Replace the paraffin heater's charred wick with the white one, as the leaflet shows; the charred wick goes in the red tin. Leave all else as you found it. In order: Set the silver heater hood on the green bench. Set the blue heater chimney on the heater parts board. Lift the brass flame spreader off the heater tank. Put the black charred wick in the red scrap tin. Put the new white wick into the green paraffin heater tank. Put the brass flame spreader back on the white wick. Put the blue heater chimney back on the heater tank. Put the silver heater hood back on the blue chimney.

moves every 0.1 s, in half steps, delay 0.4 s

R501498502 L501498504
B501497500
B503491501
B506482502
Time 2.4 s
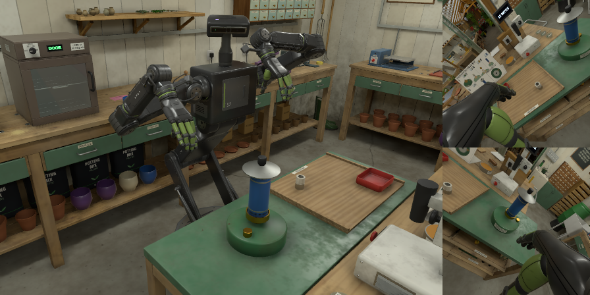C525 R469611500500600499565500424096t515488623i521606624m504606625r487607622l472604602e408614549 L549590569501600500435501576096t515512623i521394624m504394625r487393622l472396602e598553630

B509472502
L495500493 B511464503
R496502495 B514458504
B516452505
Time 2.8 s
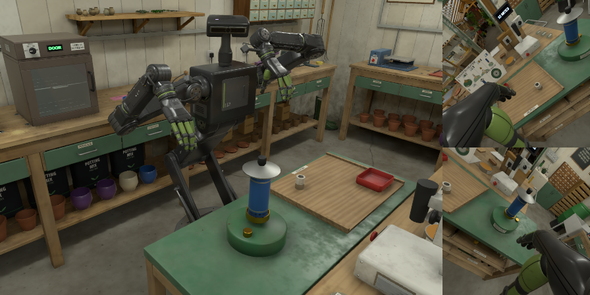C525 R468610498499600499565500424096t515488623i521606624m504606625r487607622l472604602e406614545 L548590567501600500435501576096t515512623i521394624m504394625r487393622l472396602e596553627

B517448505
B517446505
B518444505
B518445505
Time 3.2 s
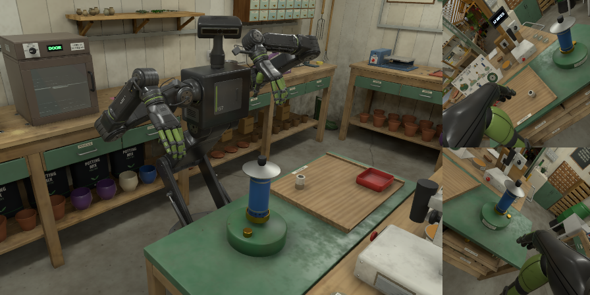C525 R459611480500600499566500425096t515488623i521606624m504606625r487607622l472604602e397614528 L538590550501600500434501575096t515512623i521394624m504394625r487393622l472396602e586553611

B517448504
B515451504
B514457504
B512463504
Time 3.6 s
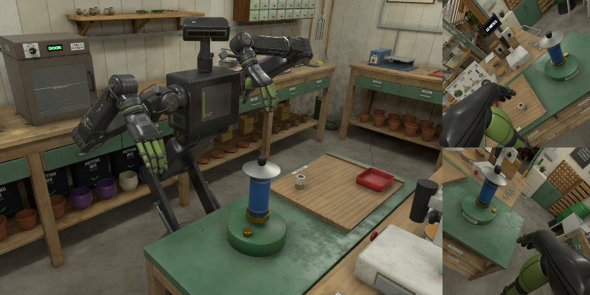C525 R447611455500600500568500426096t515488623i521606624m504606625r487607622l472604602e386614505 L524590526501600500433501574096t515512623i521394624m504394625r487393622l472396602e574553591

B509470503
B506479502
B504488501
hold
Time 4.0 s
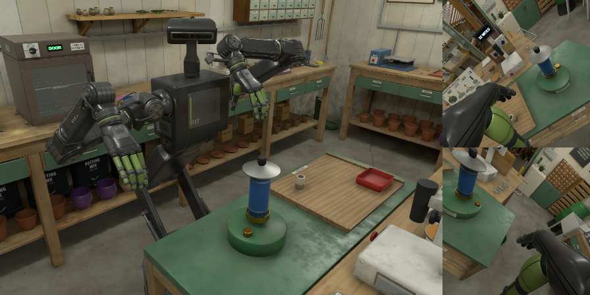C525 R439611438500600500569500427096t515488623i521606624m504606625r487607622l472604602e377613485 L516590510501600500432500573096t515512623i521394624m504394625r487393622l472396602e564553575

hold
hold
hold
hold
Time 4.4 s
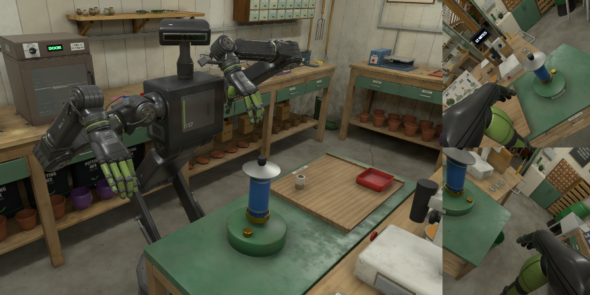C525 R438611434500600499569500427096t515488623i521606624m504606625r487607622l472604602e374613479 L514590507501600500432500573096t515512623i521394624m504394625r487393622l472396602e561553570

hold
hold
hold
hold
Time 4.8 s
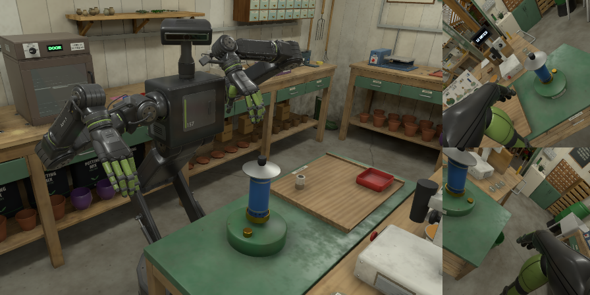C525 R438611434500600499569500427096t515488623i521606624m504606625r487607622l472604602e374614480 L514590506501600500432500573096t515512623i521394624m504394625r487393622l472396602e561553569

hold
Ri501500500m501500500r500484501l500495502
Ri502500500r500456492l502471507
Rm502500500r502438465l506442491
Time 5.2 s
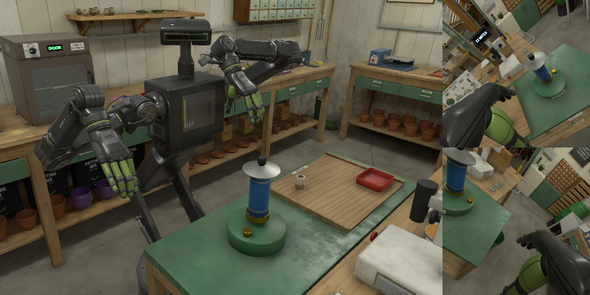C525 R438611434500600499569500427096t515488623i521606624m504606625r487607622l472604602e374614480 L514590507501600500432501573096t515512623i521394624m504394625r487393622l472396602e561553570

Ri502500500r503452448l507441463
Rr502478457l505467455
Rl501493467
Rr500500495l500500489
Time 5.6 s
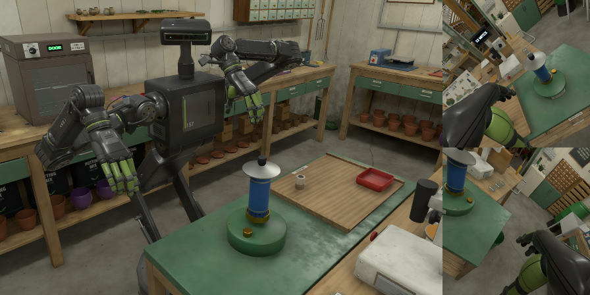C525 R438611434500600499569500427096t515488623i523605624m506606625r488550601l475558603e374614480 L514590507501600500432500573096t515512623i521394624m504394625r487393622l472396602e561553569

Rr500500498l501500495
Rr500500498
Rl500501498 Li501500500m501500500r500516501l500505502
Rr500500498 Li502500500r500543492l502529507
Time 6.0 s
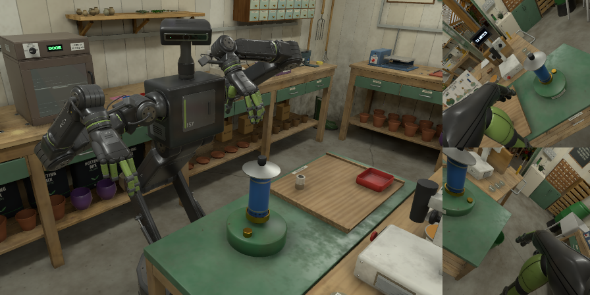C525 R438611434500600499569500427096t515488623i524605624m506606625r490539569l478539562e374614480 L514590507501600500432501573096t515512623i521394624m504394625r487393622l472396602e561553569

Rr500501499 Lm502500500r502562465l506558491
Rr500501499 Li502500500r503548448l507559463
Ll505533455
Ll501507467
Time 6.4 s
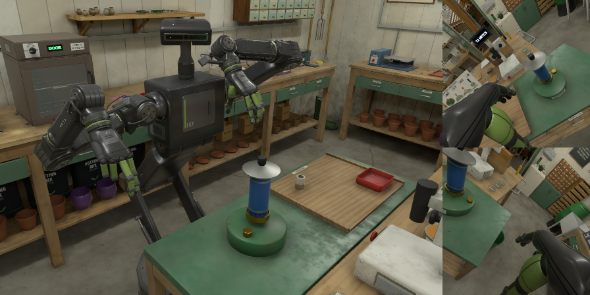C525 R438611434500600499569500427096t515488623i524605624m506606625r490539567l479539560e374614480 L514590507501600500432500573096t515512623i522395624m505394625r487412622l472405606e561553569

Ll500500489
Rt500503501i500496501m500496500 L501498502t500497501i500503501m500504500r500499495l500500495
R515488506t500512501i500485501m500488500 L516498499500502500500t500495502i500505502m500502501e506496511
R535476509m500488500 L537500496500506500500t500498501i500503501m500502500e516494528
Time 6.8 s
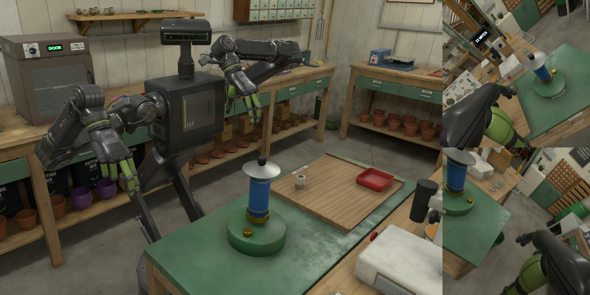C525 R438611434500600499569500427096t515488623i524605624m506606625r490540566l479539560e374614480 L514590507501600500432501573096t515512623i524395624m506394625r490460570l478461563e561553569

R560462513t500513500i500489500m500488500 L563498491498508501500t500493502i500504501m500504500l500499499e530506538
R578450517t500511500i500491500m500488500 L585498488498512501500t499500500i500499500m500501500e543524538
R587444518t500506500i500496500m500490500 L596500484501514502500
R591444519t500506500i500496500m500495500 L598500483500514500500m500499500
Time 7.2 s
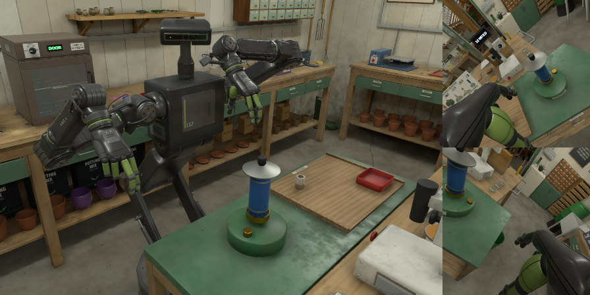C525 R441609434500600499569500427081t515498625i524592626m506596625r490540566l479539560e374609479 L518590506501600501433500575096t515509624i524399626m506396626r490459566l478461560e562552572

R591444517i500499500 L597500481498514501500t500501500
R591444519t500511500i500495500m500497500r500500498l500500498e558388501 L597498481498514501500
R594448520t500502500i500499500m500499500r500500499l501500500 L594498484498514501500
R596458522r500500501 L586498487497512499500
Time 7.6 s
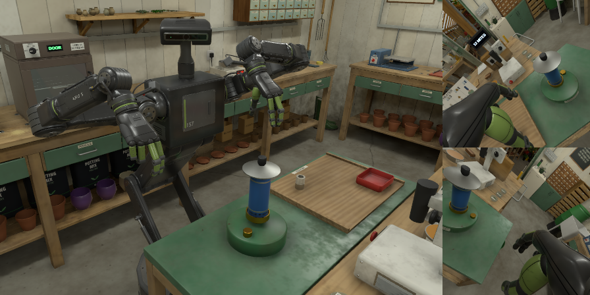C525 R459598438499600499569500427062t515507624i524585626m506584625r490540566l479539560e376579478 L538590502500600501441500581095t515508624i524399626m506397626r490459566l478461559e572559581

R599470523t500496500r500500501l500500501 L568498489497510499500
R602482524499502498500 L546498492500506500500
R603492523 L525498498500504500500
R603502523
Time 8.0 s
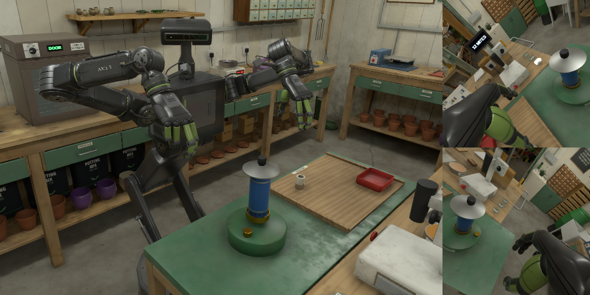C525 R483587442499600500569500427056t515512624i524583626m506583625r490540566l479539560e391555479 L560590497500600500451500587095t515508624i524399626m506398626r490459566l478461559e578566586

R602508524e590488484 L501498504
R601510522e591512470
R593512518e586524468
R582514518e579528472
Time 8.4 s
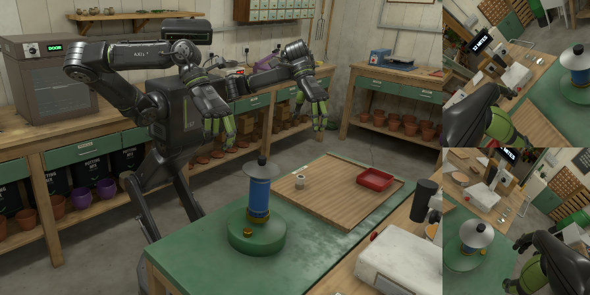C525 R503586446499600500568500427058t515510624i524583626m506583625r490540566l478539560e411543479 L565590496499600500453499588095t515508624i524399626m506398626r490459566l478461559e579568587

R556520514e554526479
R529526509e528522484
R508516504
R499506503
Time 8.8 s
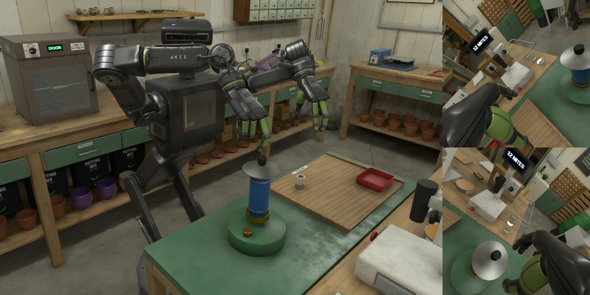C525 R526590451499600500568500427058t515510624i524583626m506583625r490540566l478539560e430547473 L565590496499600500453500588095t515508624i524399626m506398626r490459566l478461559e579568587

hold
hold
hold
hold
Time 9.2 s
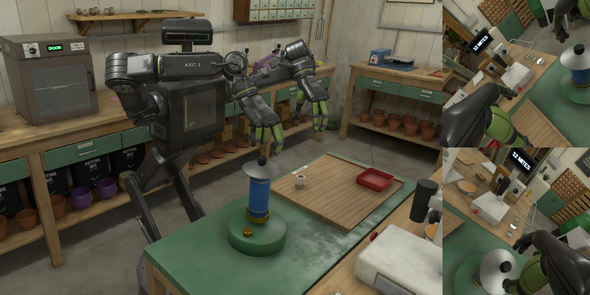C525 R528594451500600499568500427058t515510624i524583626m506583625r490540566l478539560e434550471 L565590496499600500453500588095t515508624i524399626m506398626r490459566l478461559e579568587

R499496503
L497496503
hold
R499496504
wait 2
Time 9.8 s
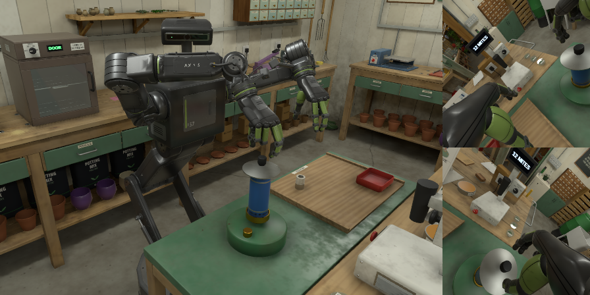C525 R528593451500600499568500427058t515510624i524583626m506583625r490540566l478539560e434550471 L565590496499600500453500588095t515508624i524399626m506398626r490459566l478461559e579568587

R497516499t500510500i500491500m500490500
R497534497t500512500i500488500m500488500
R497538499t500512500i500488500m500488500
R498532501t500510500i500487500m500488500
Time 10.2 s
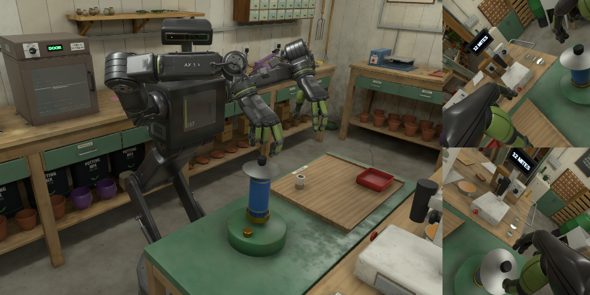C525 R528594452500600499568500427057t515510624i524583626m506583625r490540566l478539560e434550471 L565590496499600500453500588095t515508624i524399626m506398626r490459566l478461559e579568587

R499518503t500510500i500487500m500488500
Rt500510500i500493500m500489500
Rt500509500i500494500m500494500
Rt500502499i499496499m500499499
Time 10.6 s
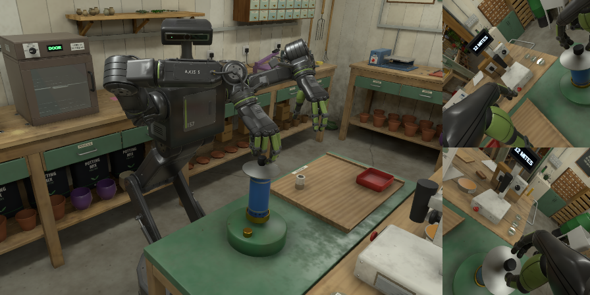C525 R528601451500600500568500427031t515523625i524569626m506569626r490540566l478539560e433552470 L565590496499600500453500588095t515508624i524399626m506398626r490459566l478461559e579568587

Rt501508497i499493498m500498498r500500497l501500498
Rt501510496i498492497m500496497
R498494501t501511496r500500497l501501497
R499476503t502514496i498491497m500495498r500500497l501500497
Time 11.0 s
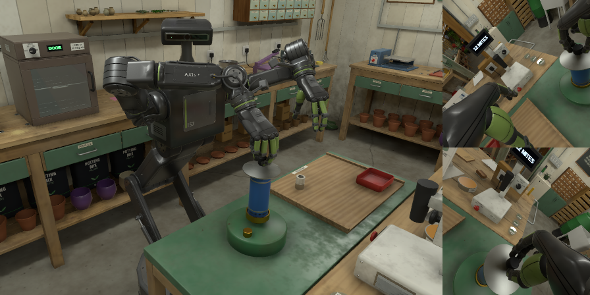C525 R528602451500600499568500427017t515529625i524562626m506560626r490540566l478539560e433552470 L565590496499600500453500588095t515508624i524399626m506398626r490459566l478461559e579568587

R494456500m500495499r500500497
R478452493i499490497r500500497l500500498
R459458480r500500497l500500498
R437474465t502515496m500495498l500500498e448516491
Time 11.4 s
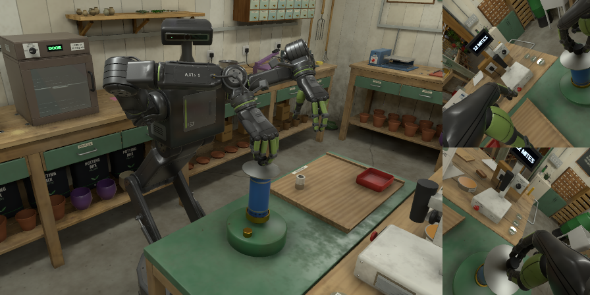C525 R528600451500600500568500427016t515529624i524561626m506559624r490540563l479540557e433552470 L565590496499600500453500588095t515508624i524399626m506398626r490459566l478461559e579568587

R418490454t502517495i498489496m500494497r500501497l500501498e432528486
R410500449t502518495l500501498
R410500449i497488496 L496498499
R413508452r500501499l500501499 L485502488
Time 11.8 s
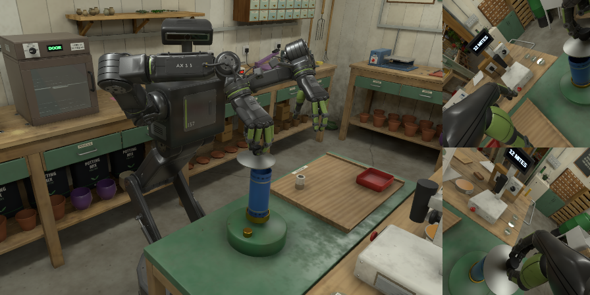C525 R520592446500600499568499427015t515530624i525561626m506559625r490540559l479540554e426552470 L565590496499600500453500588095t515508624i524399626m506398626r490459566l478461559e579568587

R417522455 L473504471
R424544459 L458508451
R439564464t503517495r499501499l500501499 L446512436
R458582477e461554492 L439512428
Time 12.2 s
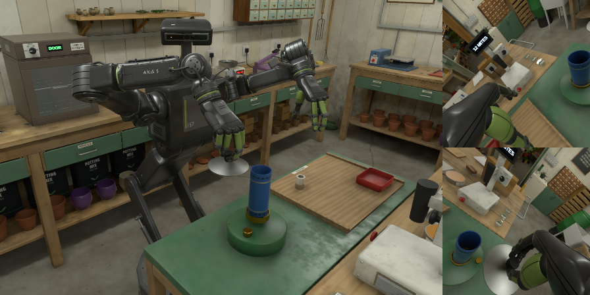C525 R500593434500600499568500427015t515530624i524561626m506559625r490541557l478541552e409559468 L564590495499600500453500588095t515508624i524399626m506398626r490459566l478461559e578568586

R476594487e473554490 L436512427
R490598497e485542493 L437512429
R499600503 L440512430
R501598504 L440512430
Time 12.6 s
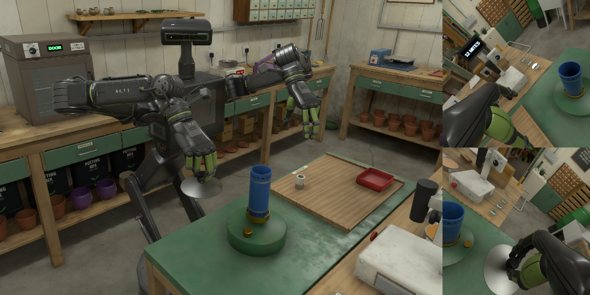C525 R486607426500600500568500427015t515530624i524561626m506559625r490542556l478542551e397570467 L552593481499600501453499588095t515508624i524399626m506398626r490459566l478461559e571567572

R501598502e504510494 L437512429497500499500
R501594502e513500494 L444514435
R501586502e519494493 L451516445
R501566504e519494493 L469522466
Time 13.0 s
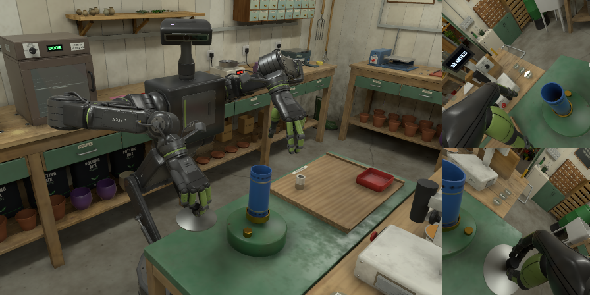C525 R485630425500600500569500427015t515530624i524561626m506559625r490542556l478542551e395578466 L538596464499600501453499588095t515508624i524399626m506398626r490459566l478461559e558567556

R501542504e517496494 L487524488
R501518504e505504496 L498514501
Re497506499
hold
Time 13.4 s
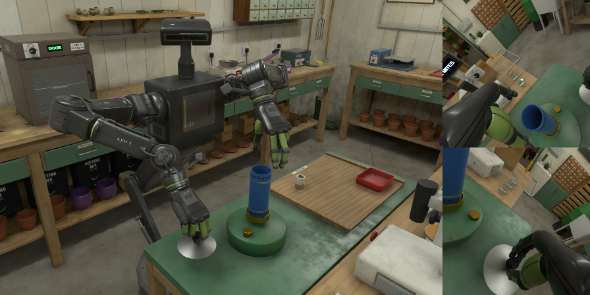C525 R485650425500600500569500427015t515530624i524561626m506559625r490542556l478542551e399577464 L527601452500600501453499588095t515508624i524399626m506398626r490459566l478461559e545569545

R499496503500502500500 L499498503
hold
hold
hold
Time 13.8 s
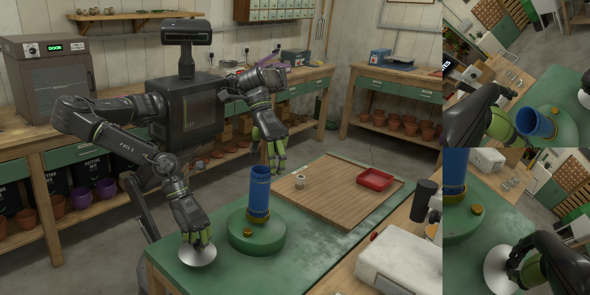C525 R485652425500600500569500427015t515530624i524561626m506559625r490542556l478542551e399577464 L527603451500600500453500588095t515508624i524399626m506398626r490459566l478461559e545570545

hold
L500496506
R501496504
L502496506
hold
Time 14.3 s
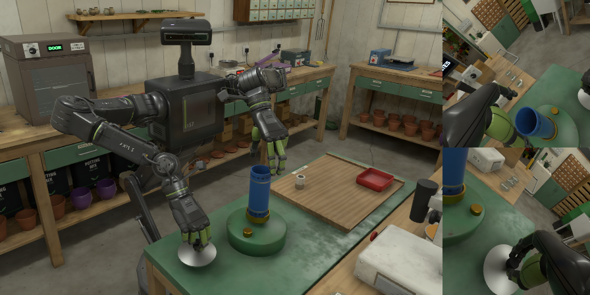C525 R485652425500600500568500427015t515530624i524561626m506559625r490542556l478542551e399577464 L527603451500600500453500588095t515508624i524399626m506398626r490459566l478461559e545570545

R499496504
hold
R499502503 L498508505t500489500i500509499m500511499
R501512502e508496497 L494524506t500488500
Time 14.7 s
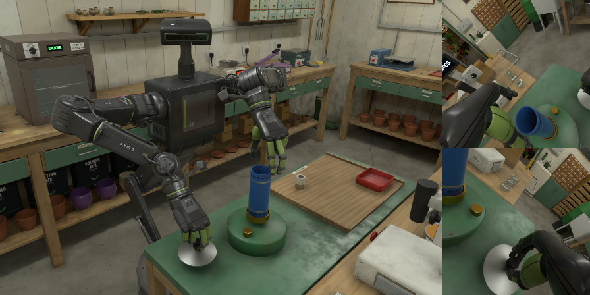C525 R485652426500600500568500427015t515530624i524561626m506559625r490542556l478542551e399577464 L528603451500600500453500588095t515508624i524399626m506398626r490459566l478461559e545570545

R501516504e512492498 L496536506i500508499m500512500
R501514504e512492498 L499540504t500491499i500510499m500512500
R499508503e506498498 L499540504t500488500i500513500m500512500
Re504498499 L499534504t500487500i500512500m500512500
Rm499495499r500501500 L499524504t500488500i500512500m500511500
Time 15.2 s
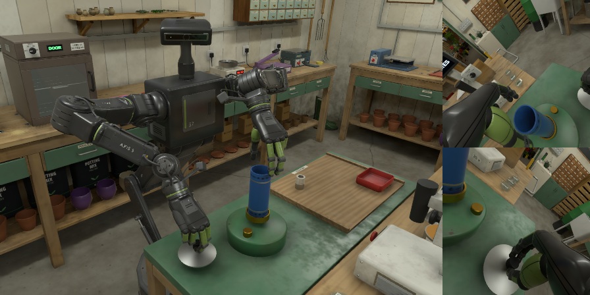C525 R485654426500600500568500427015t515530624i524561626m506559625r490542556l478542551e401576464 L527607452500600500453500588075t515498625i524408625m506408625r490459566l478461559e547572545

Lt500499500i500501500m500499500
R501498502 L501502502t501492499i499503500m500501499r500500498l501500498
Lt501484498i499506499m500504498r500500497
Lt501483498i499508499m500506499l501500497
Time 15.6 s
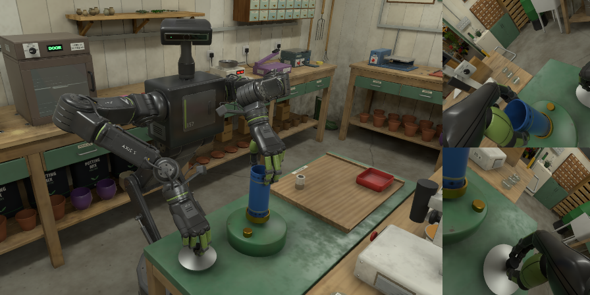C525 R485656426500600500568500427015t515530624i524561626m506559625r490542556l478542551e401576464 L527615452500600500453500588053t515488624i524420625m506421625r490459566l478461559e549575545

Lt501482498i499511499m500509499r500500497
Lr500500497l501500498
Rt501509498i499494498m500498499 L499488503l500500498
Rt500501500i500499500m500499500 L499468503t501481498r500500497l500500498
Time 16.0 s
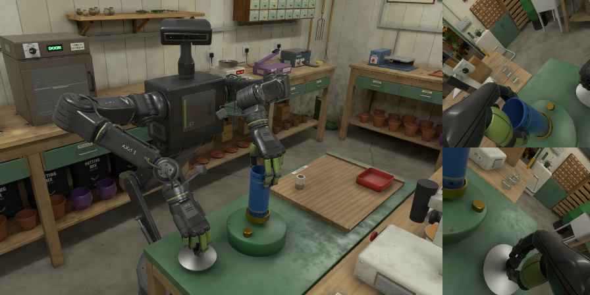C525 R485656426500600500568500427015t515530624i524561626m505558625r490543556l478542551e402576464 L527616452500600500453500588051t515487624i524420625m506421625r490459563l479460556e549576545

Rt500498500i500502500m500502500 L501446502
R499496504t500496500i500505500m500505500 L501434504t501481497r500499497l500499498
Rt500491500i500512500m500514500r500499502l500499501 L499430504
Rt500482500i499521499m500523500r500497503l501498505 L501428504
Rt500487500i499516499m500518500r500498506l500499503 L514434510r499499498l500499498
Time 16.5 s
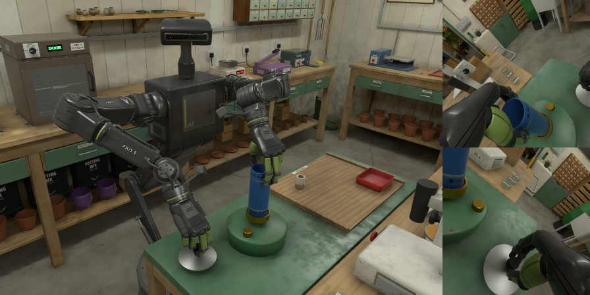C525 R485656426500600500568500427017t515528625i524562626m505559625r490543556l478542551e402576464 L527610452500600500453500588051t515487625i524421626m506422625r490460559l479460554e547573545

Rt500493500i500508500m501510500l501498505 L532444519
Ri500501500m501502500r500500503l500500503 L556462527
R501492504i500499500r500500502 L581482538
R501478504r500500502l500500502 L594496544
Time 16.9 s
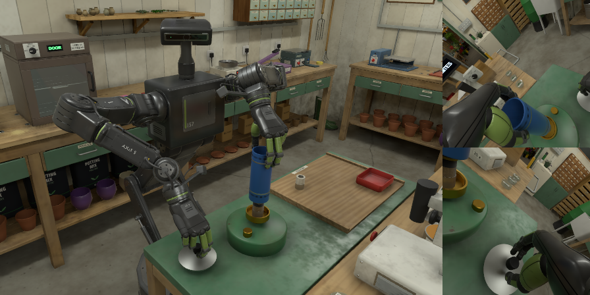C525 R485656426500600500568500427046t515516625i524578626m505576626r490541558l478541554e401576464 L527597452500600500453500588051t515487624i524421626m506422625r490459558l479459553e543566545

R501458504r500500502 L596498545
R499436504r500500502 L594498544
R497412503r500500502l501500501 L594496546
R505398509 L594498544
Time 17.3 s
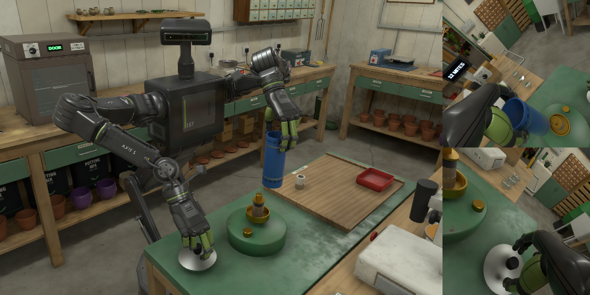C525 R485655426500600500568500427054t515512625i524581625m506582625r490540563l478540557e401575464 L541591458500600500453500588051t515487624i524421626m506422625r490458556l478459551e554565553

R520396516 L594500544
R541406526500498500500l500499501 L595508543
R562426540 L595520543
R578452549 L585538538
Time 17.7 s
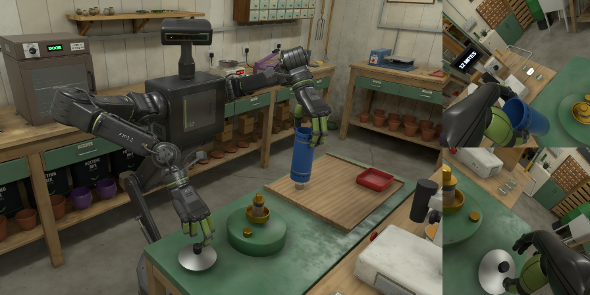C525 R486637426500600500568500427054t515512625i524581625m506582625r490540566l479540559e398570467 L565591468500600500453500588051t515487624i524420626m506422625r490458556l478459551e565567563

R589476554 L571560535
R592490557 L552578527
R592496559e590484496 L534590518
R587498555e583504490 L517594511
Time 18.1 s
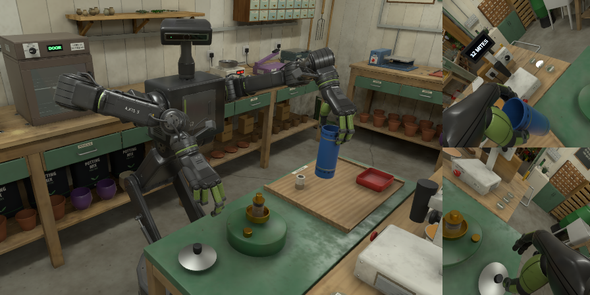C525 R499621434500600500569500427054t515512625i524581625m506582625r490540566l478539560e408559469 L585596476499600500453500588051t515487624i524420626m506422625r490458556l478459551e574573572

R576502548e574516487 L505592507
R557508537e561514492 L497578503
R533520522e541510496 L497556503
R512520511e522508497 L496530501
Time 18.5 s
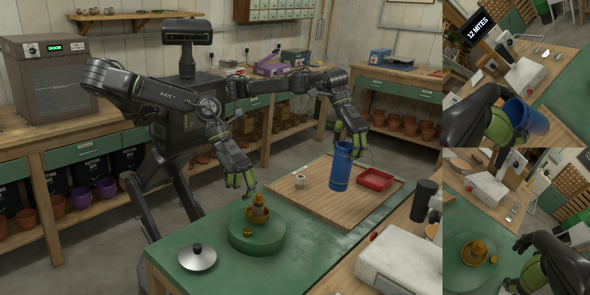C525 R517620444500600500569500427054t515512625i524581625m506582625r490540566l478539560e426554468 L594613480499600500453500588051t515487624i524420626m506422625r490458556l478459551e580583578

R501508504 L496508501
hold
hold
hold
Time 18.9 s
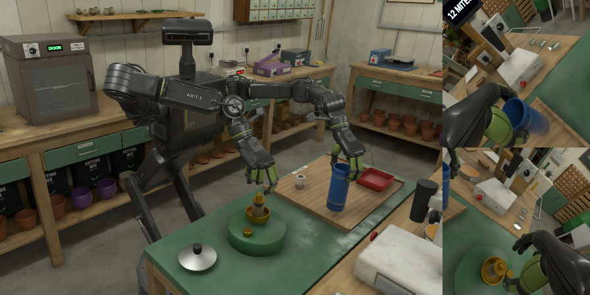C525 R528624451500600500569500427054t515512625i524581625m506582625r490540566l478539560e435556467 L594629480499600500453500588051t515487624i524420626m506422625r490458556l478459551e582589580

Lt502482498r500499500
hold
R496498501 L497498499
hold
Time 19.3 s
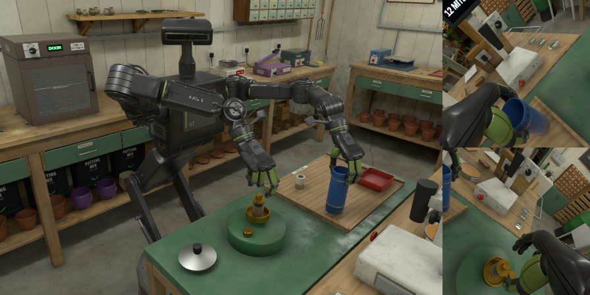C525 R528624451500600500569500427054t515512625i524581625m506582625r490540566l478539560e435556467 L594629480500600500453500588051t515487624i524420626m506422625r490458556l478459551e582589580

R498498501
hold
hold
R498512505t500506500i500494500m500494500 L497506503
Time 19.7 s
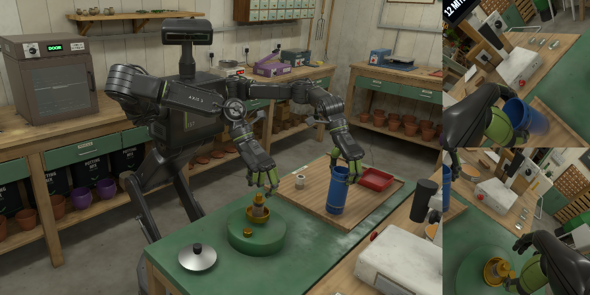C525 R528624451500600500569500427054t515512625i524581625m506582625r490540566l478539560e435556467 L594630480499600500453500588051t515487625i524421626m506422625r490457556l478459551e581589579

R498528507t500512500i500488500m500488500 L497514503t502484498i498509499m501507498
R498532507i500488500m500488500 L499516503t501485498
R499526503t500511500i500488500m500488500 L501510502m501506498
R499514503t500511500i500488500m500487500 L499504503t501486498i499508499
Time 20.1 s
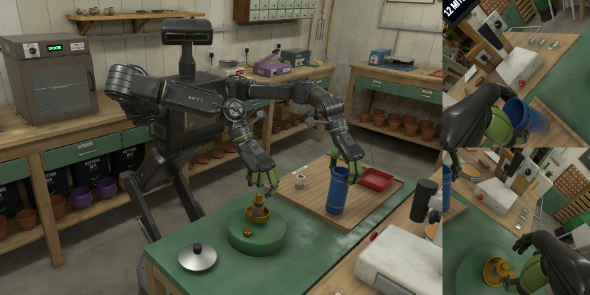C525 R527626451500600500569500427048t515515625i524578625m506578625r490540566l478539560e435557467 L594631480499600500453500588051t515487625i524421626m506422625r490457556l478459551e582590579

R499504503t500511500i500489500m500489500 Lm500505499
Rt500505500i500494500m500494500
Rt500503500i500497500m500497500
Rt500505498i499498499m500498499l501500499
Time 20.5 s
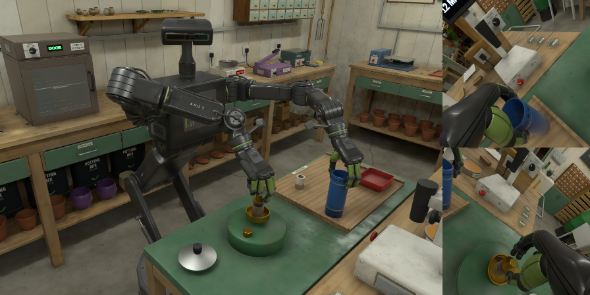C525 R527631452500600500569500427022t515527625i524564626m506564626r490540566l478539560e437558466 L594633480500600500453500588052t516488624i524421625m506422625r490457556l478459551e582591580

Rt501510497i499495498m500496498r500500497l501501498
R498494501t501511496l501500497 Lt500490499i499506499m500504499
R499478503t501511497i499494498m499496498r500500497l501500497 Lt500497500i500502500m500501500
R496460501t501511497m499495498r500500497l501500497 L499500503t500501500i500499500m500499500
R490450495i499493498r500500497 Lt500503500i500496500m500496500
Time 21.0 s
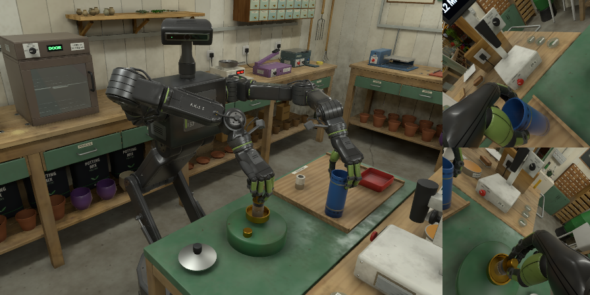C525 R527631452500600500569500427011t515532625i524559626m507558625r490540565l479539559e437558466 L594633480500600499453500588052t516488624i524421625m506422625r490457556l478459551e582591580

R478452484m500496498r500500497l500500498 Lt500505500i500495500m500495500
R457470466r500501497l500500498 L498496501t500511500i500488500m500487500r500501502l500500503
R439488451 L498488501t500508500i500491500m500490500r500502506l500501503
R427496443t501511496r500501497l500501498e432528488 L496468501t500504500r500501504l501502506
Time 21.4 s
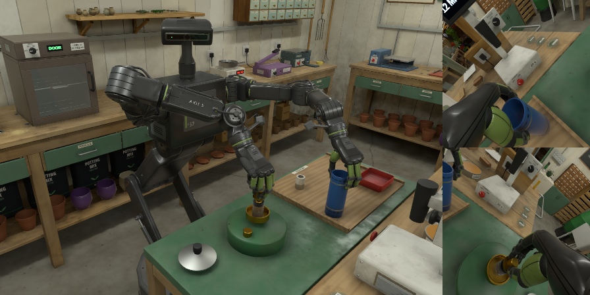C525 R527624451500600500569500427010t515533624i524559626m506557625r490540561l479539555e434556467 L594633480499600500453500588055t515490624i524419625m506420625r490457556l478459551e582591579

R424496440e431534490 L496450499l500501504
R421498438 L485442494r500500502
R422498440i498493497r500501499l500501499 L469446490l500500502
R427496443 L442466480r500500502
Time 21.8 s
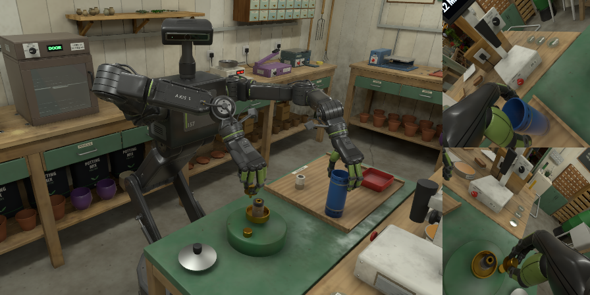C525 R517620443500600500569500427010t515533624i524559626m506557625r490541559l479539553e421559466 L594632480499600500453500588075t515499624i524409625m506409625r490459560l478459554e582590579

R435498446 L417488469r500500502
R450498460t502511497r499501499l500501499 L404500461r500500502l501500501
R468496475 L403502459r500500502
R483496489 L401502460
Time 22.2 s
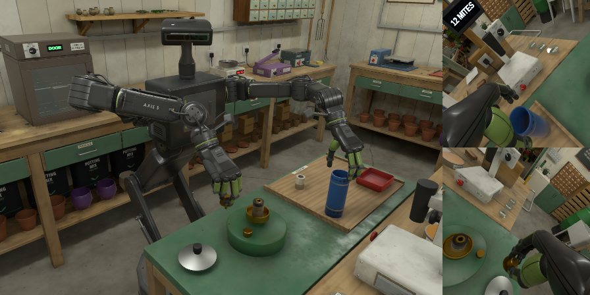C525 R498620427500600500569500427009t515533624i524559625m506557625r490542557l478541552e407565466 L587620477500600500453500588075t515498624i524408625m506409625r490459563l478460558e579585576

L403502464r500501501l500501501
L403502464r500501501
L402502462
L401502460
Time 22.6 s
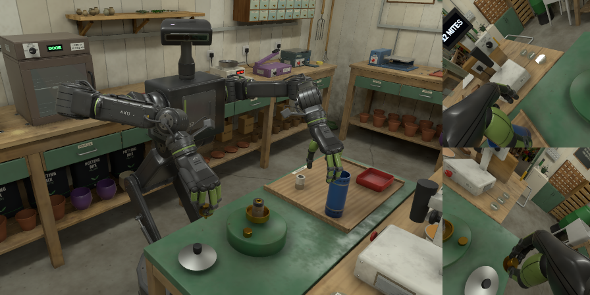C525 R490621420500600500569500427010t515533624i524559625m506557625r490542556l478542551e402569466 L565621467500600500453500588075t515498624i524408625m506409625r490459565l479460559e572583565

L401502460
L412508465
L428516474
L455528486
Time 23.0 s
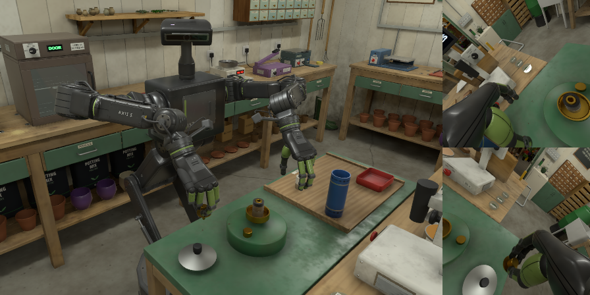C525 R490620420500600500568500427010t515533624i524559625m506557625r490542556l478542551e402568466 L543622458500600500453500588075t515498624i524408625m506409625r490460566l478461560e561581553

L482532496
L496520501
hold
L499498503
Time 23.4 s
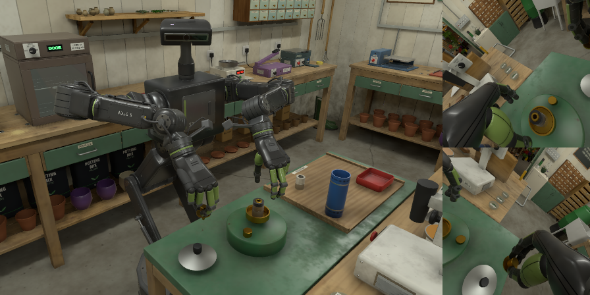C525 R490621420500600500568500427010t515533624i524559625m506557625r490542556l478542551e402568466 L528625452500600500453500588075t515498624i524408625m506409625r490460566l478461560e551582545

hold
hold
hold
R501496504 L502498506
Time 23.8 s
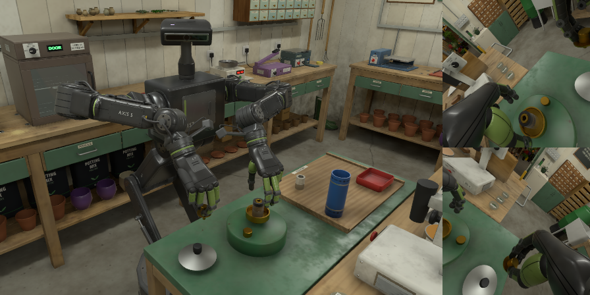C525 R490620420500600500568500427010t515533624i524559625m506557625r490542556l478542551e402568466 L527629451500600500453500588075t515498624i524408625m506409625r490460566l478461560e551584544

R502496506
hold
Rt501511497i498492497m500498499r500501500
hold
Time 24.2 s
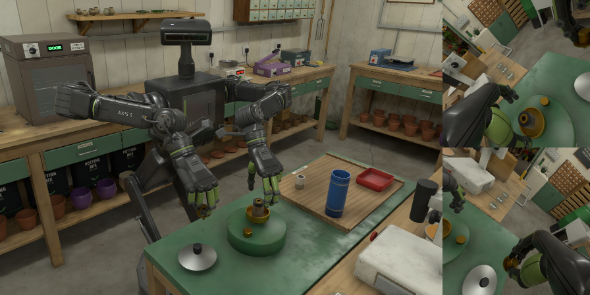C525 R490620420500600500568500427010t515533624i524559625m506557625r490542556l478542551e402568466 L527629452500600500453500588075t515498624i524408625m506409625r490460566l478461560e551584544

hold
L501514502t500488500i500512500m500512500
L503532501
L501538502t500489500i500512500m500512500
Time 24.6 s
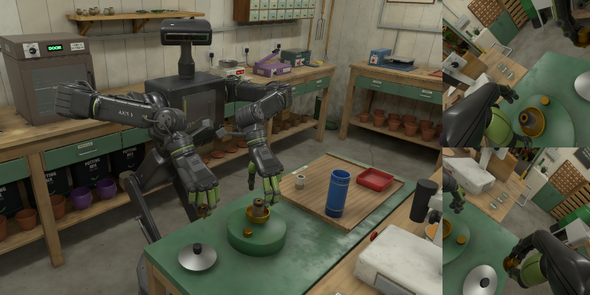C525 R490620420500600500568500427010t515533624i523559625m506557625r490543556l478542551e402568466 L527629452500600500453500588075t515498624i524408625m506409625r490460566l478461560e551584544

L501534504t500490500i500512500m500512500
L499518504500500500500t500490500i500512500m500512500
Lt500491500i500512500m500512500
Lt500490500i500512500m500512500
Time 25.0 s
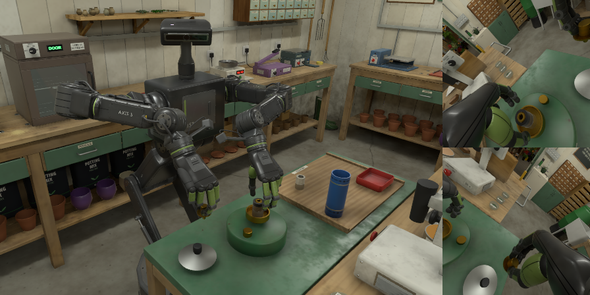C525 R490620420500600500568500427010t515533624i523559625m506557625r490543556l478542551e402568466 L527635451500600500453500588052t515487624i524420625m506420625r490460566l478461560e551587544

Lt500490500i500506500m500505500
L501498502t500501500i500501500m500505500
Lt501494498i499505498m500502499l501499499
L501496504t501487496i498509497m500505497r500500497l501499498
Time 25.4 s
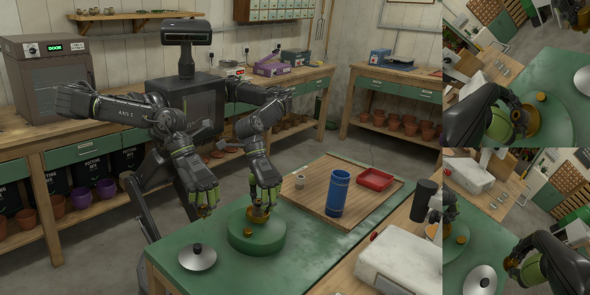C525 R490620420500600500568500427010t515533624i523559625m506557625r490543556l478542551e402568466 L527637451500600500453500588026t515477625i524435626m506436625r490460566l478461560e552588544

L501476504i499508498m500504498l501500497
L501454502i499507498r500500497l501500497
L501440502r500500497
L501432504r500500497l501500498
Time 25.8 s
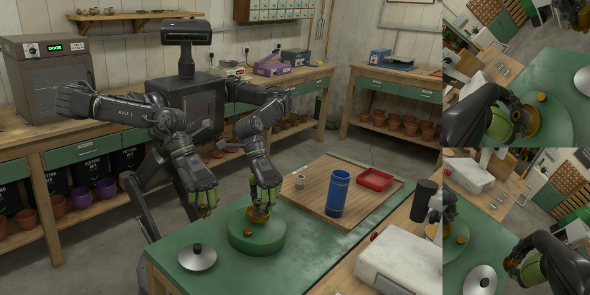C525 R490620420500600500568500427010t515533624i523559625m506557625r490543556l478542551e402568466 L527637451500600500453500588025t515476624i524436626m506438625r490460564l479461558e552588544

L507430508t502487497r500500497l500500498
L518432515500498500500i498508498m500505498r500500497l500500498
L541448532500494500500l500500498
L563468548500490500500r500499498l500499498
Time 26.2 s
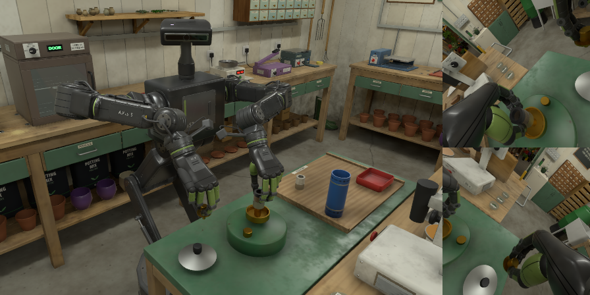C525 R490620420500600500568500427010t515533624i523559625m506557625r490543556l478542551e402568466 L527626451500600500453500588025t515476624i525436626m506437625r490460561l479461556e550582544

L580484559500488500500
L586492563500488500500
L586494563501488502500t501487497r500499499l500499499
L587494563501488502500
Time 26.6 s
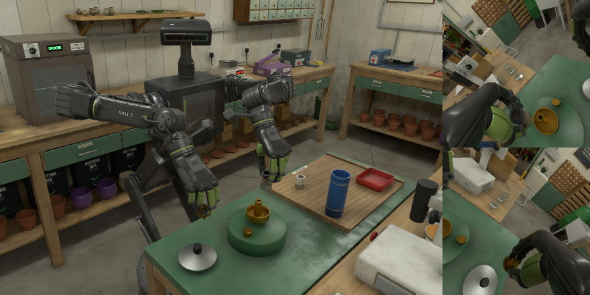C525 R490620420500600500568500427010t515533624i523559625m506557625r490543556l478542551e402568466 L536615457500600500449500586025t515476624i524435626m506437625r490460558l479460553e556576550

L585494562500488500500
L585494562502488499500t501486497r499499499l500499499
L586494563502488499500
L587496563500488500500
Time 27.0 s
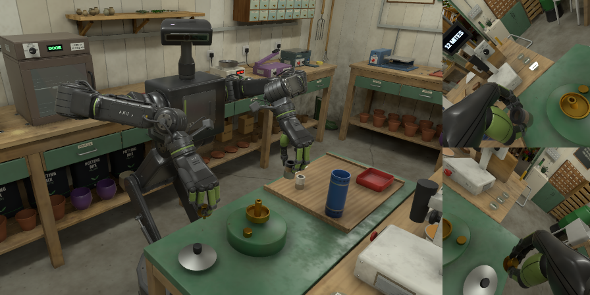C525 R490620420500600500568500427010t515533624i523559625m506557625r490543556l478542551e402568466 L555614470499600499441500581025t515476624i524435626m506437625r490459557l478459552e570576564

L587496563500488500500
L587494563500488500500
L586494563500488500500
L585494562502488499500
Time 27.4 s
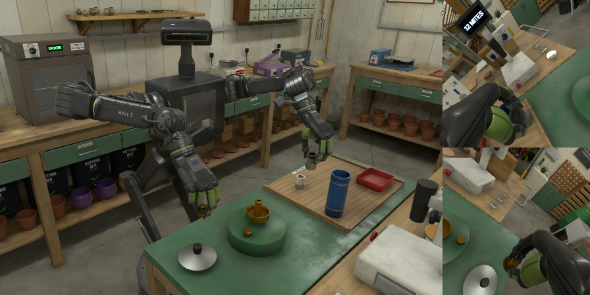C525 R490620420500600500568500427010t515533624i523559625m506557625r490543556l478542551e402568466 L577613485500600500433500574025t515475624i524435626m506437625r490458556l478458551e578577578

L587500563502488499500
L587506563500488500500
L585514562500488500500
L584522560499486498500
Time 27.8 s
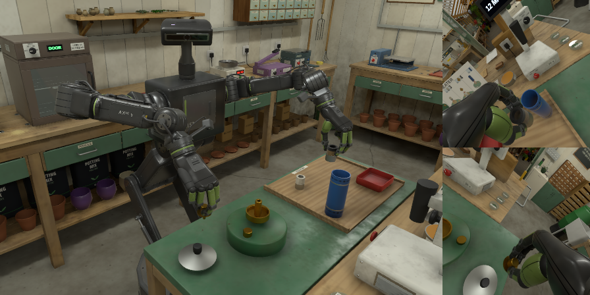C525 R490620420500600500568500427010t515533624i523559625m506557625r490543556l478542551e402568466 L594612497500600500427500569025t515475624i524435626m506437625r490458556l478458551e583579591

L582534558499486498500
L577542556500488500500
L574548555500488500500
L574550555500488500500
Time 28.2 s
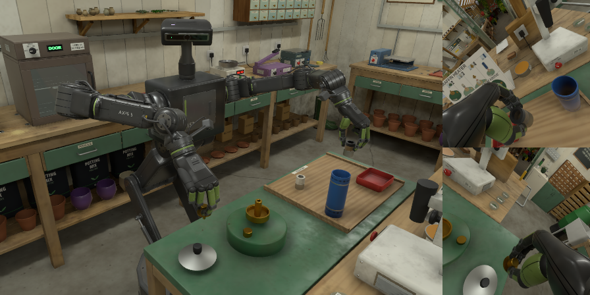C525 R490620420500600500568500427010t515533624i523559625m506557625r490543556l478542551e402568466 L613615510500600500421500561025t515475624i524435626m506437625r490458556l478458551e586582602

L574550555499488498500
L571550552499488498500r500499499
L568552550500488500500t501485496i499510497m500506497
L562552544500490500500t501484496
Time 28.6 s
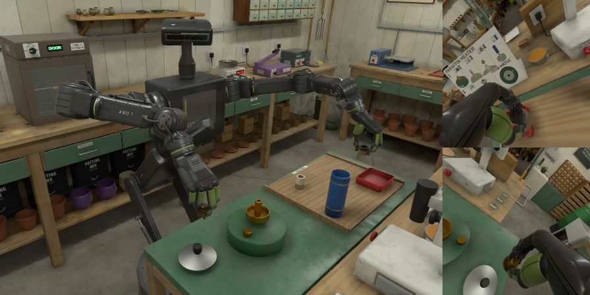C525 R490620420500600500568500427010t515533624i523559625m506557625r490543556l478542551e402568466 L630626522499600500416499554025t515475624i524435626m506437625r490458556l478458551e587588610

L538546529499494498500t501483496
L515536514i498510497
L504518505t502486496i498508497m499505498
L498502501t502489498i498507498m499504499
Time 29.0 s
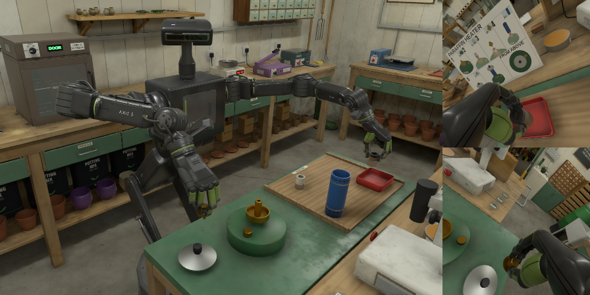C525 R490620420500600500568500427010t515533624i523559625m506557625r490543556l478542551e402568466 L646638532499600500411499547024t515475624i525436626m507437625r490457556l478458551e588593613

hold
hold
L499498503t501488497
hold
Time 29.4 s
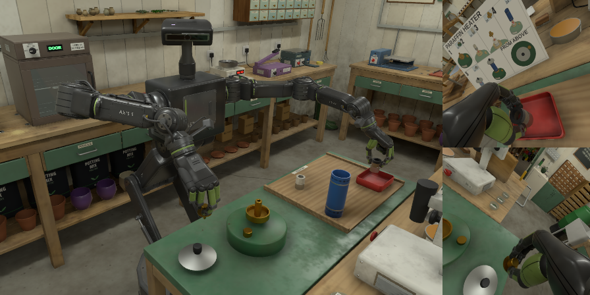C525 R490620420500600500568500427010t515533624i523559625m506557625r490543556l478542551e402568466 L648643533500600500411500546025t515476624i524435625m506437625r490457556l478458551e588596613

L498498501
hold
hold
hold
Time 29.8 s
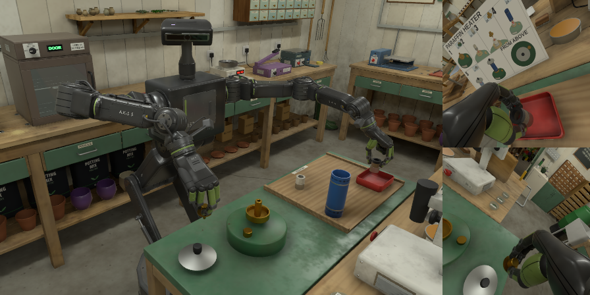C525 R490620420500600500568500427010t515533624i523559625m506557625r490543556l478542551e402568466 L648643534500600500411500546025t515475624i524435626m506437625r490457556l478458551e588596614

L492508488
L488520479
L492532482
L495538491
Ri499491497m500499500 L496536499
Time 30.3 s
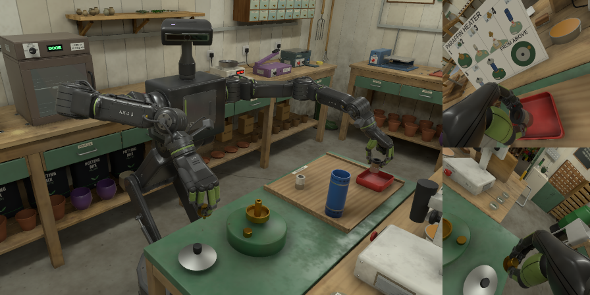C525 R490620421500600499568500427010t515533624i523559625m506557625r490543556l478542551e402568466 L647645532500600500411500546025t515475624i524435626m506437625r490457556l478458551e588596613

L498524501
L499510503
hold
hold
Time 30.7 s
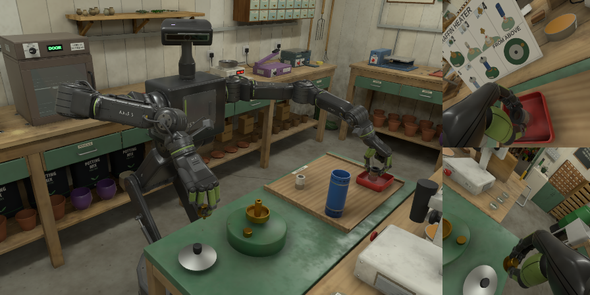C525 R490620420500600500568500427010t515533624i523559625m506557625r490543556l478542551e402568466 L646653530500600500411500546025t515475624i524435626m506437625r490457556l478458551e588599610

hold
hold
L498498501t500491499i499506499m500503499
L498496501t500497500i500502500m500501500
Lt500501500i500499500m500499500
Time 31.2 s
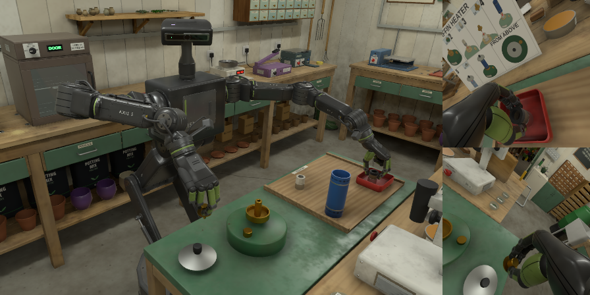C525 R490620420500600500568500427010t514533624i524559625m506558625r490543556l478542551e402568466 L646654530500600500411500546025t515475624i524435626m506437625r490457556l478458551e588600610

Lt500503500i500497500m500497500
L498494501t500505500i500495500m500495500
L498488501t500516499i500481499m500480500r500501504l500502504
L498470501t500518499i500478499m500476500r500501503l500501503
L492456501t500513500r500502507l501502506
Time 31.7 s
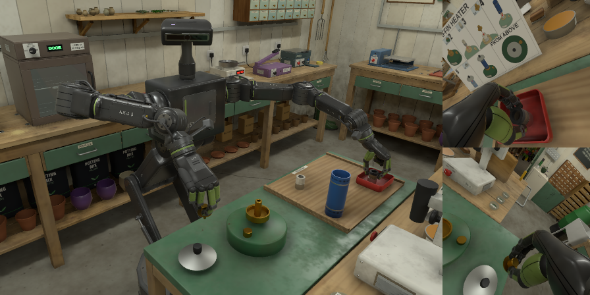C525 R490620420500600500568500427010t514533624i524559625m506558625r490543556l478542551e402568466 L646654530500600500411500546028t515478625i524434626m506436625r490457556l478458551e588600610

L474454498500502500500i499493500r500501504l500500503
L451462494500506500500l500500503
L426478488500510500500m501500500r500500502l500500502
L406490484501512502500r500500502e498488520
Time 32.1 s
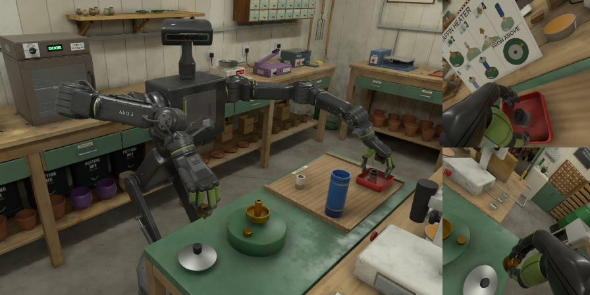C525 R490620420500600500568500427010t514533624i524559625m506558625r490543556l478542551e402568466 L646648529500600500411500546067t515494624i524412625m506413625r490459560l478460554e588597611

L397496483501514502500r500500502
L397496483500514500500r500500502l501500501
L395498484501514502500
L397498483501514502500
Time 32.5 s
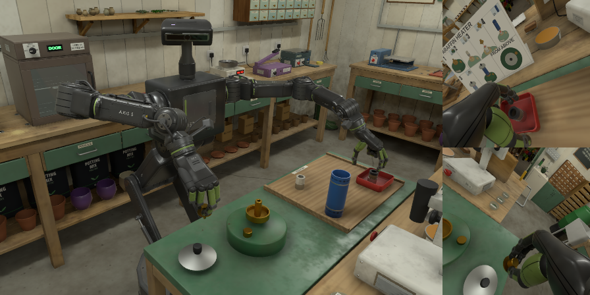C525 R490620420500600500568500427010t514533624i524559625m506558625r490543556l478542551e402568466 L628643526500600500415500553070t515496625i523411625m507411625r490459564l478460558e588595615

Rt503510497m500497499 L399498482501514502500l500501501
L397498483501516502500
L397498483501516502500
L399498482501514502500
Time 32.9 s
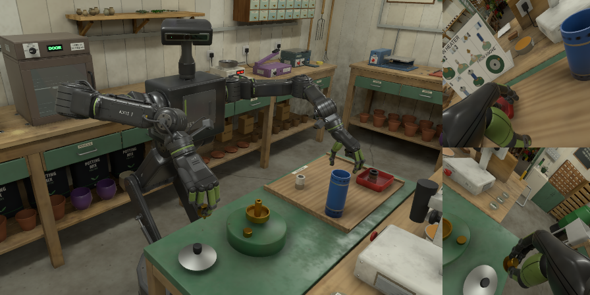C525 R490620420500600500568500427010t514533624i524559625m506558625r490543556l478542551e402568466 L605643522501600500421501561070t515496625i523411625m507411625r490459566l479460559e588594617

L408498485500512500500e499490466
L421502487500510500500
L449512494501508502500
L476520498
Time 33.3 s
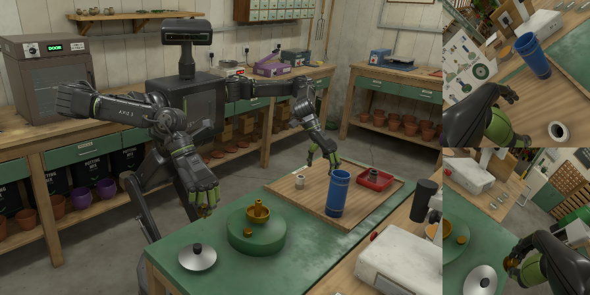C525 R490620420500600500568500427010t515533624i524559625m506557625r490543556l478542551e402568466 L585643518500600500428500569070t515496625i523411625m507411625r490460566l478461560e588594612

L492518501
hold
hold
hold
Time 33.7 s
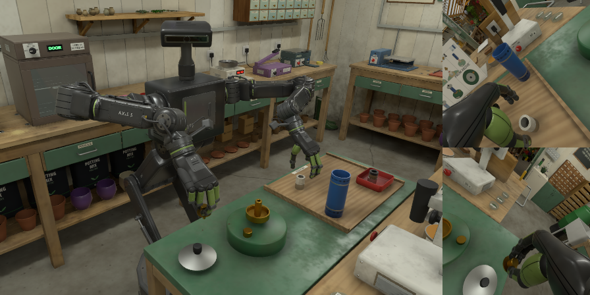C525 R490620420500600500568500427010t515533624i524559625m506557625r490543556l478542551e402569466 L573646516500600500431500573070t515496625i523411625m507411625r490460566l478461560e588594607

L508496510
L514496516
L509498514
hold
hold
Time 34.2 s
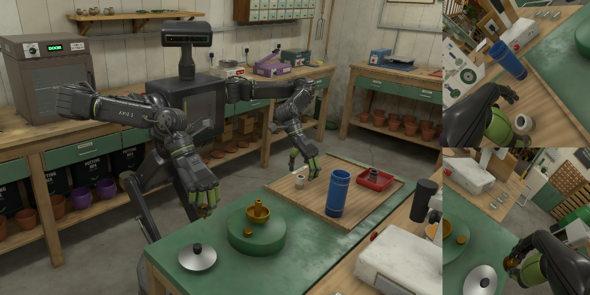C525 R490620420500600500568500427010t515533624i524559625m506557625r490543556l478542551e402569466 L573647516500600500432500573070t515496625i523411625m507411625r490460566l478461560e588594608

hold
L501516502t500489500i500511500m500512500
L501534502
L499538503t500490500i500511500m500512500
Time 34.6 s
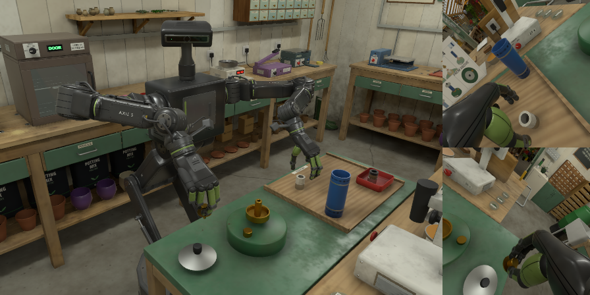C525 R490620420500600500568500427010t515533624i524559625m506557625r490543556l478542551e402569466 L575646518500600500432500573070t515496625i523411625m507411625r490460566l478461560e588594609

L499532503t500490500i500512500m500512500
L499518503t500490500i500512500m500512500
Lt500490500i500513500m500512500
Lt500489500i500506500m500505500
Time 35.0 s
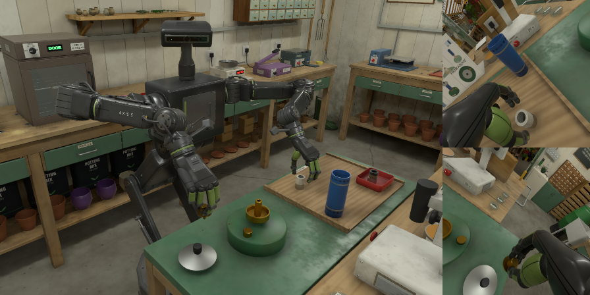C525 R490620420500600500568500427010t515533624i524559625m506557625r490543556l478542551e402569466 L575653518500600500432500573047t515485625i523423626m507424625r490460566l478461560e588597609

L501498502t500490500i500503500m500505500
Lt501496499i500503499m500502499
Lt501491497i499508498m499506498r500500498l501499498
Lt502485495i498511497m499508496r500500497
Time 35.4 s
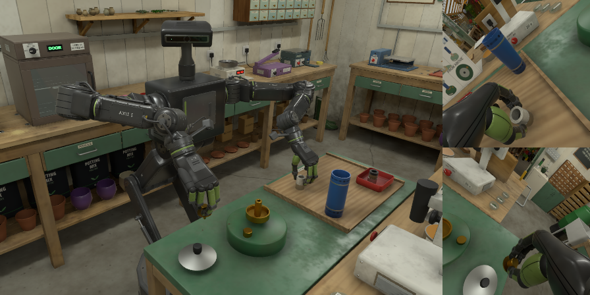C525 R490620420500600500568500427010t515533624i524559625m506557625r490543556l478542551e402569466 L575655518500600500432500573026t515475625i524434626m507435626r490460566l478461560e588598609

Lt502483495l501500497
L499486503t502481495i498512497m500508498r500500497l501500497
L499464503500504500500t502482495m500507498r500500497
L494438494500506500500i499513496l500500498
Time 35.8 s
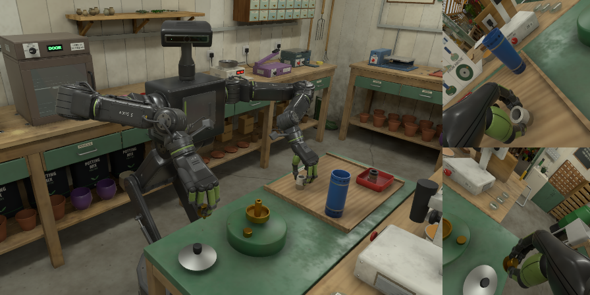C525 R490620420500600500568500427010t515533624i524559625m506557625r490543556l478542551e402569466 L575655518500600500432500573024t515475625i524435626m506437625r490459564l479460558e588598609

L485416482500506500500m500507497r500500497l500500498
L475412464500508500500
L462422445500510500500r500499497l500499498
L451438432500510500500
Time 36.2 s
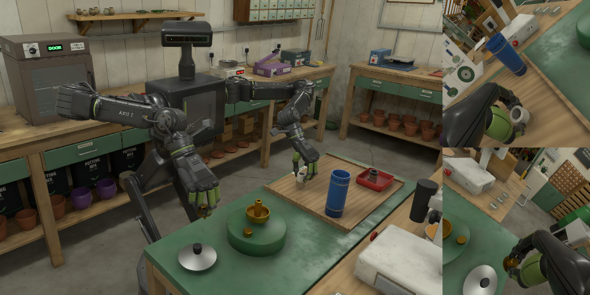C525 R490620420500600500568500427010t515533624i524559625m506557625r490543556l478542551e402569466 L575648518500600500433500574023t515474624i524435626m506438625r490460561l479460555e588595609

L445448426499508498500e479464414
L441456423497508499500r500499498l500499498e472468412
L441460421498508501500e465474413
L443462420500508500500
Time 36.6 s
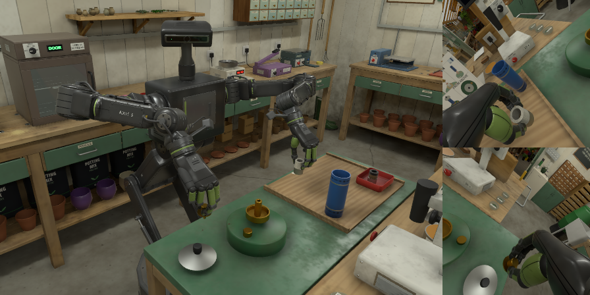C525 R490620420500600500568500427010t515533624i524559625m506557625r490543556l478542551e402569466 L567631506499600500438499579023t515475624i525435626m506438625r490459558l479460553e586587596

L441464421500508500500r499498499
L440470419498508501500
L439478417497508499500
L439484417497506499500
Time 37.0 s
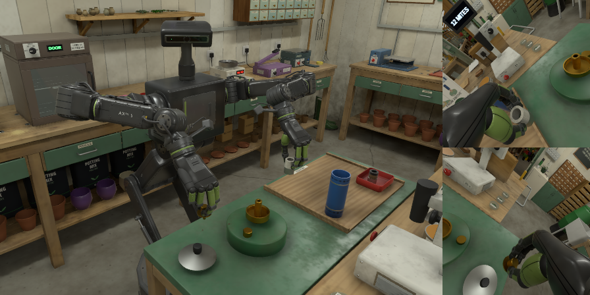C525 R490620420500600500568500427010t515533624i524559625m506557625r490543556l478542551e402569466 L553623488500600501443499582023t515475624i525435626m506438625r490458556l478459551e578581577

L439490415498506501500
L443496420498508501500
L448502429497508499500
L461510448
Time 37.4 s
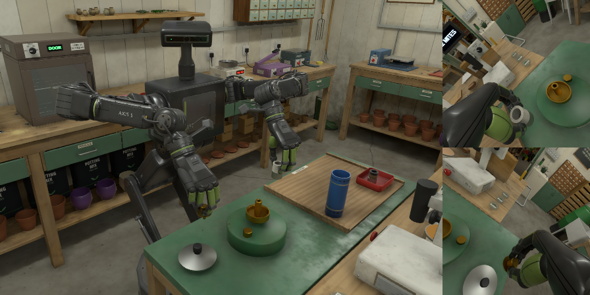C525 R490620420500600500568500427010t515533624i524559625m506557625r490543556l478542551e402569466 L539618469500600501448499585023t515475624i525435626m506438625r490457556l478459551e565578559

L479524471497502499500
Rt501510497m500498499 L492524490
hold
L501500504498500501500
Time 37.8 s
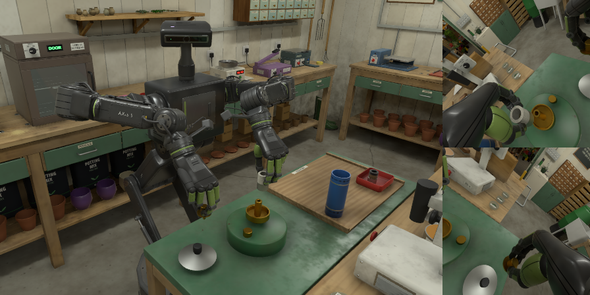C525 R490620420500600500568500427010t515533624i524559625m506557625r490543556l478542551e402569466 L528619454500600501452499588023t515475624i525435626m506438625r490457556l478459551e551579546

hold
hold
L499508503
L501520502t503482495i497513496m500506498
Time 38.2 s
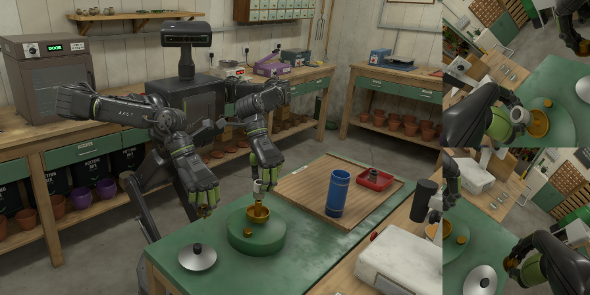C525 R490620420500600500568500427010t515533624i524559625m506557625r490543556l478542551e402569466 L527622452500600500453500588023t515475624i525435626m506438625r490457556l478459551e550581545

L501526504
L502530506
L501540504
L499546504
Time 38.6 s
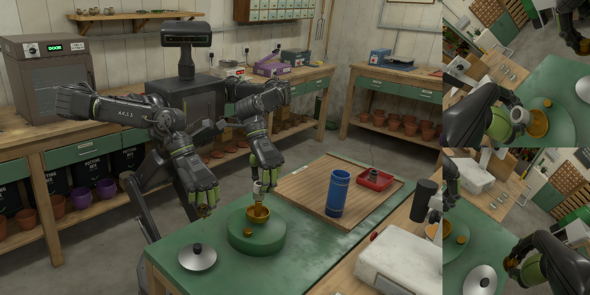C525 R490620420500600500568500427010t515533624i524559625m506557625r490543556l478542551e402569466 L527625452500600500453500588023t515475624i525435626m506438625r490457556l478459551e550582544

L499540504
L499532504
L499516504
hold
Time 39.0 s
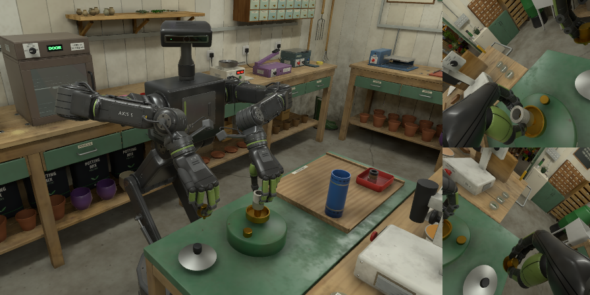C525 R490620420500600500568500427010t515533624i524559625m506557625r490543556l478542551e402569466 L527634452500600500453500588023t515475624i524435626m506439625r490457556l478459551e551586544

hold
Lt501491498i499507498m500503499
Lt500501500i500501500m500501500
L499496504t500502500i500498500m500498500
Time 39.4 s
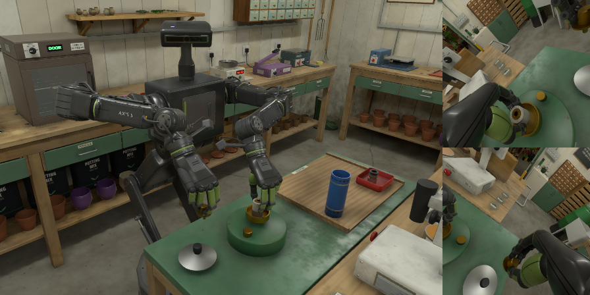C525 R490620420500600500568500427010t515533624i524559625m506557625r490543556l478542551e402569466 L527638452500600500453500588024t515475624i524435626m506438625r490457556l478459551e552589544

Lt500504500i500496500m500496500
L499494503t500509500i500489500m500486500r500501502l500501501
L501488502t500520500i501476499m500472499r501504504l501503503
L503470503t500529500i499469499m500468500r500501505l501502505
L506454506t500521500i499478500m500474500r500501503
L524450513t500513499m500486500r500500506l500500502
L546456522i499497500l500500502
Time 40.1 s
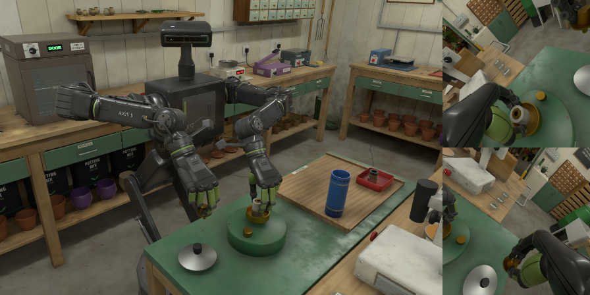C525 R490620420500600500568500427010t515533624i524559625m506557625r490543556l478542551e402569466 L527637452500600500453500588048t515485625i525422626m506423626r490458557l478460552e552588544

L571468533r500500504
R504498505 L588478539r500500502l501500502
R517498517 L593484542
R532496531 L593484542l500500502
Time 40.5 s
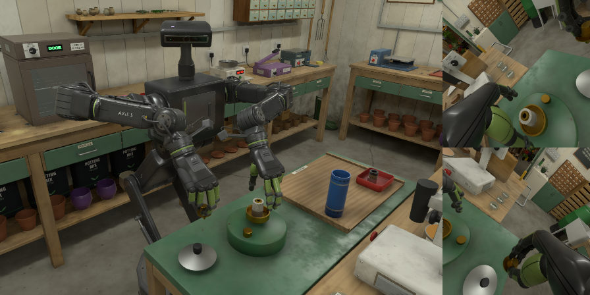C525 R490620420500600500568500427010t515533624i524559625m506557625r490543556l478542551e402569466 L531629453500600500453500588094t515508624i524400626m507398626r490460563l478461556e555583547

R552496547 L593484542
R567496559 L593484542
R575496565 L595484541
R579496570 L595484543
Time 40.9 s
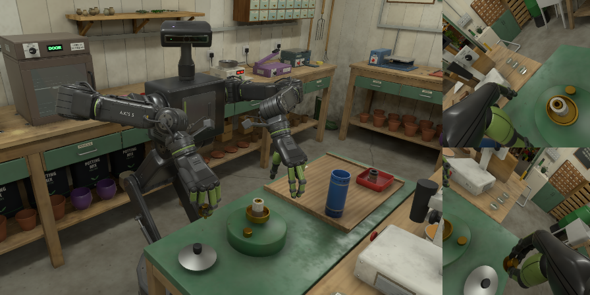C525 R493620422500600500568500427010t515533624i524559625m506557625r490543556l478542551e404568466 L550624461500600500453500588096t515509624i523398626m507398625r490460566l479461558e567583559

R577494569e573474502 L591484542
R574496567e573480504 L590486541
R568498561 L580488536
R558500552e563494504 L566494532
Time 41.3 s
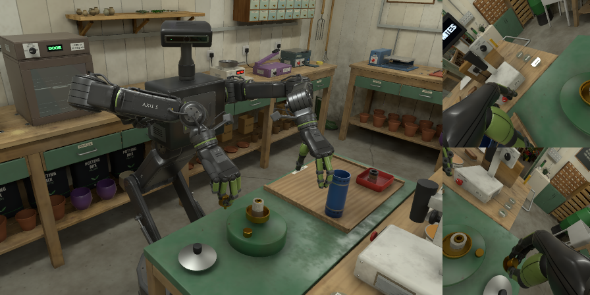C525 R510620437500600500568500427010t515533624i524559625m506557625r490543556l478542551e418560467 L574621471500600500453500588096t515509624i523398626m507398625r490460566l478461559e575583569

R538510536e542514494 L543508521
R519520517e525518491 L520520510
R504514505e511512494 L503514503
hold
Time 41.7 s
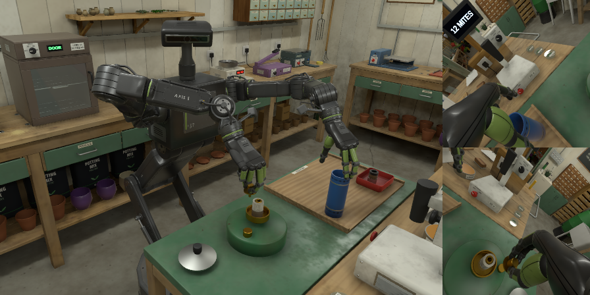C525 R525620450500600500569500427010t515533624i524559625m506557625r490543556l478542551e432556468 L591618478499600500453500588096t515509624i523398626m507398625r490460566l478461559e579584577

R496498501
L499498503
hold
hold
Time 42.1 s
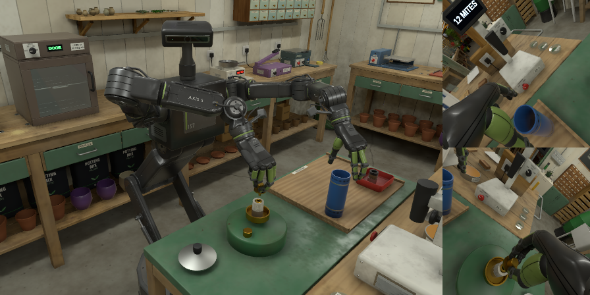C525 R528623452500600500569500427010t515533624i524559625m506557625r490543556l478542551e435559467 L594622479499600500453500588096t515509624i523398626m507398625r490460566l478461559e580586578

Rt503510497
R498498501
hold
hold
hold
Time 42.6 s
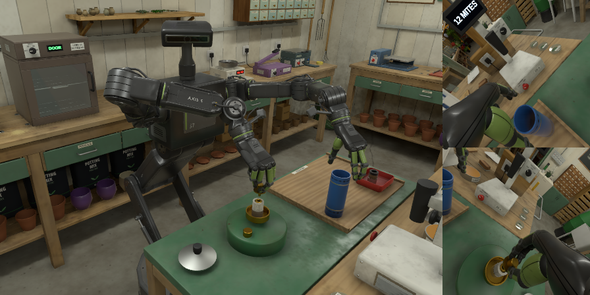C525 R528623452500600500569500427010t515533624i524559625m506557625r490543556l478542551e435559467 L594622479500600500453500588096t515509624i523398626m507398625r490460566l478461559e580586578

R497508503t502514496i498490496m500496498 L499512503t500488500i500509500m500512500
R497520503t503515495i497489496 L499528503
R496524501t503516495m500495498 L499536503t500489500i500509499m500511500
R498522501m500496499 L499538503t500490500i501508499m500512500
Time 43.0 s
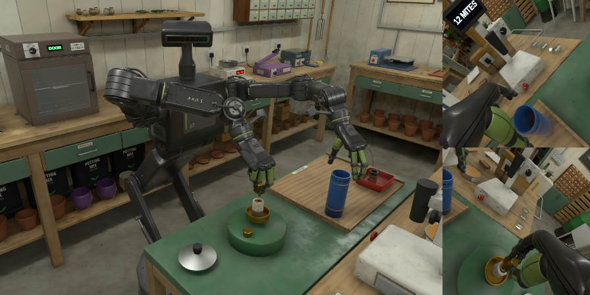C525 R528623452500600500569500427010t515533624i524559625m506557625r490543556l478542551e435559467 L594622479500600500453500588096t515509624i523398626m507398625r490460566l478461559e580586578

R499520503 L499534503t500487500i500510500m500512500
R499520503 L499528503t500488500i500512500m500512500
L498514501t500501500i500512500m500511500
Lt500501500i500504500m500501500
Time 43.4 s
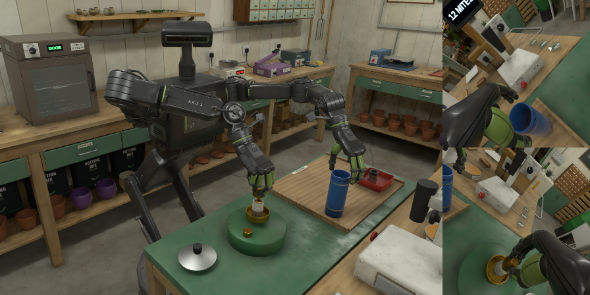C525 R527628452500600500569500427009t516533624i523559625m506556625r490543556l478542551e435560466 L594629479500600500453500588069t515495625i523410625m506412626r490460566l478461559e581589579

Rt501515495i499488496 Lt501492499i500499500m500501499r500500499
Lt501482498i500500499m500502498r500500497l501500497
R499498503 Lt502479497i499504499m500506498
L499498503t501483498i499507499r500500497
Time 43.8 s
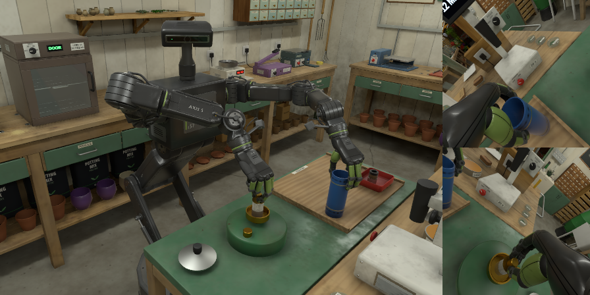C525 R527631452500600500569500427009t516533624i523559625m506556625r490543556l478542551e436561465 L594633479500600500453500588054t515491625i524422626m506424626r490460566l478461559e581591579

Rt501511497i498491497m500497499 L499494503t501483498i499510500m500511498r500500497l501499497
Rt500504499i499497499m500499499 L499478503
Rt500499500i500501500m500501500 L499454503i499510499r500500497
R498496501t500497500i500504500m500503500 L498428501t501482497r500500497l500500498
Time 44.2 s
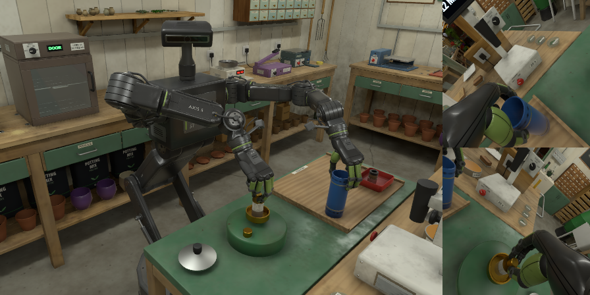C525 R527631452500600500569500427009t515533624i524559625m506557625r490543556l478542551e436561465 L594633479500600500453500588051t515486624i524418625m506421625r490460563l479461557e581591579

Rt500495500i500505500m500505500 L496410499
R499494503t500483500i501516500m500517500r500498503l501498504 L489400498
R499488503t500480500i500522500m500521500r500497504l500499503 L481400494i499508499m499509498r500499498l500499498
R496472501i499518500m500520500r500499505l501498506 L466408487
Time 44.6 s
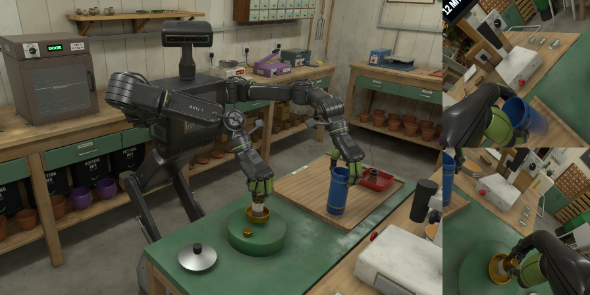C525 R527631452500600500569500427012t515531624i524560625m506557625r490543556l478542551e436561465 L594627479499600500453500588051t515487624i524420625m507422625r490460560l479460554e581587578

R490460497i499509500r500499503l500499503 L449416482
R471462485t500498500l500500503 L432430475t502481497m500509498r499499499l500499499
R450472473r500500502l500500502 L422450470
R431486460r500500502 L414466464
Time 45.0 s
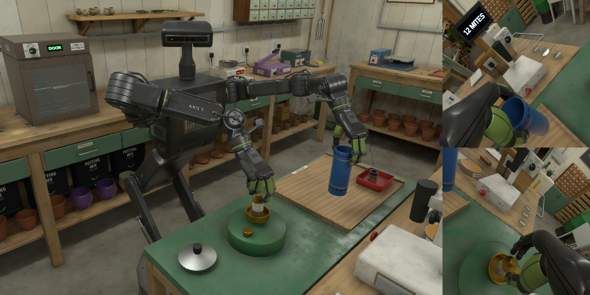C525 R527630452500600500569500427047t515515625i525579626m507576625r490541559l478540554e435560466 L591606478500600500453500588051t515486624i523420625m506422625r491459557l479460552e576577574

R418496452r500500502l501500502e421528492 L409480464r500498499
R412502448r500500502e417536493 L407490465
R413504450r500500502l501500501e422536500 L410494466
R415510451r500500502e427538502 L412496465
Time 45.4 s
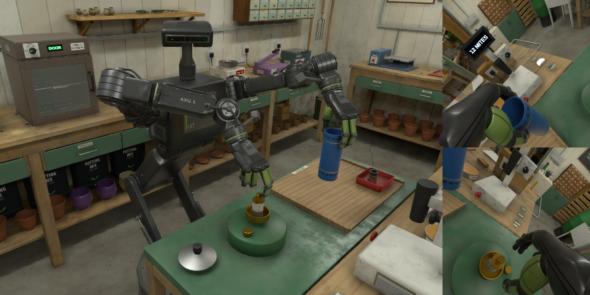C525 R520623447500600500569500427058t515510624i524584626m507584625r490540562l478540558e424560466 L576594472500600500453500588051t515486624i523419625m506422625r490458556l478458551e568570566

R420522454e434542504 L410498466
R431544459e446546502 L410496466
R444566467e460550499 L412496467
R466580480 L420496471
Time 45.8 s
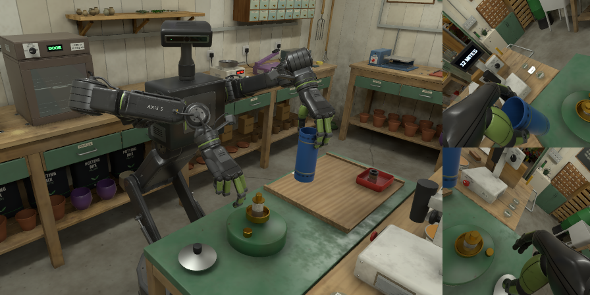C525 R498624434500600500569500427058t515510624i524584626m507584625r490540565l479540559e405568465 L553592462500600501453499588051t516486624i523419625m506422625r490457556l478458550e558567557

R485582493 L430498476t500481497
R496562499 L454504484498500501500
R499540503e509496497 L477510493
R501518504 L492508501
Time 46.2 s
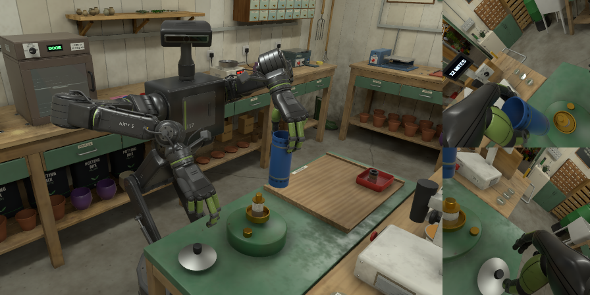C525 R486638426500600500569500427058t515510624i524584626m507584625r490540566l479540559e396578466 L533592454500600501453499588051t516486624i523419625m506422625r490457556l478458550e545566548

R501502504
hold
hold
R501512502t500506500i500494500m500494500 L498510505
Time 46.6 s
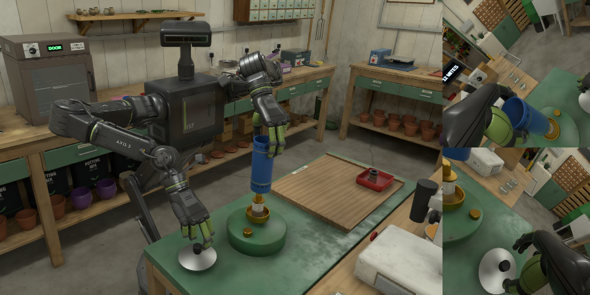C525 R485649425500600500569500427058t515510624i524584626m507584625r490540566l479540559e398579465 L527594451500600500453500588051t515486624i523419625m506422625r490457556l478458550e541566545

R503528501t500512500i500488500m500488500e515496495 L497526510
R503532501i500488500m500488500e520490495 L499544509
R501526502t500511500i500487500m500488500 L502556506
R499514503t500510500i500487500m500488500 L501558504
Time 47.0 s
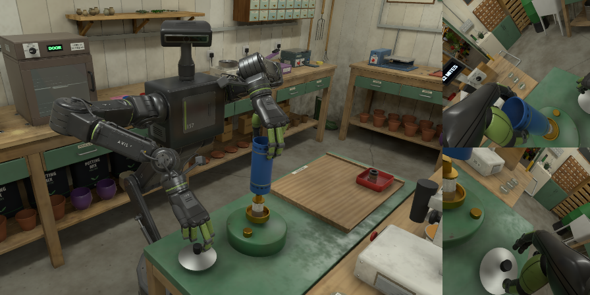C525 R485650426500600500569500427056t515511625i524582626m507583625r490540566l479540559e398579464 L526595452500600500453500588051t515486624i523419625m506422625r490457556l478458550e541567545

R499502503500502500500t500510500i500488500m500488500 L498554505
Rt500510500m500495500 L498542505
Rt500501499i499497499 L499530504
Rt501506498i499495498m500499499r500500499 L501520504
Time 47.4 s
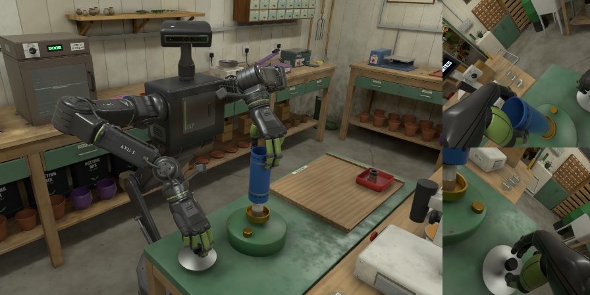C525 R485656425500600500569500427026t515525625i524566626m507567625r490540566l479540559e400578464 L527607452500600500453500588051t515486624i523419625m506422625r490457556l478458550e546572545

Rt502512495i498491496m499495497r500500497l500500497 L501516504
Rt502518495i498490497m499493497 L499508504
Ri498490497r500500497 L499500504
Ri498488496r500500497l501501498
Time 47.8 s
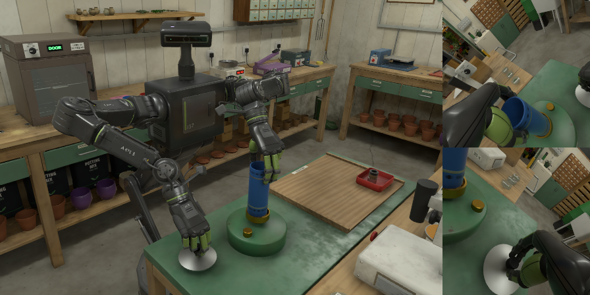C525 R485656425500600500568500427018t514528625i524562626m507561625r490540566l479540559e401578464 L526615452500600499453500588051t515486624i523419625m506422625r490457556l478458550e548575545

Rt502513496i498489496m500496498l501501498
Rt502510497i498490497m500497499r500500497l501501498
Rt502511497r500501497l500500498 Lt502482497
R501496504m500498499l500500498
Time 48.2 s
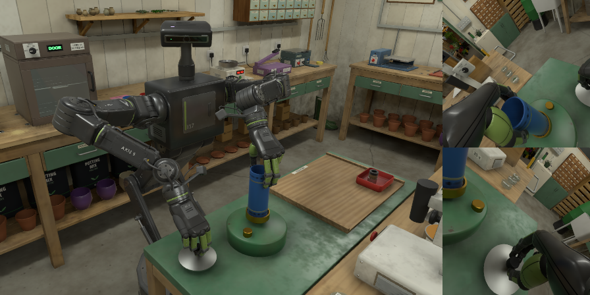C525 R485656425500600500568500427015t514530624i524562626m506559624r490540562l479540556e401578464 L526616452500600499453501588051t514486624i523420625m506422625r490457556l478458550e549576545

Rr500501497l500500498
hold
hold
Rr500501499l500501499 Lt501491499i500504500m500505499
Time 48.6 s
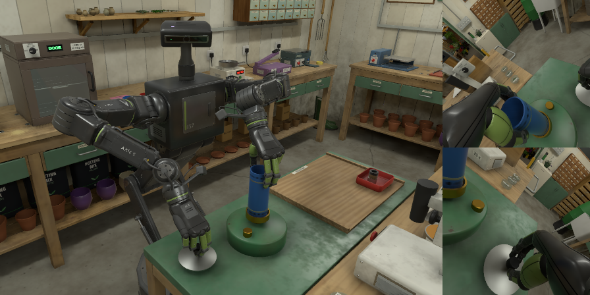C525 R485656425500600500568500427015t514530624i524562626m506559624r490541559l479541554e401578464 L526616452500600499453500588051t514486624i523420625m506422625r490457556l478458550e549576545

L499498503t500501500i500501500m500501500
Lt500502500i500498500m500498500
R499492504 Lt500504500i500496500m500496500
R499472504 L501494504t500509500i500489500m500488500r500501502l500501501
R499450504 L501486504t501518500i500485501m500479500r500504504l501502505
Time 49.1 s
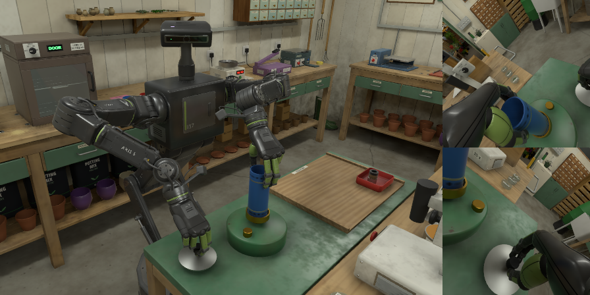C525 R485656426500600500568500427015t514530624i524562626m506559624r490542556l478541552e401578464 L526616452500600499453500588052t514487624i523419625m506422625r490457556l478458550e549576545

R501422504 L501468504500500500500t501515500i500487500m500483500r500501505l500501504
R499400504t502513496r499501499 L500452506t501508500i500492500m500491500r500501503l501502504
R499390504t503515496i498489496m500497499 L507440519r500499505l500501504
R499392504t503517495i498488496m500496499 L514440535i500499500l501501504
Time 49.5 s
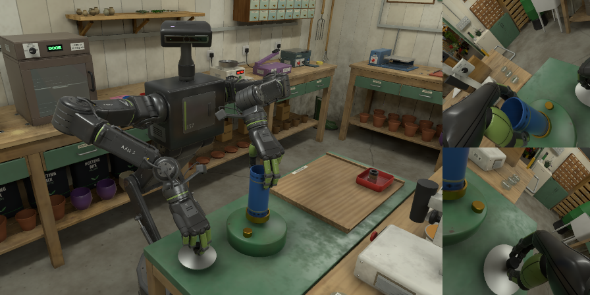C525 R485653425500600500568500427015t514530624i524562626m506559624r490542556l478542551e399576465 L526616452500600500453500588067t514494624i523412626m506414625r490457557l478459551e548575545

R502390506 L527458560l500499503
R504388505500498500500 L536478585r500500502l500500502
R510392509e511470509 L542488597l500500501
R519394517e522466507 L544488601r500501501
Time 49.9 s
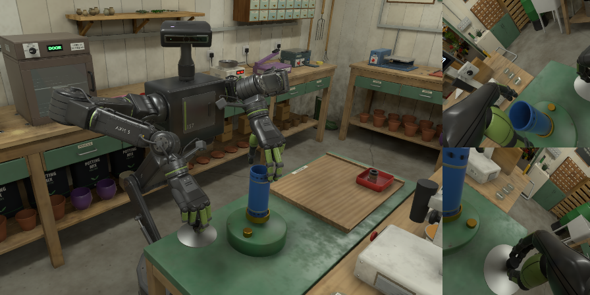C525 R485632425500600500568500427015t514530624i524562626m506559624r490543556l478542551e396570468 L527605454500600500453500588091t515506624i524400626m506400626r490459562l479461557e549570548

R537408527 L542488602r500501501
R558424539 L542490602
R577450550 L542488602
R587474555 L543488599
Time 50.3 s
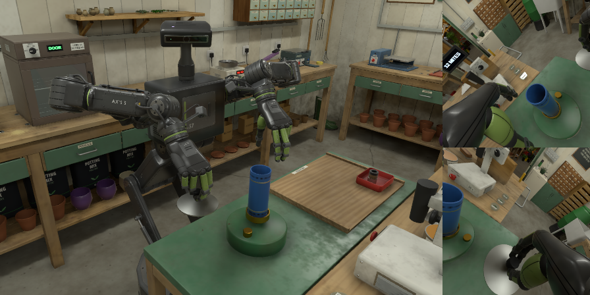C525 R487608426500600500568500427015t514530624i524561626m506559624r490543556l478542551e399562471 L535600472500600499453501588091t515506624i523401626m506400626r490459565l478461559e565566564

R587488555 L542490596
R582496554500500500500e571480503 L538490591
R561498542e555500494 L529492570
R539498527e537508489 L516494545
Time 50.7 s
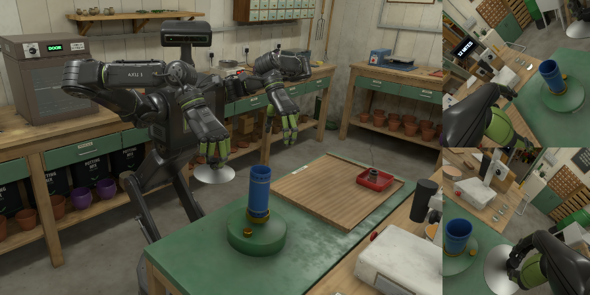C525 R501594435500600500568500427015t514530624i524562626m506559624r490543556l478542551e412551473 L545598494500600499453501588091t515506624i523401626m506400626r490460566l479461559e576567583

R517498513e518506492 L505496521
L500498506
hold
hold
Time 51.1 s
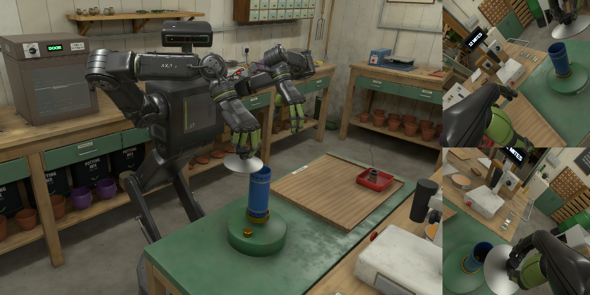C525 R518594446499600500568500427015t514530624i524562626m506559624r490543556l478542551e424549473 L553596512500600499453501588090t515506624i523401626m506400626r490460566l479461559e581569598

hold
hold
R515498512e518504496
R531498521e532508493
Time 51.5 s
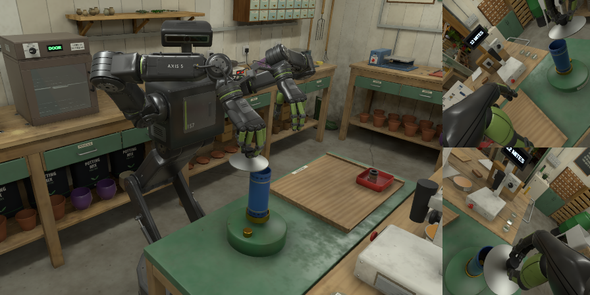C525 R518594446500600500568500427015t514530624i524562626m506559624r490543556l478542551e425550473 L553596512500600500453500588090t515506624i523401626m506400626r490460566l479461559e581569598

R540502524e539504497
R540504524t503516495i498487495e540500501
R525510517e525504498
R510518509
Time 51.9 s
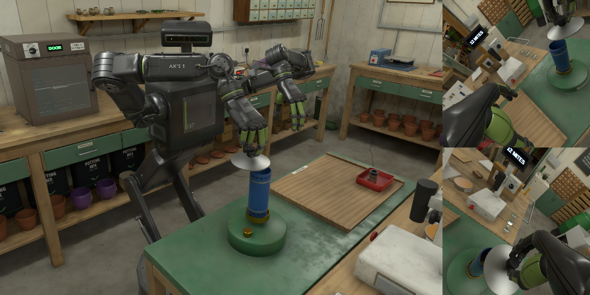C525 R521594448500600500568500427015t514530624i524562626m506559624r490543556l478542551e428550472 L553596512500600500453500588090t515506624i523401626m506400626r490460566l479461559e581569598

R499520504
R498520501
R498520501
R499518503
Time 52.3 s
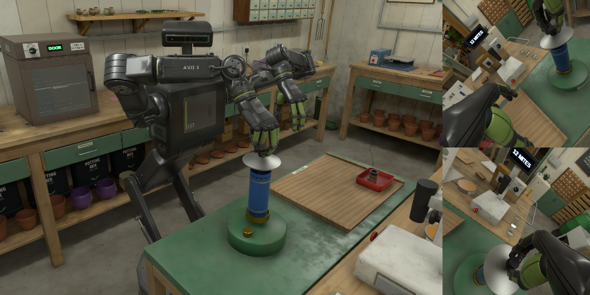C525 R528598451500600500568500427014t514530624i525561626m506558624r490543556l478542551e433551472 L553596512500600500453500588090t515506624i523401626m506400626r490460566l479461559e581569598

R499508503
R498500501
hold
hold
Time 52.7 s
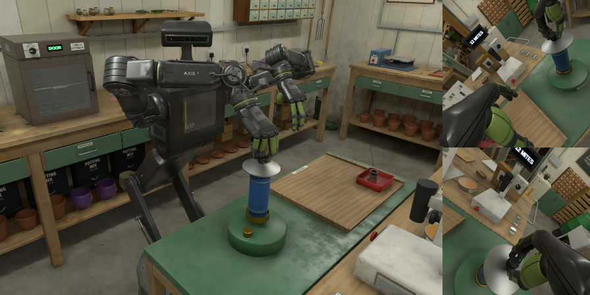C525 R528602451500600500568500427014t514530624i525561626m506558624r490543556l478542551e433552471 L553596512500600500453500588090t515506624i523401626m506400626r490460566l479461559e581569598

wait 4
R498498501
hold
hold
Rt502508498i498493498m500498499
Rt501500500i500500501m500499500
Rt500498500i500502500m500502500
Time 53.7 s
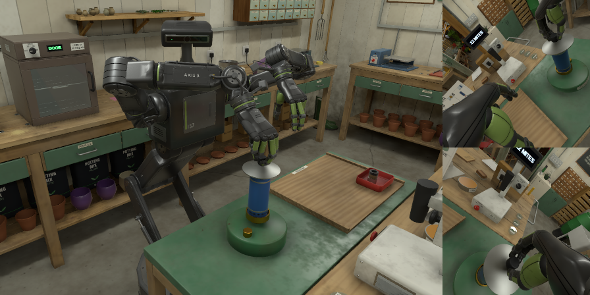C525 R527602451500600500568500427014t514530624i525561626m506558624r490543556l478542551e433552471 L553596512500600500453500588090t515506624i523401626m506400626r490460566l479461559e581569598

R497496503t500496500i500504500m500505500
R499494503t500491500i500512499m500514500r500499502l500499501
R499488503t500479500i499523499m500523501r501497503l500500503
R495472504t501479500i499524499m500524501r500498506l500499504
R489456506i499516500m500517501r500499504
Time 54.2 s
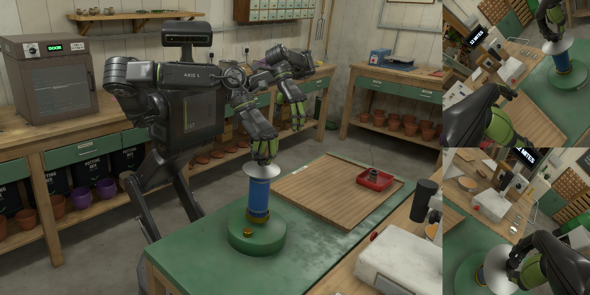C525 R527602451500600500568500427019t514527624i525563626m506560624r490543556l478542551e433552471 L553596512500600500453500588090t515506624i523401626m506400626r490460566l479461559e581569598

R469456513i500506500m500508500r500500503l501498505
R443464518i500501500r500500502l501498503
R417476524r500500502l501499503
R404486529m500501500r500500502
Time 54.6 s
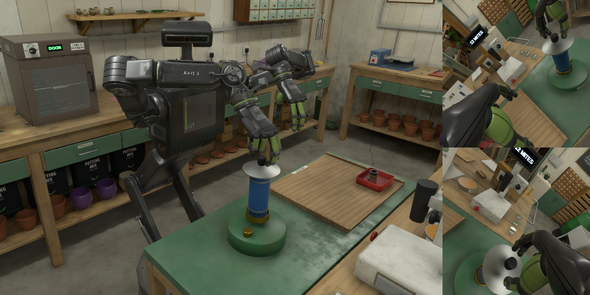C525 R527598451500600500568500427062t515508625i524587625m506584625r490540560l478541554e432551472 L553596512500600500453500588090t515506624i523401626m506400626r490460566l479461559e581569598

R402490530t500501500r500500502e414522502
R411492529r500500502l500500501
R431494522r500500502
R455494516
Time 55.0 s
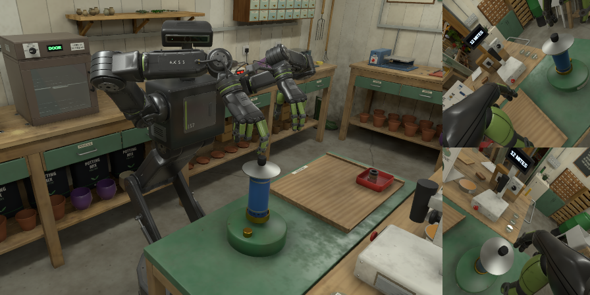C525 R513591455500600500568499427070t515504624i524589625m506589625r490540563l479539558e416550473 L553596512500600500453500588090t515506624i523401626m506400626r490460566l479461559e581569598

R478496510
hold
hold
hold
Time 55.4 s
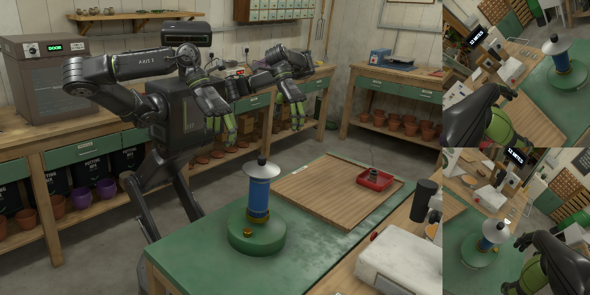C525 R496590460501600500568499427070t515504624i524589625m506589626r490540566l478539559e402555474 L553596512500600500453500588090t515506624i523401626m506400626r490460566l479461559e581569598

hold
hold
R499496503
hold
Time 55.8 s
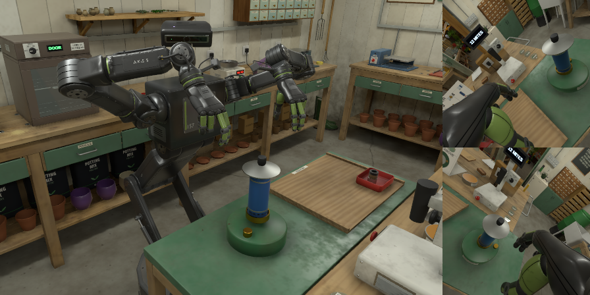C525 R494590461500600500568500427070t515504624i524589625m506589626r490540566l478539560e401555474 L553596512500600500453500588090t515506624i523401626m506400626r490460566l479461559e581569598

hold
hold
R499498504
hold
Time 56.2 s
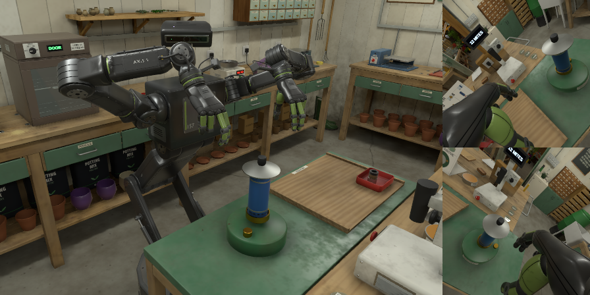C525 R494590461500600500568500427070t515504624i524589625m506589626r490540566l478539560e401555474 L553596512500600500453500588090t515506624i523401626m506400626r490460566l479461559e581569598

hold
hold
hold
hold
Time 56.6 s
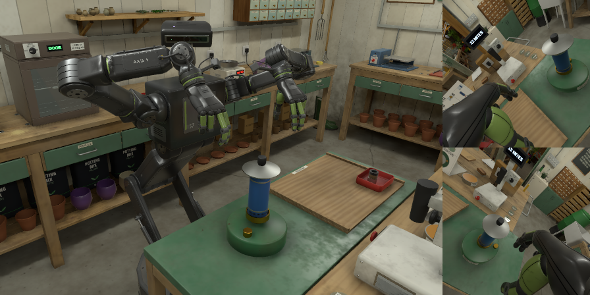C525 R494590461500600500568500427070t515504624i524589625m506589626r490540566l478539560e401555474 L553596512500600500453500588090t515506624i523401626m506400626r490460566l479461559e581569598

done
